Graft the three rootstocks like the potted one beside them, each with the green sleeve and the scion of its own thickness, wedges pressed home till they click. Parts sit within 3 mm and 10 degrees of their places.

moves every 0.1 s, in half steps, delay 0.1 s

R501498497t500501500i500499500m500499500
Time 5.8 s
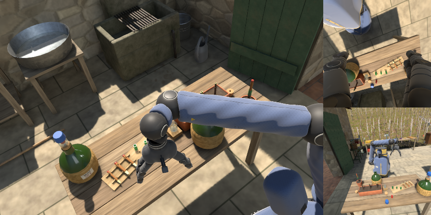C549 R480705354500600500402500482152t500408677i515590678m485590678e596655355

R502496499t500509500i500491500m500491500
R502494499t500512500i500488500m500488500
Rt500511500i500489500m500489500
R501496497t500509499i500490499m500490499
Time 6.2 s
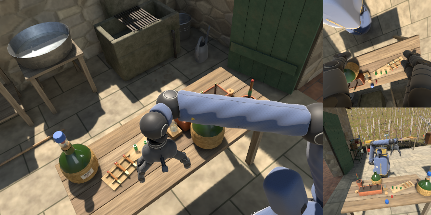C549 R480704354500600500402500482139t500418677i515580679m485580679e596655356

Rt500507499i500489499m500489499
Rt500506500i500489500m500489500
Rt500506500i500488500m500488500
Rt500507500i500488500m500488500
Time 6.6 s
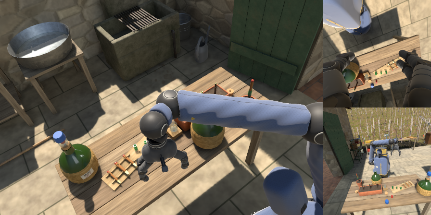C549 R480704354500600500402500482118t500427677i515567678m485567678e596655356

Rt500508500i500488500m500488500
R501498494t500508500i500488500m500488500
Rt500509500i500488500m500488500
Rt500509500i500488500m500488500
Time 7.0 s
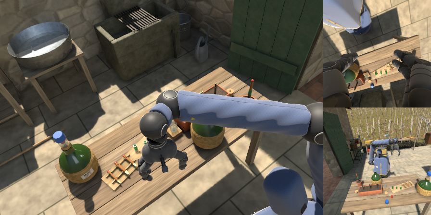C549 R480704354500600500402500482095t500436677i515553678m485553678e597655356

Rt500509500i500488500m500488500
Rt500509500i500488500m500488500
Rt500509500i500488500m500488500
R501494497t500511500i500490500m500490500
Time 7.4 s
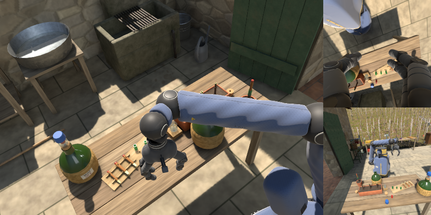C549 R480704353500600500402500482070t500447677i515539678m485539678e597655356

R501488497t500512500i500495500m500495500e500490500
R502482499t500512500i500497500m500497500e501480497
R501474497t500512500e499474498
R501470497t500504499i500495499m500495499e498472501
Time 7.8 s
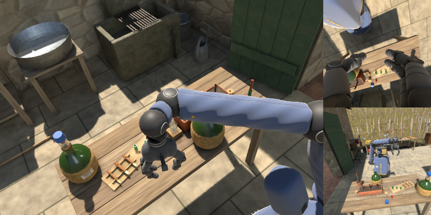C549 R480701354500600500402500482049t500460677i515532678m485532678e597653356

R501464497t500514496i500487497m500487497e500464500
R501458497t500504499i500498499m500498499e500460500
R501452497t500514497i500493498m500493498e499460506
R502448499t500497502i500507502m500507502e499462513
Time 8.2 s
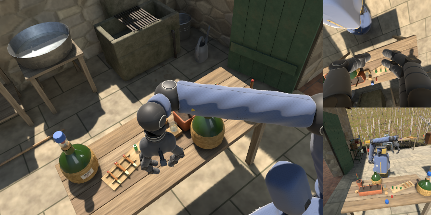C549 R480693353500600500402500482031t500471675i515525676m485525676e597645356

R500452500e499462510
R500454500e500462504
R501458497e499462503
R502462496e499460498
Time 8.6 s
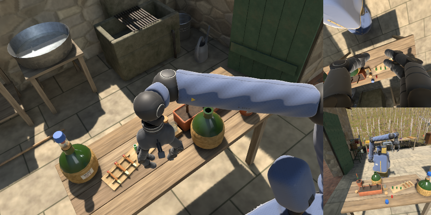C549 R480682354500600500402500482039t500468676i515530678m485530678e597637358

R501460497e499460498
R501458497e500460500
R501458497e499460503
R501460497e499460498
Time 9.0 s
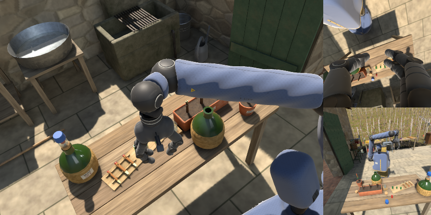C549 R480674354500600500402500482040t500468676i515530678m485530678e597628358

R501458497e498460501
R501458497e498460501
R501456497e499460503
R501458497e499460503
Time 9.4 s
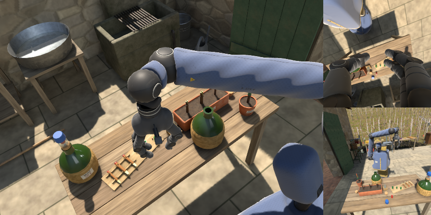C549 R480665354500600500402500482040t500468676i515530678m485530678e597619358

R502458499e500460500
R501460497e499460498
R501460497e499460498
R501456497e499460503
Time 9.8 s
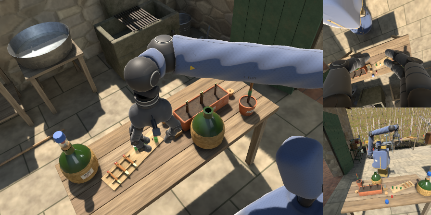C549 R480656354500600500402500482040t500468676i515530678m485530678e597610358

R501456497e499460503
R501458497e500460500
R502460496e500460500
R502458496e499460503
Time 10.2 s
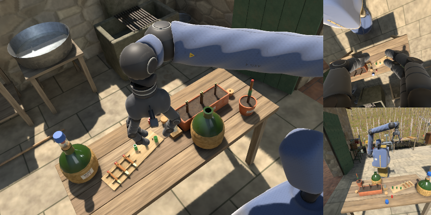C549 R480647354500600500402500482040t500468676i515530678m485530678e597601358

R502458499e498460501
R502460499e499460498
R501458497e498460501
R501456497e499460503
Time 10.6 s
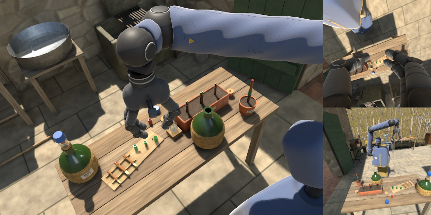C549 R480638354500600500402500482040t500468676i515530678m485530678e597592358

R501458497e500460500
R501460497e500460500
R501458497e498460501
R501456497e499460503
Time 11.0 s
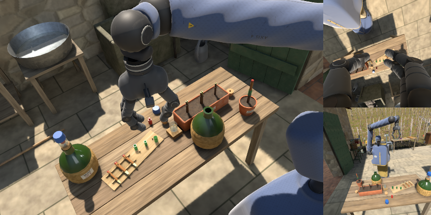C549 R480629354500600500402500482040t500468676i515530678m485530678e597583358

R501458497e499460503
R501458497e498460501
R501458497e500458500
R502458496e500458500
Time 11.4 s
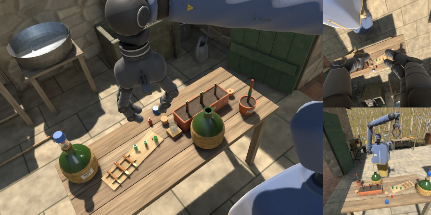C549 R480620354500600500402500482040t500468676i515530678m485530678e597574358

R502456496e501460502
R501456497e499462503
R501460497e498462501
R501464497e498460497
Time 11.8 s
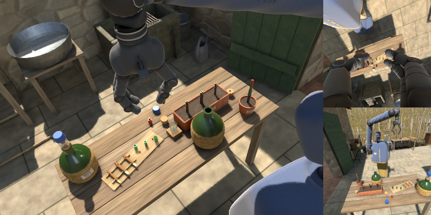C549 R480611354500600500402500482040t500468676i515530678m485530678e597565358

R501470497e500458488
R501476497e499466491
R502482496e499480498
R502488496e499492503
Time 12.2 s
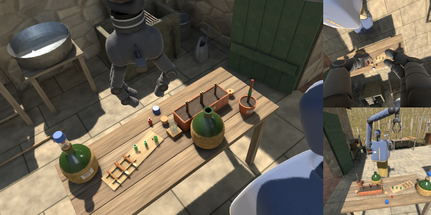C549 R480605353500600500402500482040t500468676i515530678m485530678e597556356

R502494499
hold
hold
hold
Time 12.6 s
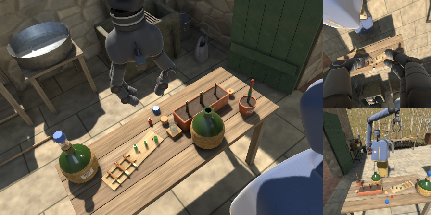C549 R480604354500600500402500482040t500468676i515530678m485530678e597555356

B500500502
B502501510
B505503524
B507504539
B509506551
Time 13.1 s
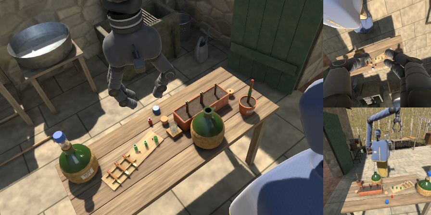C549 R478604350499600500402499479040t500468676i515530678m485530678e594555357

B511507561
B512508568
B512508570
B512508569
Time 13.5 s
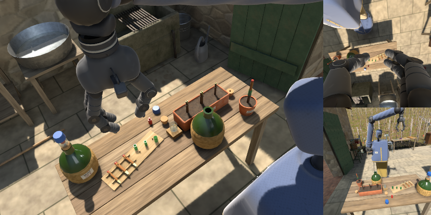C549 R468604334500600500408500461040t500468676i515530678m485530678e581555361

B512507565
B510507558
B508506547
B506504534
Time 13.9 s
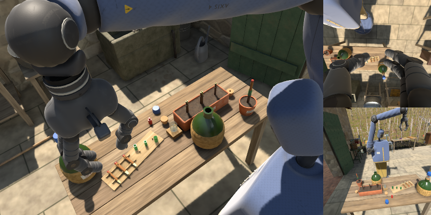C549 R461604313500600500417500444040t500468676i515530678m485530678e567555362

B504502519
hold
hold
hold
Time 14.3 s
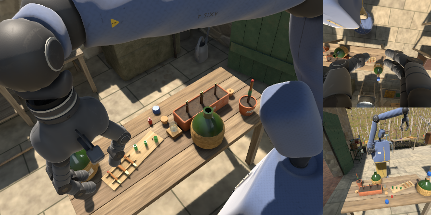C549 R460604305500600500421500438040t500468676i515530678m485530678e562555362

hold
hold
hold
hold
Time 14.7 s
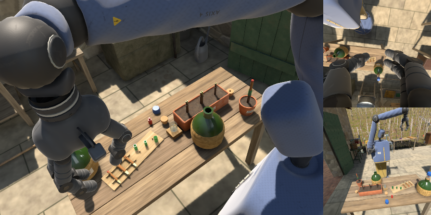C549 R460604306500600500421500439040t500468676i515530678m485530678e562555362

R502500499499504498500
R500502500497510499500
R497502502494516499500
R496504500493520497500
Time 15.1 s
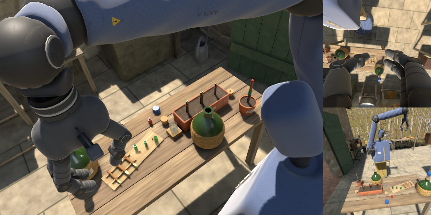C549 R460605306500600499419500442040t500468676i515530678m485530678e562555362

R492506503492526495500
R491508504491530494500
R488510503488534493500
R484512505488540493500
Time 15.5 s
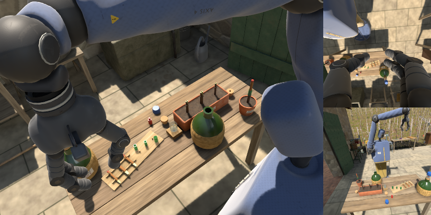C549 R458606307503600493409500458040t500468676i515530678m485530678e561556367

R483512506487546492500
R480514510486550490500
R475516514487554487500
R469520515486560485500
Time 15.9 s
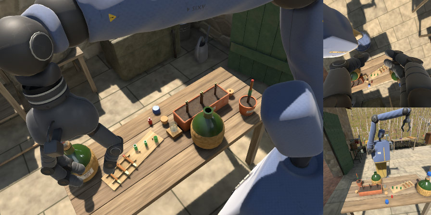C549 R453610308506598481401505491040t500468676i515530678m485530678e559557373

R466524517485564484500
R463524519485566481500
R459528524487568480500
R456534531486572478500
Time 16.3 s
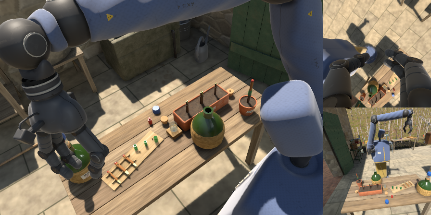C549 R445615312507594467409520537040t500468676i515530678m485530678e555559384

R453536535486576475500
R450540540487578473500
R448548545487580473500
R448554553489580472500e488520548
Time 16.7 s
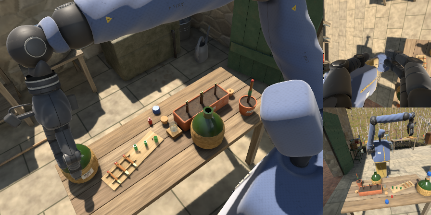C549 R434623320504589454449541576040t500468676i515530678m485530678e551563396

R449560557489582469500e485522548
R449564561490584466500
R452572569492584465500
R455580574492582465500
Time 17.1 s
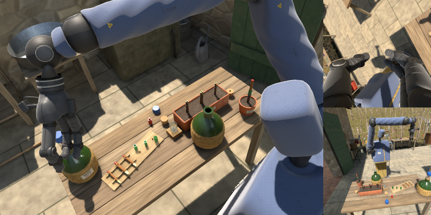C549 R422637333494585447513553583040t500468676i515530678m485530678e548569408

R460586578493582464500
R468588583493582464500
R476594585496582464500
R483598587498582463500e487536554
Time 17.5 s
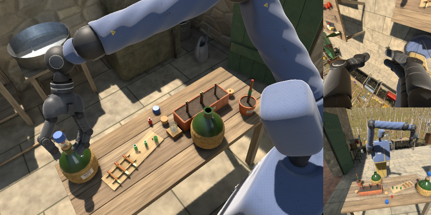C549 R413656351485584447573545552040t500468676i515530678m485530678e545576421

R490600588499580465500
R497602590500576467500
R505604589503574467500
R513602587503572467500e489542545
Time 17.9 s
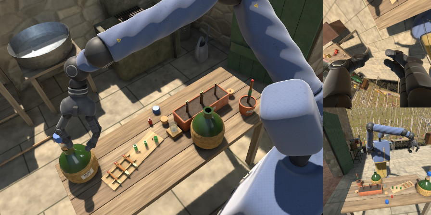C549 R410679371479587455598521497040t500468676i515530678m485530678e543584433

R520598582505570471500e487544546
R526596581506566472500e488540541
R534590578507564474500e488536534
R538586573510560475500e489538531
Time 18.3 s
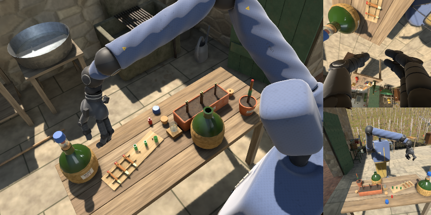C549 R414702391480592467584500446040t500468676i515530678m485530678e541593444

R542580568511556476500e488538529
R543574563509552477500e489534526
R545568559510548479500e489532524
R545562554512544482500e491532523
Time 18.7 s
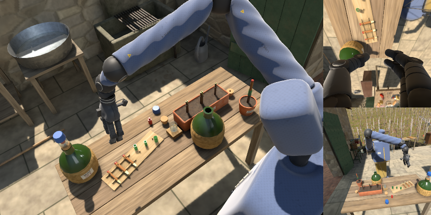C549 R423720408485597480552491415040t500468676i515530678m485530678e540602452

R543556548512540485500e491530520
R542548542510534486500e492528517
R538542537510530486500e490526514
R532534532510526489500e490524511
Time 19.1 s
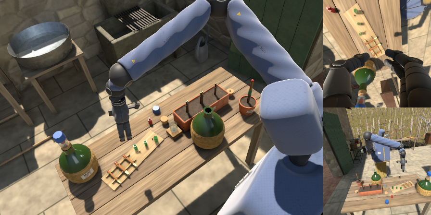C549 R433733420492599491523493403040t500468676i515530678m485530678e540608457

R528528525509522492500e493520512
R526522521507520493500e494518509
R521516517506516494500e494514506
R515512509504510495500e493512504
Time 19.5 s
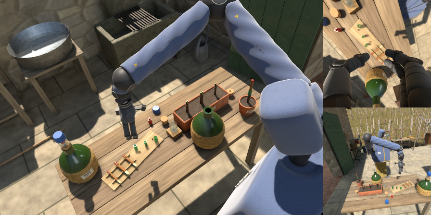C549 R440740427498600497504497400040t500468676i515530678m485530678e539612460

R509506503503506498500e494508502
R503502501e496506500
R500498500502500499500e496506500
hold
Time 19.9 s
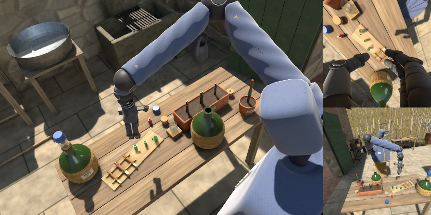C549 R442743429500600499499499400040t500468676i515530678m485530678e539613461

R500498496
hold
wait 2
R498498497
hold
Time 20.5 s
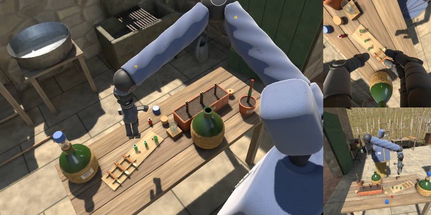C549 R442743429500600500499500400040t500468676i515530678m485530678e539613461

hold
R499500498
R495514503500504500500
R489532509500510500500
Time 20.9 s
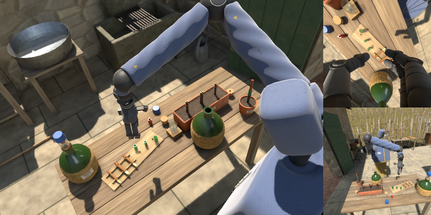C549 R442743429500600500498500400040t500468676i515530678m485530678e539613461

R483554518500520500500
R477568524501528502500
R475576528501530502500e469564515
R474576529500532500500e467564512
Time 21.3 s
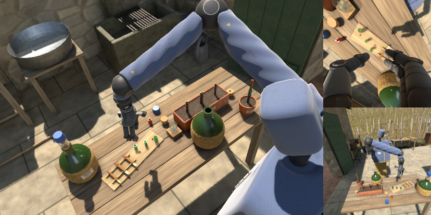C549 R438756434500600500482500402040t500468676i515530678m485530678e534623464

R474576529501534502500
R476576530501534502500
R479578526501532502500
R481574522503530501500e476566506
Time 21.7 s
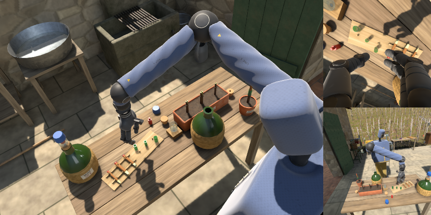C549 R432774441500600499458499409040t500468676i515530678m485530678e528638467

R487560513503524501500e481554503
R493544504501516502500e486544504
R498530501501510502500e491532504
R499518498501506502500e494520502
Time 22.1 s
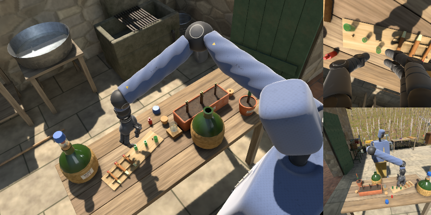C549 R430787444500600500443500417040t500468676i515530678m485530678e524649468

R501512497
R499506498
R499502498
hold
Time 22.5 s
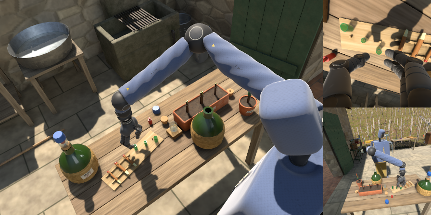C549 R430789444500600500442500419040t500468676i515530678m485530678e524652468

hold
hold
R498514494t500508500i500491500m500491500
R497530492t500512500i500488500m500488500
R497540495t500512500i500487500m500487500
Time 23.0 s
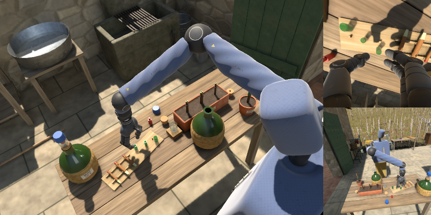C549 R430791444500600500442500419038t500469676i515529678m485529678e523653469

R498538497t500511500i500489500m500489500
R500534496t500503499i500497499m500497499
R501526497t500502500i500497500m500497500
R501514497t500501499i500498499m500498499
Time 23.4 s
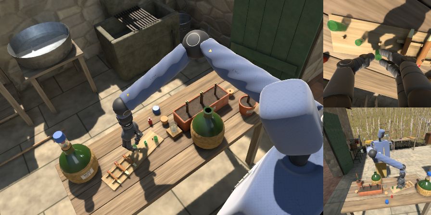C549 R429800444500600500442500418011t500482676i515516678m485516678e521659468

Rt500505499i500495499m500495499
Rt500508498i500493498m500493498
Rt500508497m500494498
R501494497i500494498m500494498
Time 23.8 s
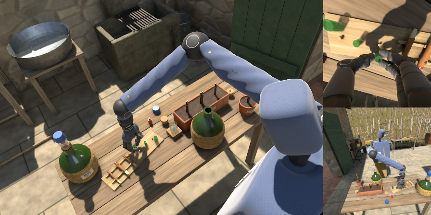C549 R429802444500600500442500418008t500484676i515514678m485514678e521661469

R501480497t500507497i500493497e501488497
R502462499e502476496
R508442505500502500500e514464503
R515428512500504500500
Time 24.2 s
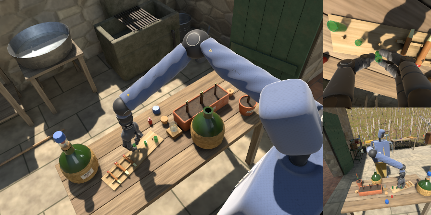C549 R429798444500600500442500418006t500485676i515514678m485513677e522657468

R532424524500506500500
R550430537499508498500
R564440547499510498500e567462538
R570450550500512500500e572464537
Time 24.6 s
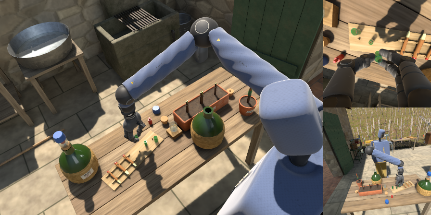C549 R436782449499600500438500421006t500485676i515514678m485513677e532647474

R575458549499512498500
R576462548501510497500
R579466549501510497500
R581468548499510498500e581478533
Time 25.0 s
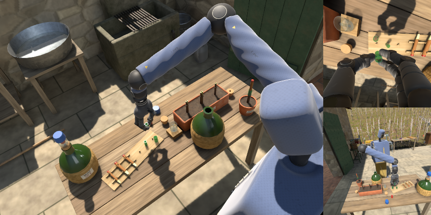C549 R453773460499600500432500427006t500485676i515514678m485513677e549639482

R583468547500510500500e583476529
R580466546502510499500e581480526
R581466545501510497500e582484523
R580464546499510498500e584484519
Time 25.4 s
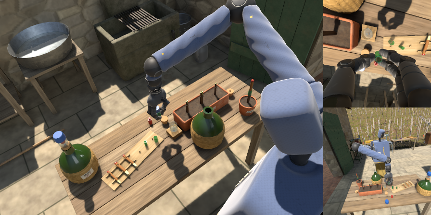C549 R471766471499600500427499432006t500485676i515514678m485513677e569634489

R580460546499512498500e585484517
R577458545501512497500e582484513
R576458544501510497500e582484509
R570460543500508500500e580486506
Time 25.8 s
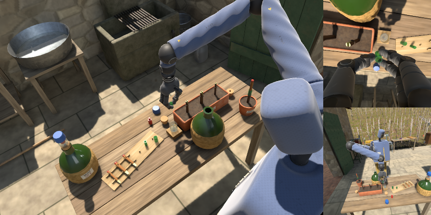C549 R489758482499600500421500439006t500485676i515514678m485513677e589629493

R561466535500508500500e564490504
R545474528
R529486519501502497500
R518496512
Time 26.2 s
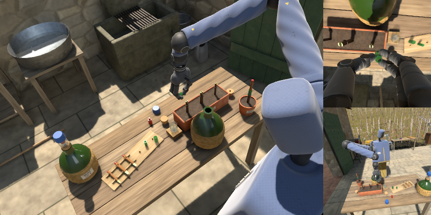C549 R502751491499600500418499443006t500485676i515514678m485513677e605626494

R508500505
R503502501
R501502497
hold
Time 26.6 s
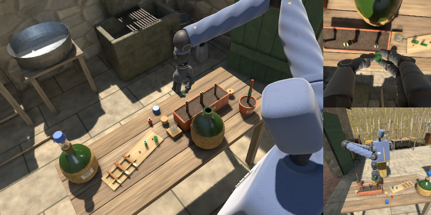C549 R505751493500600500418500443006t500485676i515514678m485513677e607627494

hold
hold
R501496497
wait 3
R511510491499500503500
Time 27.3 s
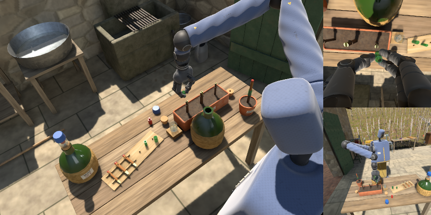C549 R505752493500600500418500443006t500485676i515514678m485513677e607627494

R521522484497500507500
R519524485
R511522491
R501520494e499514506
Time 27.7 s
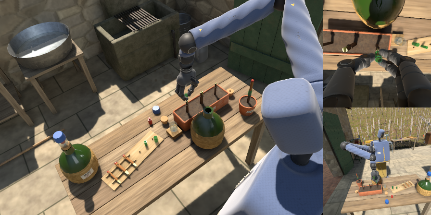C549 R508756491497600499418497443006t500485676i515514678m485513677e612630496

R498520497e499512506
R499522498e497516507
R501526497e498518508
R501526497e498520508
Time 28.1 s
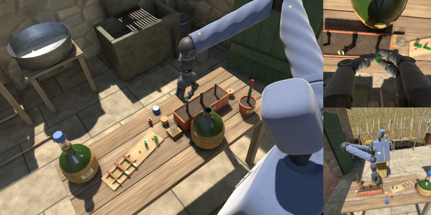C549 R508762491497600499418497443006t500485676i515514678m485513677e611633497

R501522497e498518508
R500512496e499514506
Re502506503
hold
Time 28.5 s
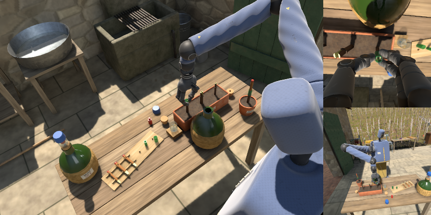C549 R509766490497600498418497443006t500485676i515514678m485513677e610636498

R499496498
Rt500505498i500495498m500496498
Rt500502500i500498500m500499500
R501496497t500499500i500501500m500501500
R501494497t500498500i500502500m500502500
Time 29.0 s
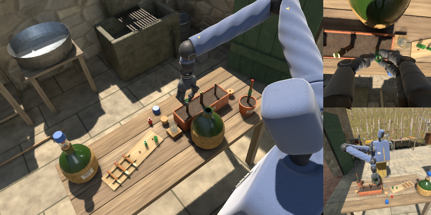C549 R508766491497600499418497443007t500484676i515514678m485513677e610636498

R501490497t500497500i500503500m500504500
R501476497t500496500i500504500m500505500
R497460495t500488500i500514500m500515500
R480450484500494500500i500512500m500513500e488474489
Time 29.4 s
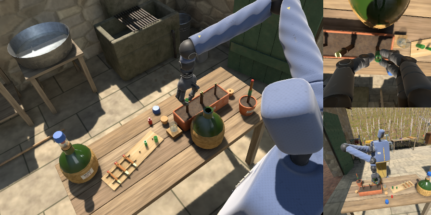C549 R509764491497600499418497443013t500481676i515517678m485517678e611635498

R459452469500486500500e462470486
R435474454502478499500e432480487
R419500445502472499500e410494489
R416524440501470497500t500499500e401508490
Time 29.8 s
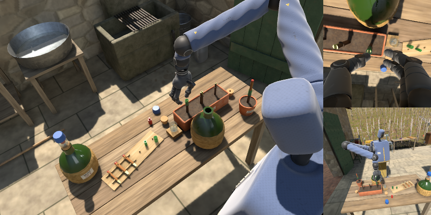C549 R500755485497600499424497435036t500470676i515529678m485529678e603628495

R421536441502470499500e403516489
R427548442500470500500e407526489
R429552446501470502500e409530488
R433558448503470501500e408536486
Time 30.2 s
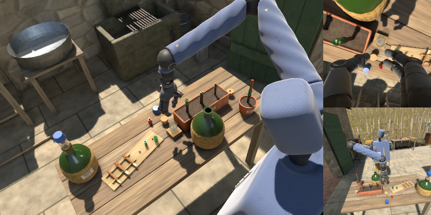C549 R482763473499600499441498420037t500469676i515529678m485529678e580630491

R432562451503470501500e407538482
R435566451500470500500e410542479
R439566454500470500500
R453558461501476502500
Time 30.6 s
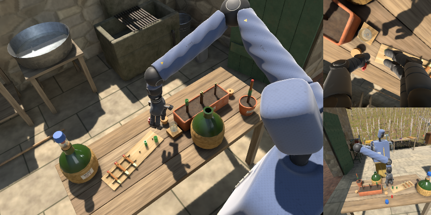C549 R467778462500600499461499408037t500469676i515529678m485529678e559638487

R466550470501484502500
R478534481
R488522489501498502500
R494512494
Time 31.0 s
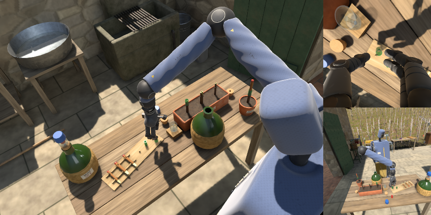C549 R459789456501600500473500404037t500469676i515529678m485529678e547646483

R500508496
hold
hold
hold
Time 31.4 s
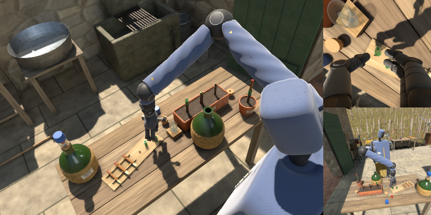C549 R458792455500600500474500404037t500469676i515529678m485529678e546647483

R499512498t500507500i500492500m500492500
R499526498t500511500i500488500m500489500e487520499
R499532498t500511500i500488500m500489500
R499530498t500501500i500499500m500499500
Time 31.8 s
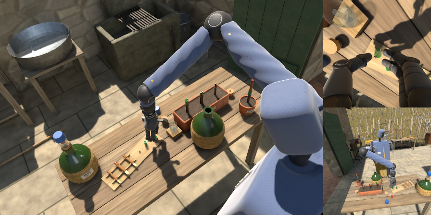C549 R458796455500600500474500404022t500477676i515521678m485522678e545649483

R501528497t500503499i500497499m500497499
R502522496t500501500i500499500m500499500
R501512497t500504499i500496499m500497499
Rt500506499i500494499m500496499
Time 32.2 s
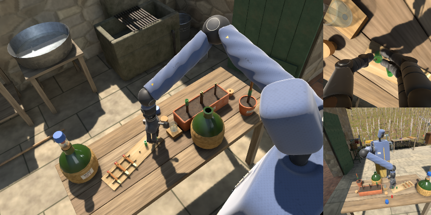C549 R458802455500600500473500404015t500480676i515518678m485519677e544654484

Rt500507498i500493498m500494499
Rm500495499
R501494497t500506498i500494498m500494499
R501478497
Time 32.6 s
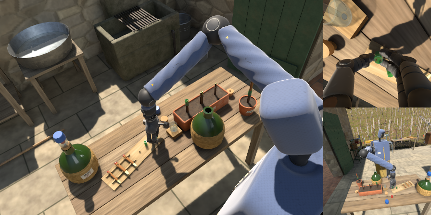C549 R458802455500600500473500404011t500482676i515515678m485517677e544654484

R501460502t500507498
R510444515500504500500e523464502
R520436530500508500500i500494498
R530434550500514500500
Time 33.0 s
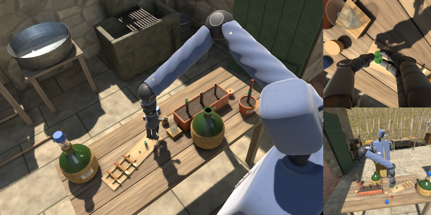C549 R460793458500600500472500404010t500483676i515515677m485517678e547649484

R539436563499520498500
R543438567499522498500e562468519
R543440567500520500500e563468516
R547440565502520499500e565472515
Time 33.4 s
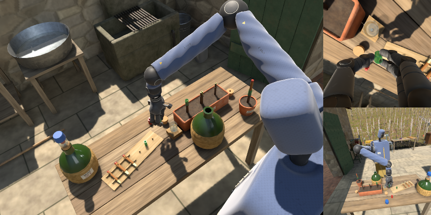C549 R469779472499600500458499409010t500483676i515515677m485517678e561640489

R551442564502522499500e566476514
R554444565500522500500e568476513
R558446565499520498500
R562448560501520497500
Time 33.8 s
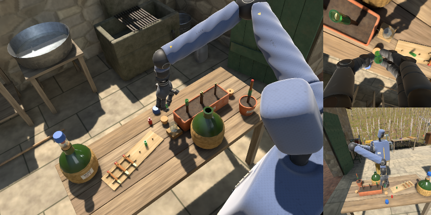C549 R480767487499600500444499417010t500483676i515515677m485517678e577633492

R565448556502522499500
R571450551502522499500e575482506
R575454547502520499500e576482503
R581458540499520498500e580488503
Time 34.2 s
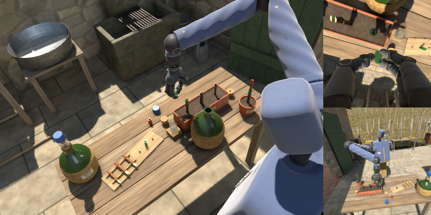C549 R496756499499600500431500427010t500483676i515515677m485517678e595629494

R585462536499522498500e585492502
R589470528502520499500e588498503
R591476520502518499500e587502501
R579488511499514498500e571506499
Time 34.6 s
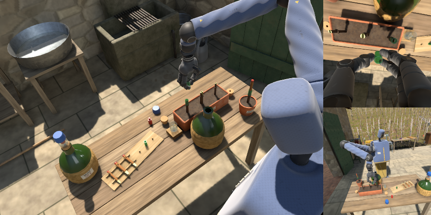C549 R515750507499600500421499439010t500483676i515515677m485517678e615626494

R562498503499508498500m500494498
R538506497
R519506497
R509506496
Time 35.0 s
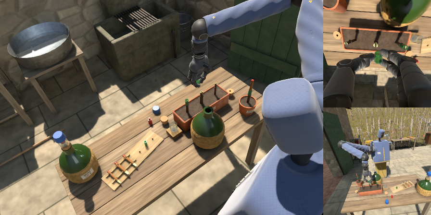C549 R527750508499600500418499443010t500483676i515515677m485517678e629627494

R505506497
R501502497
hold
hold
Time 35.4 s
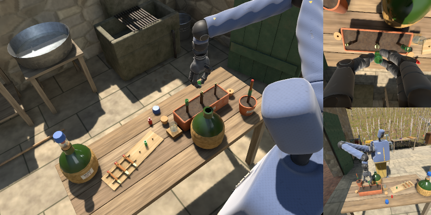C549 R528751508500600500418500443010t500483676i515515677m485517678e630628494

hold
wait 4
R510512489i500495499
R519526481501500502500
R516528485502500503500
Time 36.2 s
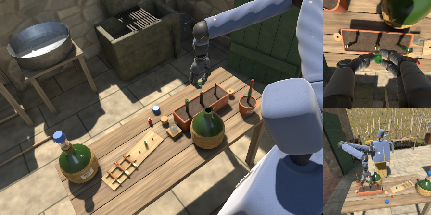C549 R529754507500600500418500443010t500483676i515515678m485517678e630629494

R509524492t500504498i500497499m500496498e515532512
R503522493e507538515
R500520496e504538514
R501522497
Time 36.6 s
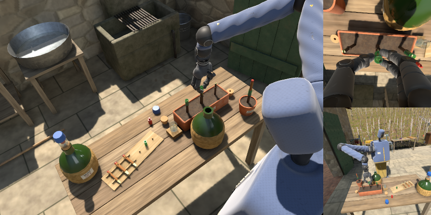C549 R531759506498600501418499443011t500482676i515515678m485517677e634635497

R499524498
R501526497
R500524496
R499512498
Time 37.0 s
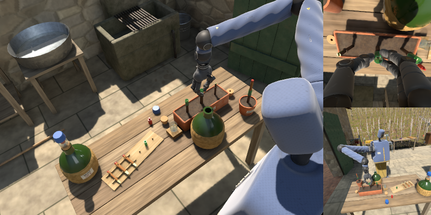C549 R531765506498600501418499443011t500482676i515515678m485517677e633640498

R499502498
hold
hold
R501496497t500503499i500498499m500497499
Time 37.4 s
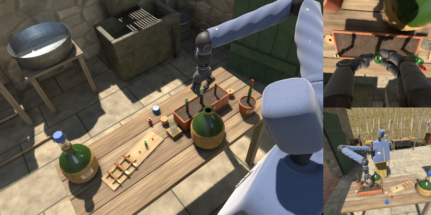C549 R531767506498600501418499443011t500482676i515515678m485516677e633641499

Rt500501500i500499500m500499500
R501494497t500499500i500501500m500501500
R499490498t500498500i500502500m500502500
R498476497t500497500i500504500m500503500
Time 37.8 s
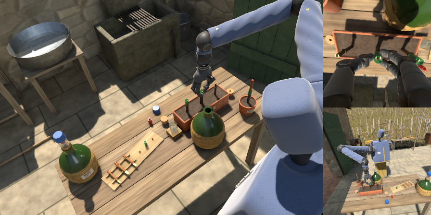C549 R531766506498600501418499443013t500481676i515516678m485517678e633641499

R495460496t500496500i500505500m500505500e503482493
R479450497t500493500i500509500m500507500e486474493
R456446495e462470493
R430454488
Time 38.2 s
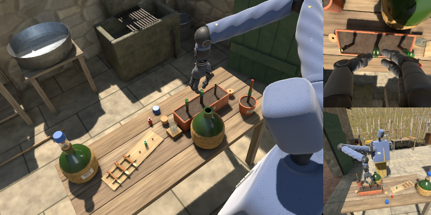C549 R528758506498600501418499443025t500475676i515523678m485523677e632637497

R410466479m500502501
R404480469
R406494461t500499501e405494497
R409506452500500500500e405500497
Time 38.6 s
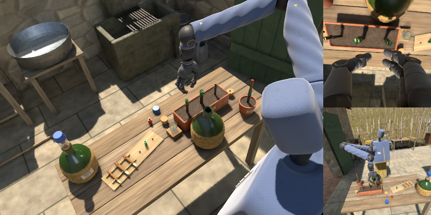C549 R509752501499600501418499443030t500473676i515526678m485526678e615632497

R413512447e410510497
R417522442e411516495
R420528440e416520495
R425532436e417526494
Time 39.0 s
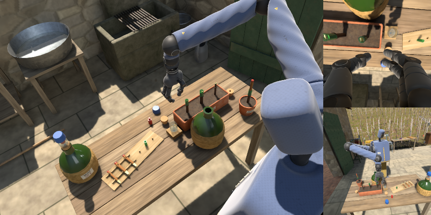C549 R490756490499600501418500443031t500472677i515526678m485526678e594632495

R429538434e419530493
R432540435e417532489
R433542434500500500500e419534488
R435544433e419538486
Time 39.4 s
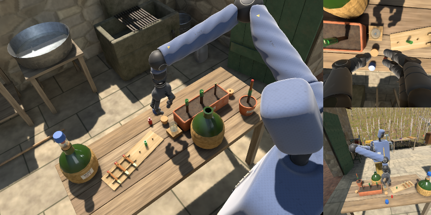C549 R474765476500600501418500443031t500472677i515526678m485526678e575637493

R436546434e423538483
R436548434e423542481
R437548436e421546477
R436552439e422548475
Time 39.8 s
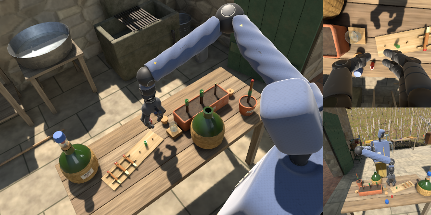C549 R459776462500600501418500443031t500472677i515526678m485526678e557644488

R439552442e428544473
R448544453e439542475
R461536466498500501500e455536482
R477526479
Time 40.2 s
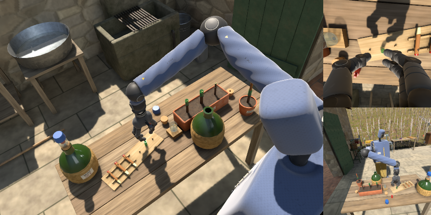C549 R447787451500600500418501443031t500472677i515526678m485526678e541653482

R488518489
R493512493
R495506496
R499502498
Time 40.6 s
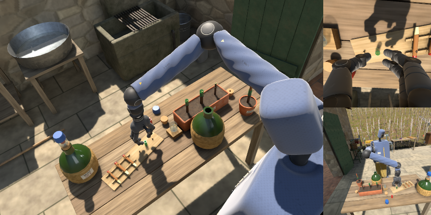C549 R444792449500600500418500443031t500472677i515526678m485526678e536657480

hold
hold
hold
R499510498t500506500i500495500m500494500
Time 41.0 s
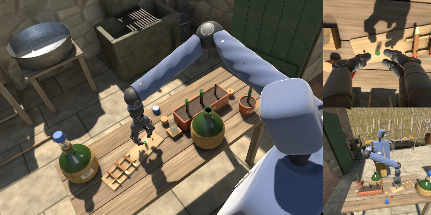C549 R444792449500600500418500443031t500472677i515526678m485526678e536658480

R500524500
R502530499t500506500i500495500m500494500
R501530497t500506500i500495500m500494500
R501526497t500506500i500495500m500494500
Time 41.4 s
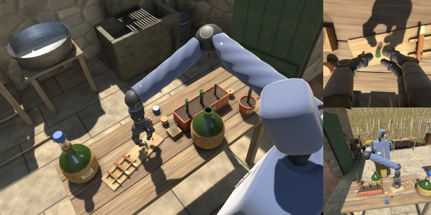C549 R444797449500600500418500443020t500478677i515522678m485520678e536661481

R501520497t500506500i500495500m500494500
R501510497t500506500i500495500m500494500
Rt500506500i500495500m500494500
Rt500506500i500495500m500494500
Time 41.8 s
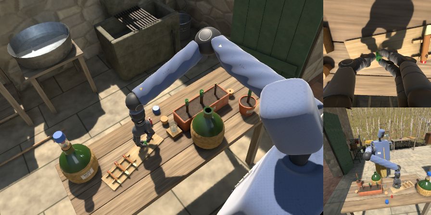C549 R444802449500600500418500443007t500485677i515516678m485513679e535665481

Rt500502499i500499499m500497499
R499496498t500504497i500496498m500497498
R499480498t500507496i500494497m500496497e497486495
R503462501m500497498
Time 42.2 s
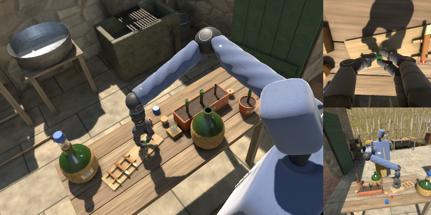C549 R444801449500600500418500443003t500487677i515515678m485510678e535665481

R516450518t500506498
R533448540i500494498
R548452559
R556460568e564470530
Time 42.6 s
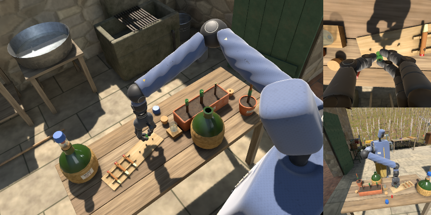C549 R449791456499600500418500443001t500488676i515515678m485509677e541657483

R558460575e565468527
R558462572e571474528
R563462571e572478527
R565464570e569478522
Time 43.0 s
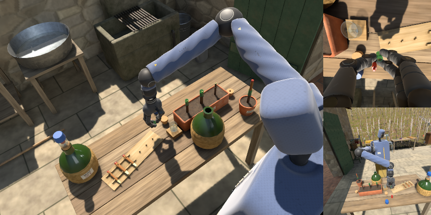C549 R462783472499600500418499443001t500488676i515515678m485509677e557650490

R563462569502500499500
R565464567
R568462568
R570462564e572478513
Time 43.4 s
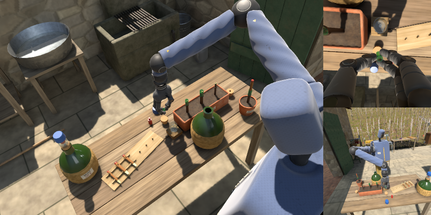C549 R477775488499600500418499443001t500488676i515515678m485509677e574644495

R571462561i500493498m500499500e570476509
R571462559e572480508
R575462556e574484507
R578462554e577486505
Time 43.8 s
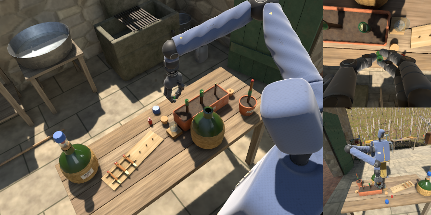C549 R493767502499600500418499443001t500488676i515515678m485510677e592639497

R580462550e578486502
R583464547e577488500
R585462543t500506497i500492496m500498499e577488498
R587464539t500507497m500497499e580490496
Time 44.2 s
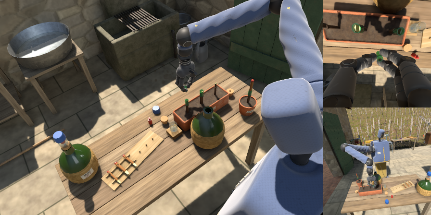C549 R511760513499600500418499443001t500488676i515515678m485510678e611635498

R589466535e579494494
R591466530i500491497e580496491
R593470523t500508497m500497499e583500489
R593474518e582504487
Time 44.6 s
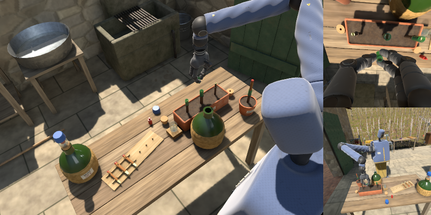C549 R532753521499600500418499443001t500488676i515515678m485509677e630633496

R579482511e569506489
R563490505e554508491
R540498500
R524504496
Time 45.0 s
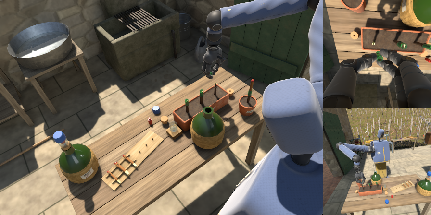C549 R548750524499600500418499443001t500489676i515515678m485509677e647633493

R512504497
R506502498
hold
R501498497
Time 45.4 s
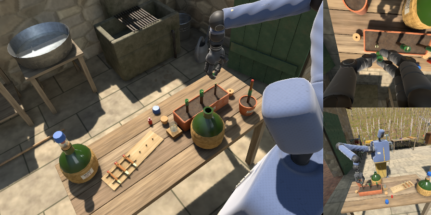C549 R551751524500600500418500443001t500489676i515515678m485509677e650635493

hold
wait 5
R511510491495500503500
R520524487493500507500
R520528490493500507500
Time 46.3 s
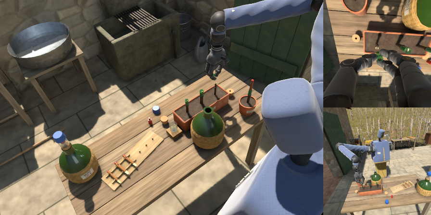C549 R552753523498600498418497443001t500489676i515515678m485509677e652636493

R510524493t500507497i500490496
R502520496
R500518496
R500520496
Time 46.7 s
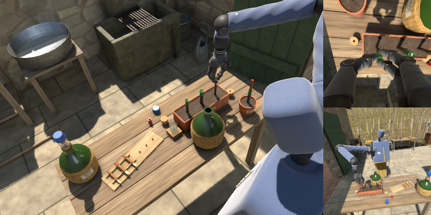C549 R554759522496600495418494443001t500489676i515515678m485509677e656641493

R501526497
R501528497e502534511
R501524497e507538510
R499512498
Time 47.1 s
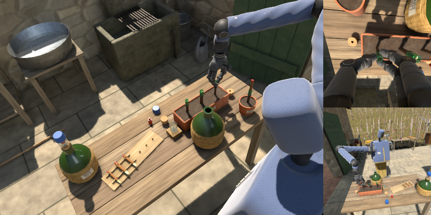C549 R554766522496600495418494443001t500489676i515515678m485509677e656645495

hold
hold
hold
hold
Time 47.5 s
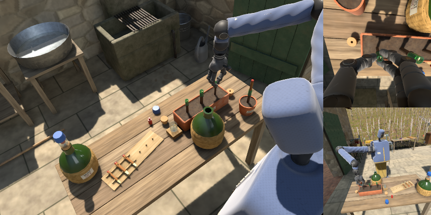C549 R554767522496600495418494443001t500489676i515515678m485509677e656647495

R501498497
Rt500504499i500495498m500499500
R500496496t500499500i500499500m500499500
R498494497t500498500i500502500m500502500
R499494498t500497500i500503500m500503500
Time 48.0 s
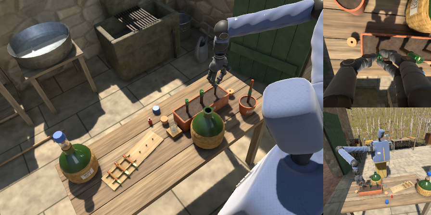C549 R554767522496600495418494443001t500488677i515515678m485509678e656647495

R499484498t500497500i500504500m500505500
R501466497t500491500i500508500m500511500
R490454488t500491500i500510500m500514500
R469448475i500505500m500509501
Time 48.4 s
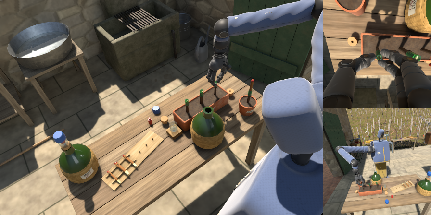C549 R554763522496600495418494443011t500484677i515520678m485514677e657646495

R448452460498498501500i500499500e463474502
R431462449496496500500i500497500e449474507
R421470441497496499500t500499500e436480511
R418476436497496499500e436484511
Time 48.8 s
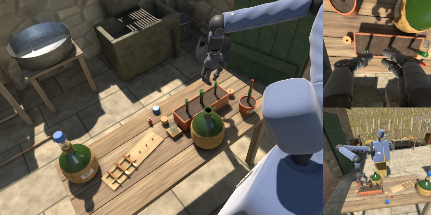C549 R544754515495600494419493442024t500477677i515524678m485523678e650640495

R418482436497496502500e434486509
R418488436497494502500e432490508
R417490437497494502500e429494508
R417496437497496502500e426498507
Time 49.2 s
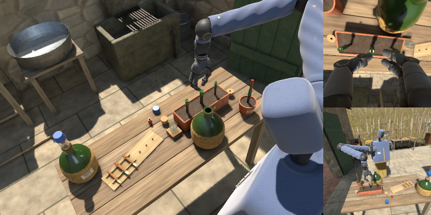C549 R526750501495600492421492440024t500476677i515523678m485523678e634636497

R417500437495496503500e425500506
R418504436495496503500e424504504
R417504437497496502500e421508503
R417508437497496502500e418512503
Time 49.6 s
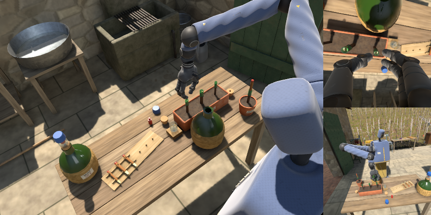C549 R507750488495599489423489437024t500476677i515523678m485523678e616634498

R417512437497496502500e419512500
R418516436497496502500e418516498
R419520438497494502500e419520496
R419522438497494502500e420522494
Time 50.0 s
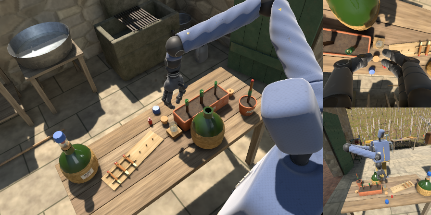C549 R488754474495599487425487435024t500476677i515523678m485523678e596636497

R419524438498496504500e418524491
R420526440498496504500e419526488
R421530441497496502500e418532487
R421532441497496502500e418534484
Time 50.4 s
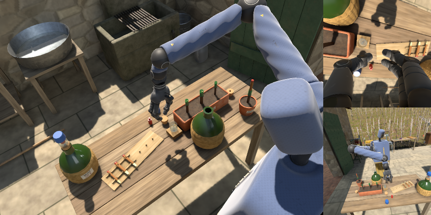C549 R471760461494599485428485433024t500476677i515523678m485523678e577640494

R423536440497496502500e419536481
R423538440498496504500e423538481
R424540442498496504500e420540476
R425542444497496502500e420542473
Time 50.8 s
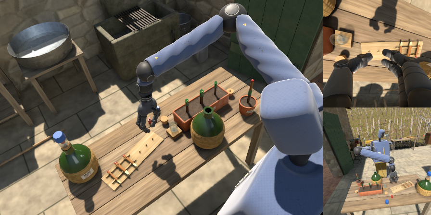C549 R453768449494598482430483431024t500476677i515523678m485523678e558647489

R426546445497496502500e424544471
R427550447498496504500
R430552447498496504500
R433554448498496504500
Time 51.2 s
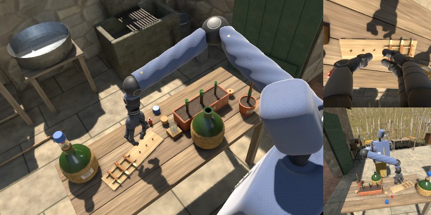C549 R437779437494598479433481429024t500476677i515523678m485523678e540655482

R439552454499496503500
R453548464e448538467
R468538476499498503500
R481524486
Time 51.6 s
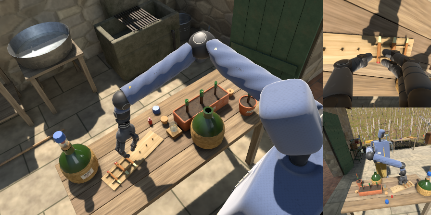C549 R423791427494597477435479427024t500476677i515523678m485523678e526665474

R492516491
R497510495
R499504498
hold
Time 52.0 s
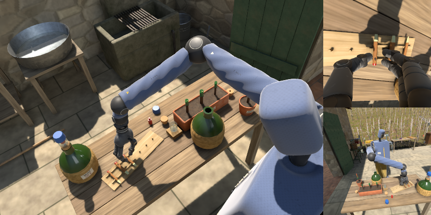C549 R421795425493597477435478427024t500476677i515523678m485523678e524669473

R499498498
hold
hold
R501512497
R500526496
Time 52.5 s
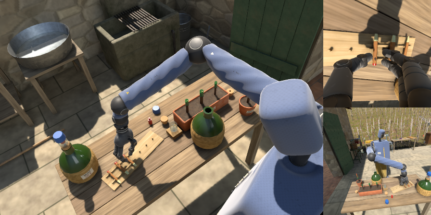C549 R420796425493597477435478427024t500476677i515523678m485523678e524669473

R500532496
R500530496
R501526497
R501520497
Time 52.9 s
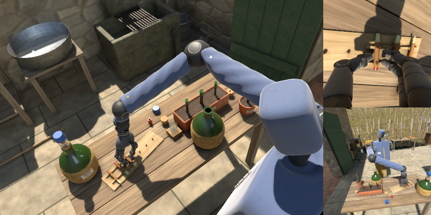C549 R420803425493597477435478427024t500476677i515523678m485523678e523674472

R501510497
hold
R500508496
Rt500497502e494502494
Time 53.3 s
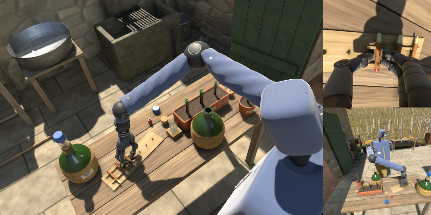C549 R421804425493597478435479427022t500478675i515523678m485523678e522675472

hold
Rt500496502
Rt500501502i500496500m500495500
R500504496t500502501i500495500m500494500
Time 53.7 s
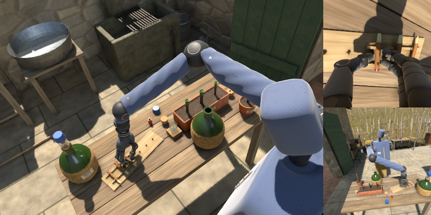C549 R421804425494597478435479427022t500478676i515523678m485523678e522674472

R500502496t500503501i500495500
Rt500504500i500495500m500494500
Rt500504501i500495500m500494500
Rt500504501i500495500m500499500
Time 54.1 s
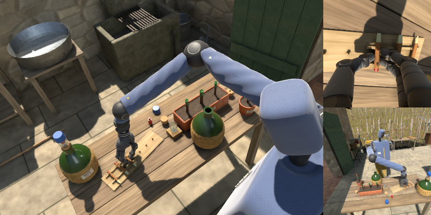C549 R420804425493597477435479427012t500482676i515517678m485517679e522674472

Rt500499500i500499500m500498499
Rt500512494i500490496m500488495
Rt500525486i500480490m500477489
Rt500534480i500472486m500471486
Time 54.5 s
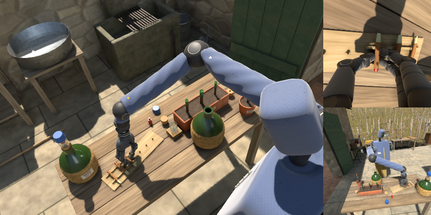C549 R420804425493597477435478427009t500484676i515516678m485515678e522674472

hold
Rt500532482
hold
R501498497
R501482497
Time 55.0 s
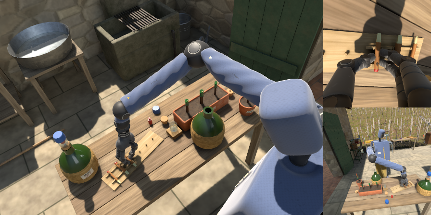C549 R420804425493597477435478427006t500485675i515515677m485514678e522674472

R500462500t500530484i500475489m500474488
R504444514502496506500t500525487i500479491m500479490
R511436528501490516500t500522489i500482492m500481492
R518436546502486525500t500524488i500480491m500479491
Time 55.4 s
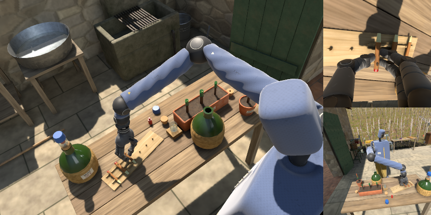C549 R421796427490597477438476425007t500485675i515515677m485514678e525670474

R521442558501482528500
R524448563502480529500t500527485i500477489m500477489e594478556
R527452564502482529500t500530483i500475488m500474487e602478555
R531454563501482531500t500532482i500474487m500473487
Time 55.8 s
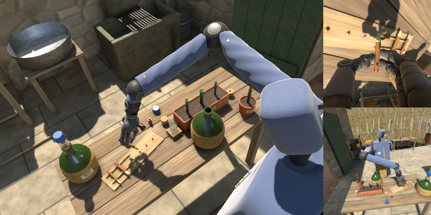C549 R425783440472593477455466417007t500485675i515515677m485514678e544663486

R534458564501480531500
R540458565502480529500
R541458564502482529500e615508542
R544458560502482532500e619512537
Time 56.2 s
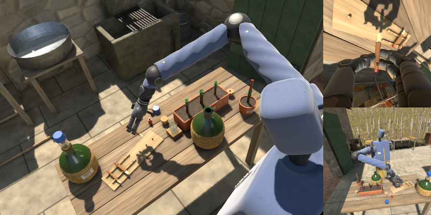C549 R433774455456586473476460412006t500485675i515515677m485514678e568661497

R547460558501482531500e615518530
R550462556501482531500e613522524
R552462555501482531500
R555464552501480531500
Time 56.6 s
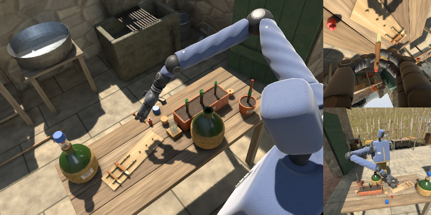C549 R443765468441574467498458409006t500485675i515515677m485514678e594663504

R558464548503480531500
R561464546503482531500e603528505
R565464541501482531500e603526500
R567466538501480531500e593528497
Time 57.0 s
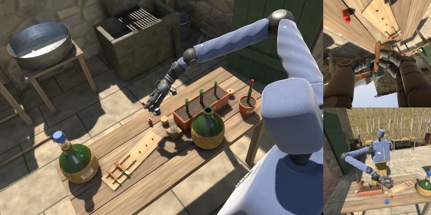C549 R457757479431560459521463410006t500485675i515515677m485514678e618668506

R568468535501480531500
R571468533501482531500
R573472529501482531500
R575472523501480531500e571526488
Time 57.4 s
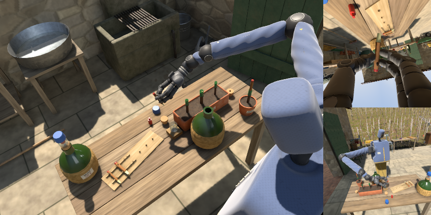C549 R472750487425544450541471414006t500485675i515515677m485514678e639674505

R575474520502480529500
R577476517502480529500
R579482511501480531500
R579486508501480531500
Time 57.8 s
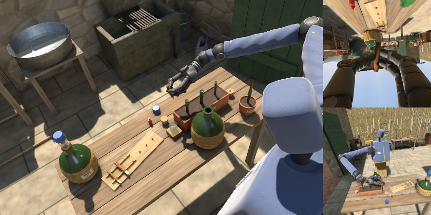C549 R490744491425528440559485420006t500485675i515515677m485514678e655678501

R577492505501480531500
R565502501500484526500
R550512496500488519500
R531516497500492512500
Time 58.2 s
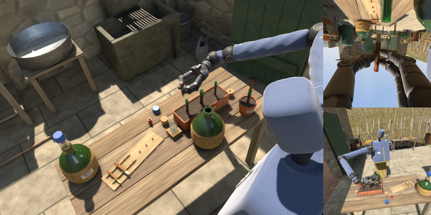C549 R507744492430512430570500429006t500485675i515515677m485514678e666686498

R514514496499494506500t500529484i500475488m500475488
R504512495t500525487i500479490m500479490
R501506497t500522490i500481492m500481492
hold
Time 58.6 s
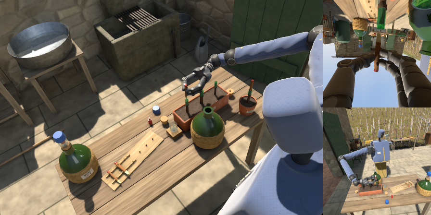C549 R509747492431510428572502431007t500485675i515515677m485514678e666688498

R500498496
hold
hold
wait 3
R501504494501504502500e504502500
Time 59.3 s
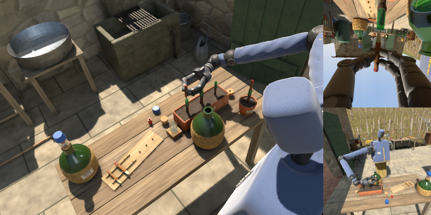C549 R509747492431510428572501431007t500485676i515515677m485514678e666688498

R503512493500508500500
R503516493500506500500
R501520497
R499522498
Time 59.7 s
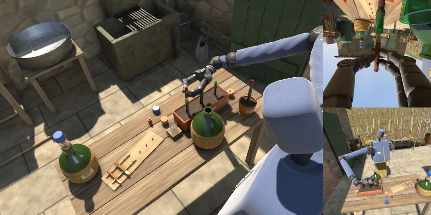C549 R510750491429510431570502428007t500485676i515515677m485514678e667689497

R499520498
R500518496
R500518496
R501516497
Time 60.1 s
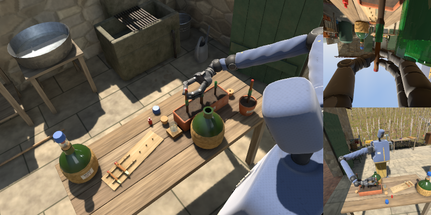C549 R509755492428510431570502428007t500485676i515515677m485514678e666691497

R501512497
R500512496t500524488i500480491m500480491
R498516497t500528485i500477489m500477489
R499516498t500531482i500475488m500474487
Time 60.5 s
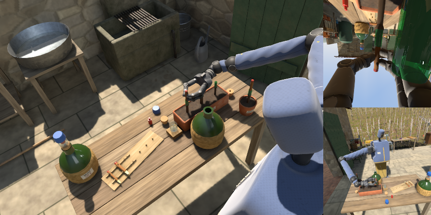C549 R510757492428510431570502428007t500485675i515515677m485514678e665692498

Rt500532481i500474487m500473486
hold
hold
R501508497
R501502497
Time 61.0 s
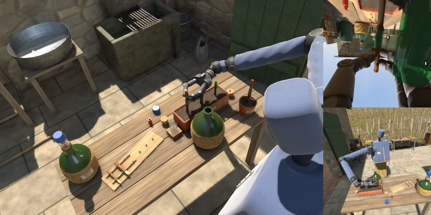C549 R509758492429510431570502428006t500485675i515515677m485514678e665692498

R501496497
R501492497
R500492496
hold
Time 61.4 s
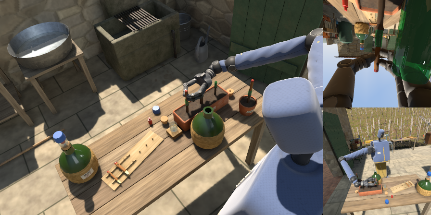C549 R509758492429510431570501428006t500485675i515515677m485514678e665692498

hold
Rt500517492i500486494m500485494
R501494497t500501500i500499500m500499500
R501496497t500499500i500501500m500501500
Rt500498500i500503500m500503500
R498498497t500497499i500503499m500503499
R499496498t500494500i500506500m500508500
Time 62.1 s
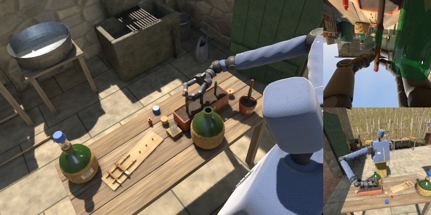C549 R510757492428510431570502428011t500483676i515517678m485516678e666692498

R507482503t500492501m500507500
R513462508501502497500t500494501i500505501
R512436504500504493500t500497501e527468490
R504416495500508488500e532456484
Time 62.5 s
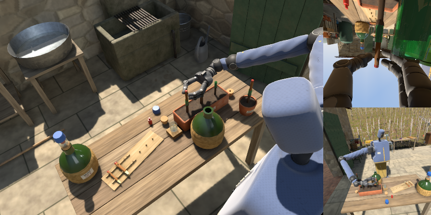C549 R511754493428511431569501428024t500476676i515522678m485523678e668690497

R486410475499512479500
R468416459499516472500
R451430443498518468500
R439448435497518469500
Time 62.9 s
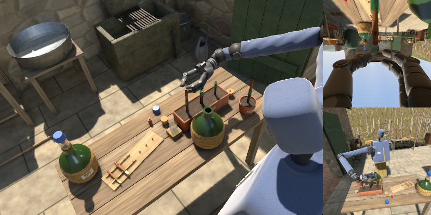C549 R508736489424521438562491422026t500475676i515524678m485524678e675680494

R431470430497518469500e461460513
R426484429499518469500e448456519
R423498428499518469500e431460523
R424510430498518471500e418464524
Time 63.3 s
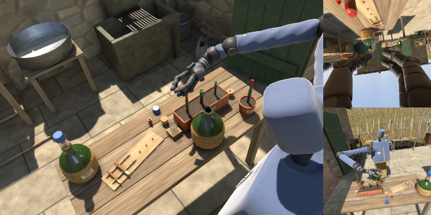C549 R493729475423537448546476415026t500475676i515524678m485524678e667670496

R425520432498518471500e406466525
R427526435498518468500e395462522
R427534438498518468500e387466521
R425538439499520469500e377466516
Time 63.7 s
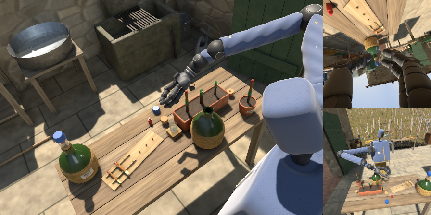C549 R476734460428554457527465410026t500475676i515524678m485524678e646662502

R426542441499520469500e368466509
R429544441498518471500e362468501
R431548445498518471500
R432552446499518469500
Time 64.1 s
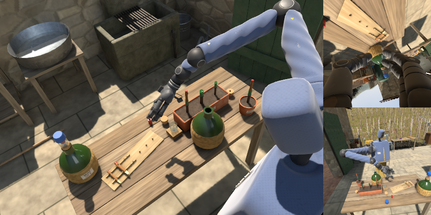C549 R460744448437569465505459409026t500475676i515524678m485524678e616654504

R430554447499518469500
R430554447499520469500e350488471
R431556449499520469500e352492462
R431558449498518471500e355502456
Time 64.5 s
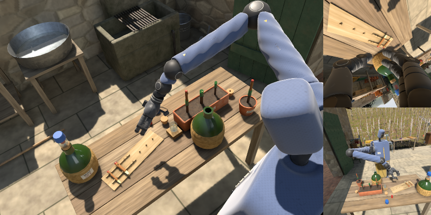C549 R445757437450582472483459411026t500475676i515524678m485524678e583651499

R434560450497518469500
R434560452499518469500
R434562452499518469500
R434562452499518469500e368532428
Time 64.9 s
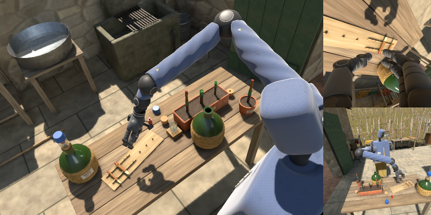C549 R430771427467591475461463415026t500475676i515524678m485524678e552653488

R436564453499518469500e373536422
R438562456499518472500e385544422
R451556465499516477500e408542431
R464546473501512483500
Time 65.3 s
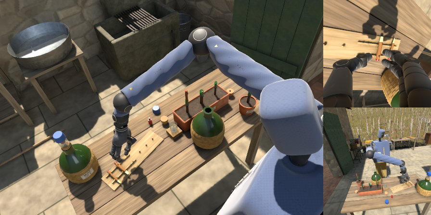C549 R416786418486596476443473423026t500475676i515524678m485524678e524661472

R476530482501506490500
R488520489501504494500
R496510493
R498506497
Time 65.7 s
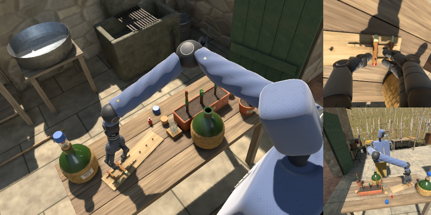C549 R411794414494597477436478427026t500475676i515524678m485524678e513667463

hold
R502500499
hold
hold
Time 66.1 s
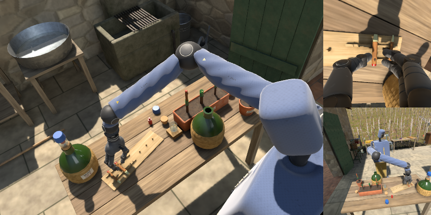C549 R410795413494597477435479427026t500475676i515524678m485524678e513667462

hold
hold
R501514497
R501528497
R501532497
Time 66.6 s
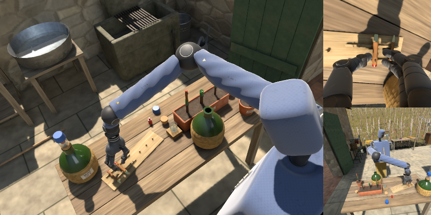C549 R411798413494597477435479427026t500475676i515524678m485524678e513668462

R502528499
R501524497
R499518498
R499510498
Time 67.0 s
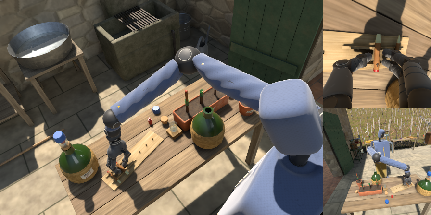C549 R411804413494597477435479427026t500475676i515524678m485524678e512673462

hold
Rt500498501
Rt500497502
Rt500501501i500496500m500496500
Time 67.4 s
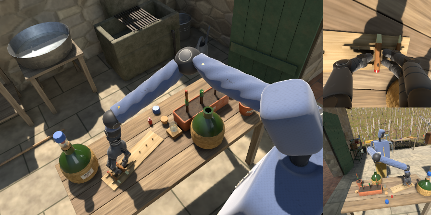C549 R411804414494597478435479427024t500477675i515524678m485524678e511674462

R499504498t500502501i500495500m500495500
R499502498t500503501i500495500m500495500
Rt500503501i500495500m500495500
Rt500503501i500495500m500495500
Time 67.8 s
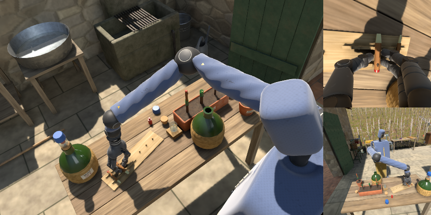C549 R411804414494597478435479427017t500479676i515519678m485519678e511674462

Rt500504501i500495500m500495500
Rt500499501i500494500m500499500
R500502496t500506498i500494498m500495498
Rt500519491i500484493m500484493
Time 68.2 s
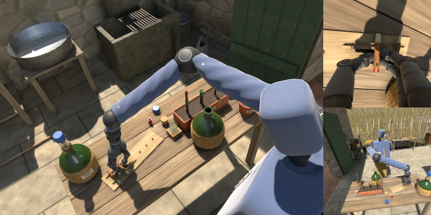C549 R411804414494597478435479427014t500481677i515517679m485517679e512674462

Rt500532483i500475488m500475488
Rt500534480i500473486m500472486
Ri500473487
hold
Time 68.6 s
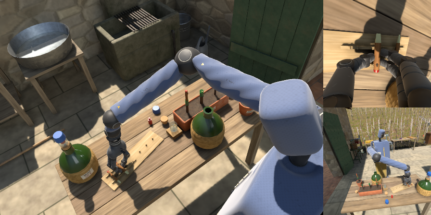C549 R410804413494597477435478427009t500484675i515516678m485516677e512674462

R502498499t500532482
R502482499
R506462501e509474506
R519444511500498504500e526462521
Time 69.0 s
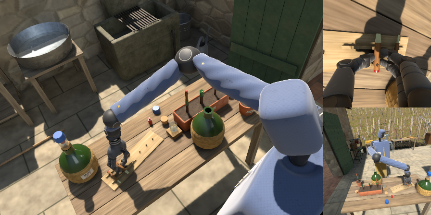C549 R411802413494597477435478427009t500484675i515516678m485516677e512674462

R538438525501494509500e553456545
R554434539502490518500e585452569
R568434542501486523500e607458581
R573434543501482528500e624462584
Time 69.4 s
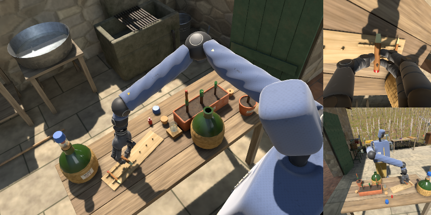C549 R420789420485596478442473423009t500484675i515516678m485516677e524663472

R574438540501482528500e629468578
R574438540501482528500e631474570
R573440539501482528500e637482564
R575440539501482528500e642490558
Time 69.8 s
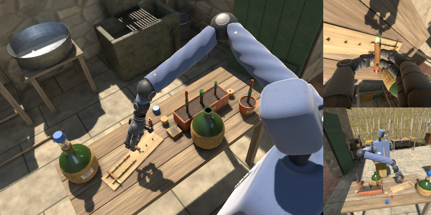C549 R436775429467591476460464416009t500484675i515516678m485516677e552654489

R575442539501482528500e648496552
R575442539501482528500e650502544
R577446538501480528500e652510535
R578446540501480528500e656516528
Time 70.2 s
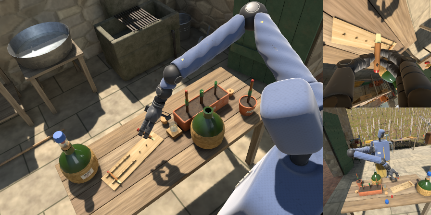C549 R452762438451583472481459411009t500484675i515516678m485516677e584652500

R578446543501482528500e661522520
R578448543501482528500e660530511
R578452543501482528500e656532502
R579454544501482528500e652534492
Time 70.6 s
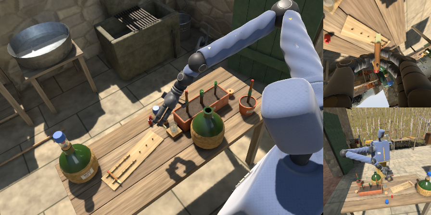C549 R470750448439571466503459409009t500484675i515516678m485516677e619655504

R577456545501482528500e647536484
R578458547502482529500e641538475
R579462552502482529500e634542471
R578466554500480529500e622542468
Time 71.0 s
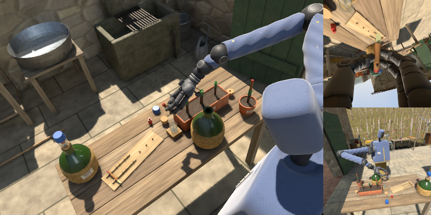C549 R487741459429557459523464410009t500484675i515516678m485516677e651662500

R577470557500480529500e609540465
R575476561501482528500e594540465
R575482564502482529500e576534467
R572490568502482529500
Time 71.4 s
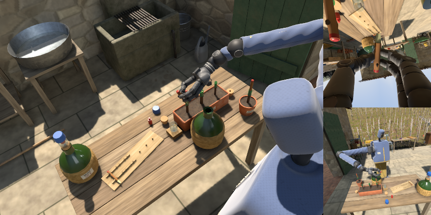C549 R505734472425542449543472414009t500484675i515516678m485516677e675670493

R570498571501482528500
R567508574501482528500
R562518577502482529500
R553528578502482529500e485526507
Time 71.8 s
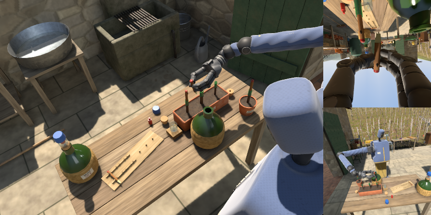C549 R521735488425526439559486421009t500484675i515516678m485516677e686677488

R545536573501482528500
R532538560501484523500
R520538546501488516500
R508528528501494509500
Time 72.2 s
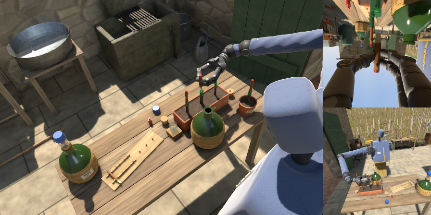C549 R530742504429513431570499429009t500484675i515516678m485516677e682683490

R503518512500498504500
R500510504
R500506500
R499502498500500500500
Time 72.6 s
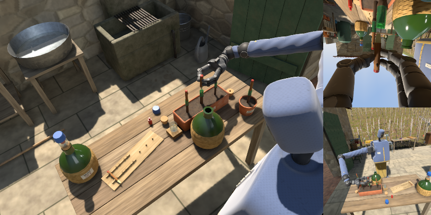C549 R532747507430511429571502430009t500484675i515516678m485516677e679686492

hold
hold
hold
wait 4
R500500496500504500500
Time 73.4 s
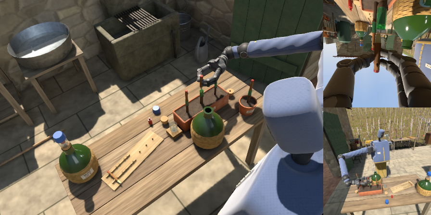C549 R531747507430511429571502430009t500484675i515516678m485516677e679686492

R501504494499508498500
R504504495497510499500
R504504495497512499500
R504508495499510498500
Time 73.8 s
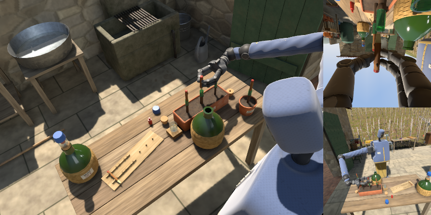C549 R532748507427510432568501427009t500484675i515516678m485516677e681687490

R502512496499508498500
R501518497
R501522497
R500524496
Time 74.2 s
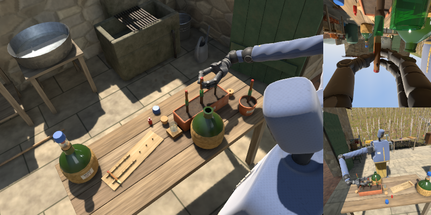C549 R532752507423510437564499423009t500484675i515516678m485516677e684689489

R500524496
R501520497
R501516497
R499512498
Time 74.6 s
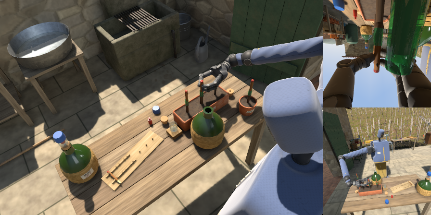C549 R532757507423510437564499423009t500484675i515516678m485516677e683691490

R499516498
hold
hold
R502510499
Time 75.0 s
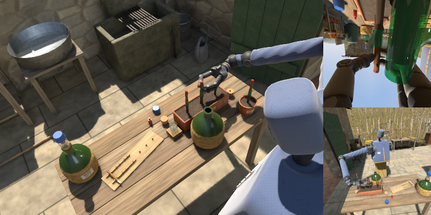C549 R532758507423510437564500423009t500484675i515516678m485516677e682692490

R502504499
R501496497
R501492497
R499490498
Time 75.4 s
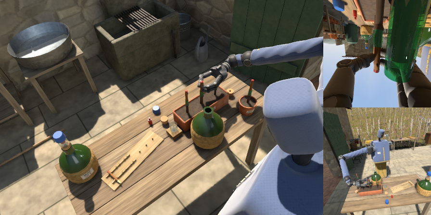C549 R532758507423510437564499423009t500484675i515516678m485516677e682692490

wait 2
R499492498t500517492i500486494m500485494
R499494498t500501500i500499500m500499500
Rt500499500i500501500m500501500
R501496497t500497500i500502500m500502500
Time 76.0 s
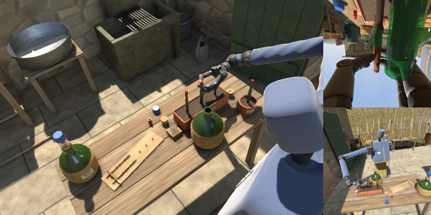C549 R532757507423510437564499423012t500482676i515517678m485517678e683691490

Ri500502499m500502499
R502496499
R508480505i500501500m500501500e504494500
R513458508t500501500e513488494
R514430503499502498500e526482485
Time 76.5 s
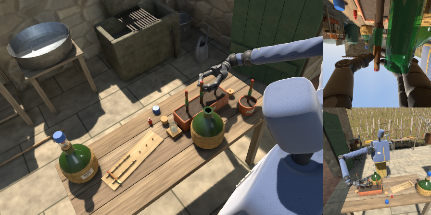C549 R533756508423510437563499423016t500480675i515519677m485519677e683690489

R507412493500502496500t500501500i500501500e531472485
R483410470500506488500t500498500m500501500
R460422450499512479500t500497501
R440442434498514475500i500501500
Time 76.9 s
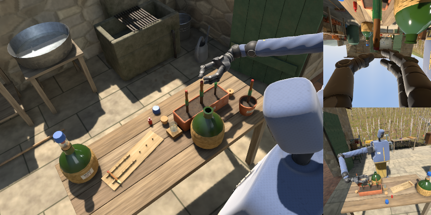C549 R533739506422513439561496421016t500481675i515520678m485520678e690684486

R429462427497514473500
R422482427497516473500e475472514
R420496428497516473500
R417504427497516473500
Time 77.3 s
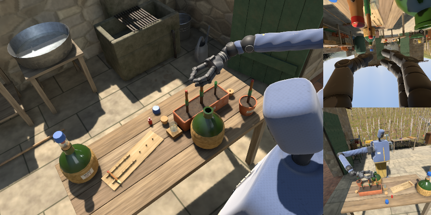C549 R518731492419527448550483415020t500478676i515521678m485521678e689678486

R417512427497516473500
R417518430497516473500e427472535
R418524432497516473500e414468537
R419526433499516472500e402470537
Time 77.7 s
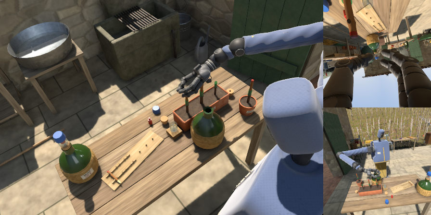C549 R500735477421542456534472411020t500478676i515521678m485521678e675673493

R420528435499516472500e397470536
R420532435497516473500e383472533
R418536436497516473500e374472529
R418536436497514473500e365470523
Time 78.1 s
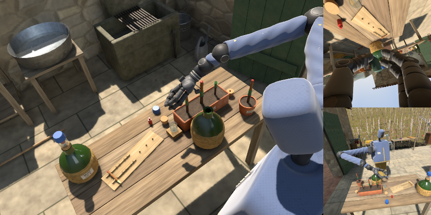C549 R482742463426557464517464408020t500478676i515521678m485521678e651666501

R419538438497516473500e358474516
R420540440500516474500e352474507
R420542440500516474500e350476500
R420542440497516473500e349480491
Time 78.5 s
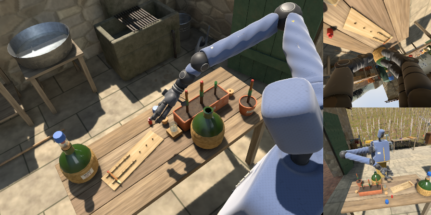C549 R464752450436571470498460408020t500478676i515521678m485521678e619659505

R421542441497516473500e344482480
R421544441497516473500e346488471
R420546440499516472500
R423546440500514474500
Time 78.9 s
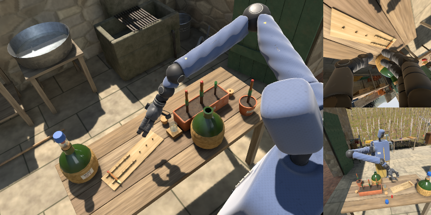C549 R446762438448582475479460411020t500478676i515521678m485521678e584655500

R423546440498514475500e358508449
R423548440497516473500e359512441
R422548438497516473500e361520433
R424548437500516474500e366528425
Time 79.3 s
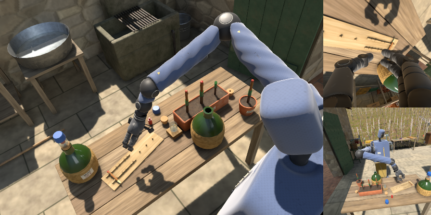C549 R429773425463590478461464415020t500478676i515521678m485521678e552656489

R425546439500516474500e370532417
R427548438498516475500e380536413
R428548440499516477500e384540406
R439544446499512479500e404542414
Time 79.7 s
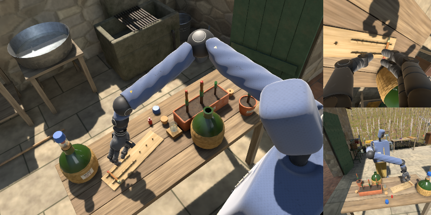C549 R413785412480596479445471422020t500478676i515521678m485521678e523662471

R453536457499508484500e428536430
R470526472500506493500
R484518482501504497500
R493510493
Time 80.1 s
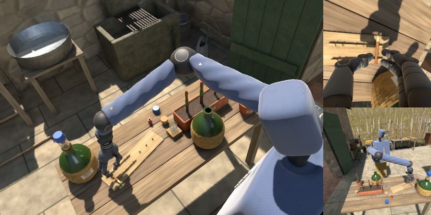C549 R402794403491597479436478426020t500478676i515521678m485521678e507670456

R497506495
hold
hold
R502498499
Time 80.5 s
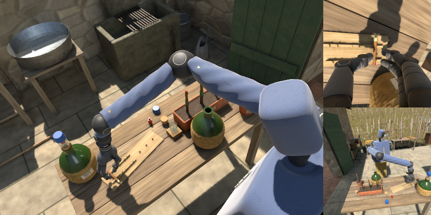C549 R401796402491597479436478427020t500478676i515521678m485521678e505671454

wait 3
R502498499
R503498501
hold
hold
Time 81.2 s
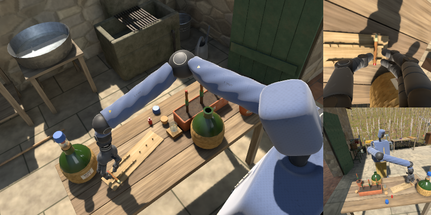C549 R401796402491597479436478427020t500478676i515521678m485521678e505671454

hold
R501510497
R501524497
R500530500
R500528500
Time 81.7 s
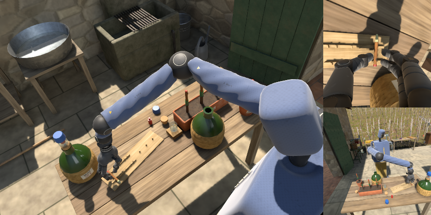C549 R401799402491597479436478427020t500478676i515521678m485521678e505673454

R502524499
R502520499
R502510499
Rt500498501
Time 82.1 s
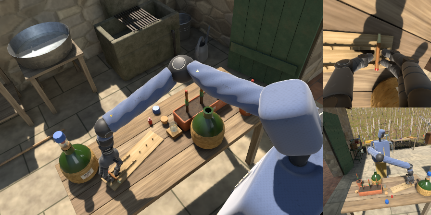C549 R401804402491597479435478427019t500479676i515521678m485521678e504677454

hold
hold
Rt500502501i500495500m500496500
Rt500503501
R500504496m500496500
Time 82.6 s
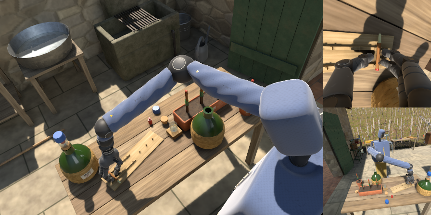C549 R401804402491597479435479427018t500480676i515521678m485520678e504677454

Rt500504500i500495500m500495500
Rt500504500i500495500
Rt500504500m500495500
Rt500499500i500495500m500501500
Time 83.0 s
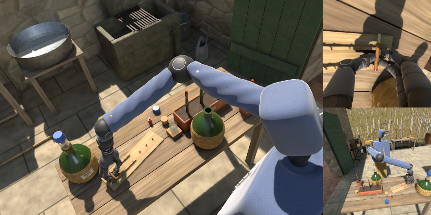C549 R401804402491597479436478427010t500484676i515518678m485515678e504678454

Rm500501500
Ri500494500
Rt500506498i500495498m500495498
Rt500520491i500485493m500484493
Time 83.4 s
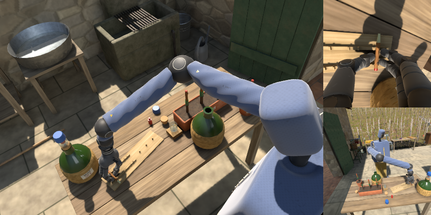C549 R401804402491597478436477427011t500483677i515517678m485516678e504678454

Rt500531483i500475488m500475488
Rt500532481i500471487m500473487
Ri500472487m500473487
hold
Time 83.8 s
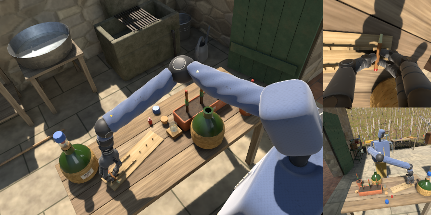C549 R401804402491597478435477427004t500488675i515516677m485513677e504678454

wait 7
R503484501e499488498
R507464503503500501500e503474501
R520444516502498503500e526458526
R540436529500494507500
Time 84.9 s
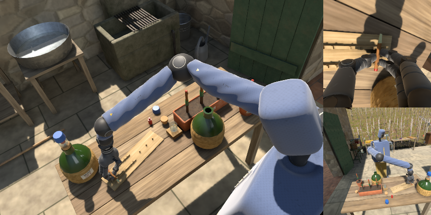C549 R401801402490597479435478427004t500488675i515515677m485513677e505675454

R556432542497488514500
R568432549496484519500
R576436551496480524500e618466598
R576440548495480525500e622470590
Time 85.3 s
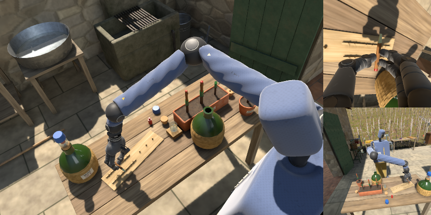C549 R412787411482596477444471422004t500488675i515515677m485513677e522665470

R575442547495480525500e628480584
R577444545495480525500e633486576
R578442547495480525500e633490566
R578446547496478524500e636496560
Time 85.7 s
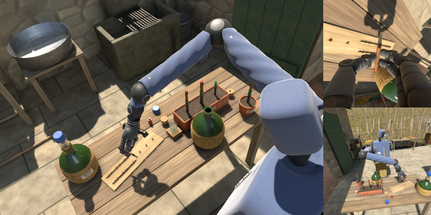C549 R429774422468590471463460416004t500488675i515515677m485513677e550658489

R579448544496478524500e639506553
R579448544495480525500e644508545
R580448546495480525500e645510537
R581450548495480525500e647514529
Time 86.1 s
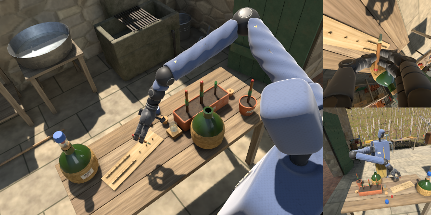C549 R447762432456582463485453413004t500488675i515515677m485513677e581657500

R581452548495480525500e643518519
R581454545495478525500i500473488m500472486e638520511
R581456545496478524500e634522504
R582458549496480524500e632524498
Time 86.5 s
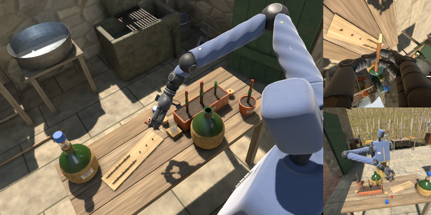C549 R465751442447571453509449414003t500488675i515515677m485513677e613660505

R582460549494480523500e623524492
R582460549495478525500e614522485
R581464552495478525500e608524483
R581466555495480525500e598522479
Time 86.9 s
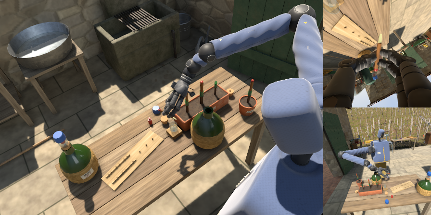C549 R483742453443559443531451419003t500488675i515515677m485513677e641664503

R582470557496480524500
R580472558496478524500
R580476560495478525500
R581480562495480525500e554514480
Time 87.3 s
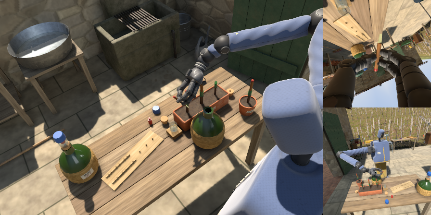C549 R502735466442546432552457426003t500488675i515515677m485513677e661668498

R579484563496480524500
R576488565496478524500
R573494569496478524500
R573498572496478524500
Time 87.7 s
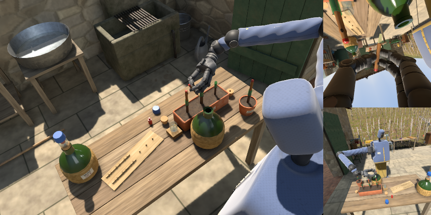C549 R520731480446533423570467437003t500488675i515515677m485513677e672671494

R571504576496478524500e479488509
R568510575495478522500e462480515
R562516577495478522500e446478520
R557524580496478524500e435484525
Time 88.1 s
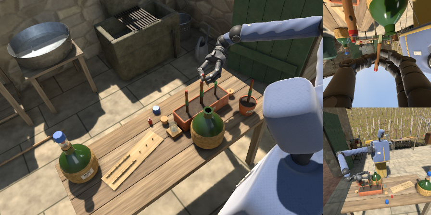C549 R537732497453521414584481449003t500488675i515515677m485513677e671669495

R552532581496478524500e424498530
R546538578496480524500e420518531
R533540566498484518500
R523538550498488511500
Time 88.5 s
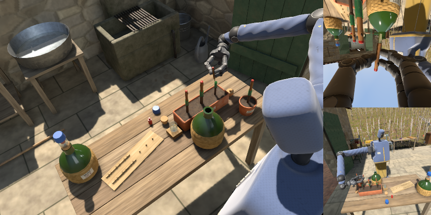C549 R549739515463510408593497463003t500488675i515515677m485513677e658668499

R512528530499492506500e460542516
R505520516499496503500e476538511
R502512506e483526506
R497506499
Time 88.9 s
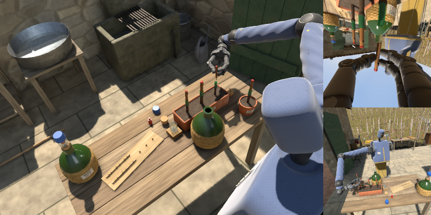C549 R554746523468507405595502468003t500488675i515515677m485513677e651674502

hold
R499498498
Rt500530483
hold
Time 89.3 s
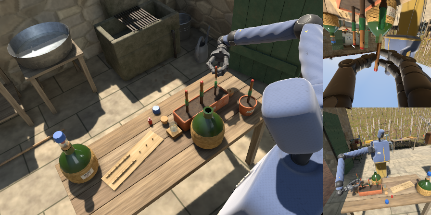C549 R553747524469507405595502469003t500488675i515515677m485513677e650675502

hold
hold
R498496497
R497496495
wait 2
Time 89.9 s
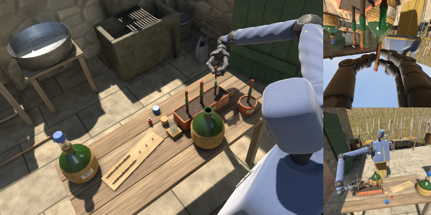C549 R553747523469507405595502469003t500488675i515515677m485513677e650675502

R501496497
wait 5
R502502496499502503500
R504508495497506507500
R507514496497508507500
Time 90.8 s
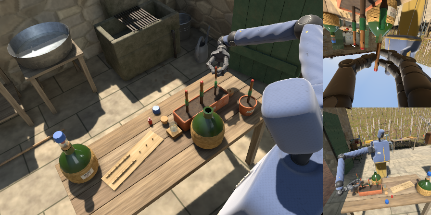C549 R553748523467506406595503468003t500488675i515515677m485513677e650676502

R505516497499506506500
R502520496
R500522496
R498522497
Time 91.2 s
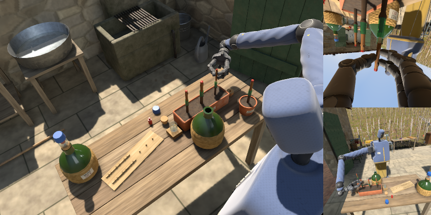C549 R554752523464504407593506464003t500488675i515515677m485513677e653681502

R501522497
R501520497
R500516496
R500514496
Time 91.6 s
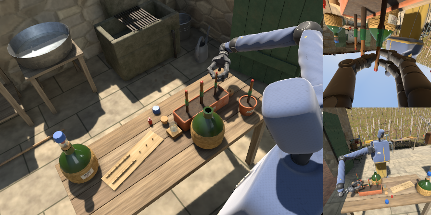C549 R554757523464503407593506464003t500488675i515515677m485513677e652684502

R500516496
Rt500531481m500474487
R501514497
hold
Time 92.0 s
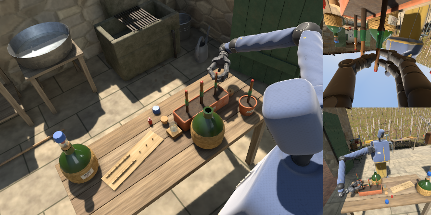C549 R554758523464503407593506464003t500487675i515515677m485513677e651685503

hold
R500504496
R500500496
R501496497
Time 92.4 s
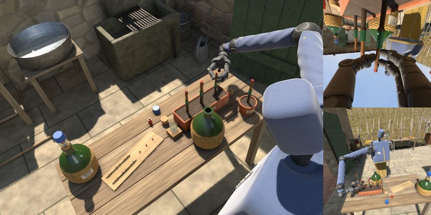C549 R554758523464503407593506464003t500488675i515515677m485513677e651685503

R500490496
R500490496
hold
hold
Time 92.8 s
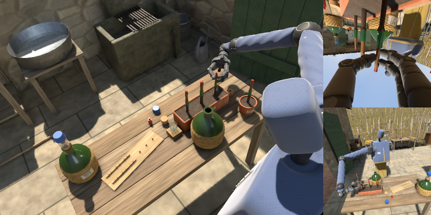C549 R554758523464504407593506464003t500488675i515515677m485513677e652685502

Rt500517492i500486494m500486494
R501494497t500501500i500499500m500499500
Rt500499500i500501500m500501500
R500496496t500498500i500502500m500502500
Rt500497499i500503499m500503499
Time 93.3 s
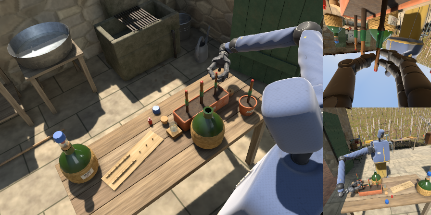C549 R554758523464504407593506464008t500485676i515517678m485515678e652684502

R501496497t500492500i500508500m500509500
R504482507t500480500i500516500m500517500
R509464518t500475501i500522501m500523501
R512442530508500497500t500481501i500517500
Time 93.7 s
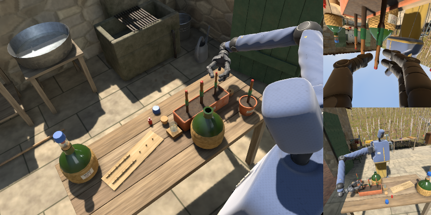C549 R555755525464504407593506464031t500472676i515527678m485526677e652684502

R516424540517500494500
R518410546523500492500e501434494
R518410546527500490500e501444494
R516424540523500492500e500460496
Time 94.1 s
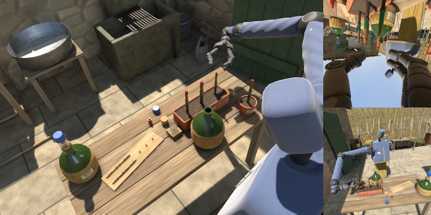C549 R558739534464518408593506465059t500458676i515540678m485540678e653672501

R512440530517500494500e501480497
R508460519e494500502
R505474511e495510503
R503484505500500500500e493514504
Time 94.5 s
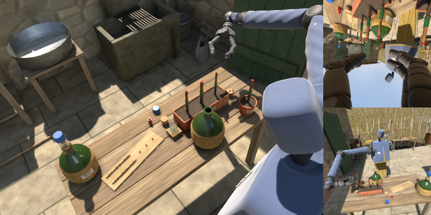C549 R561729541465529411594506465059t500458676i515540678m485540678e655663500

R503490501
hold
hold
R500496496
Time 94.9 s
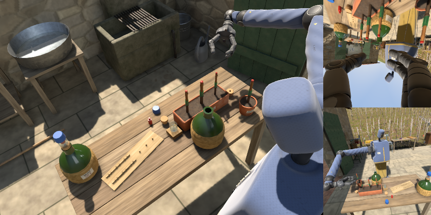C549 R561727542465529411594506465059t500458676i515540678m485540678e655663500

hold
hold
hold
hold
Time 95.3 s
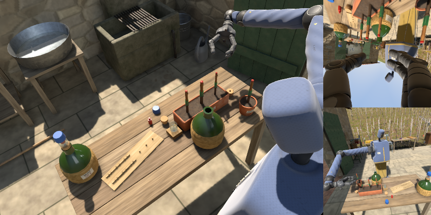C549 R561727542465529411594506465059t500458676i515540678m485540678e655664500

hold
hold
hold
hold
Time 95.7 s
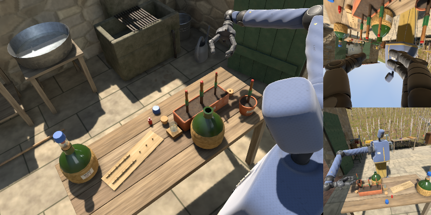C549 R561727542465529411594506465059t500458676i515540678m485540678e655664500

done
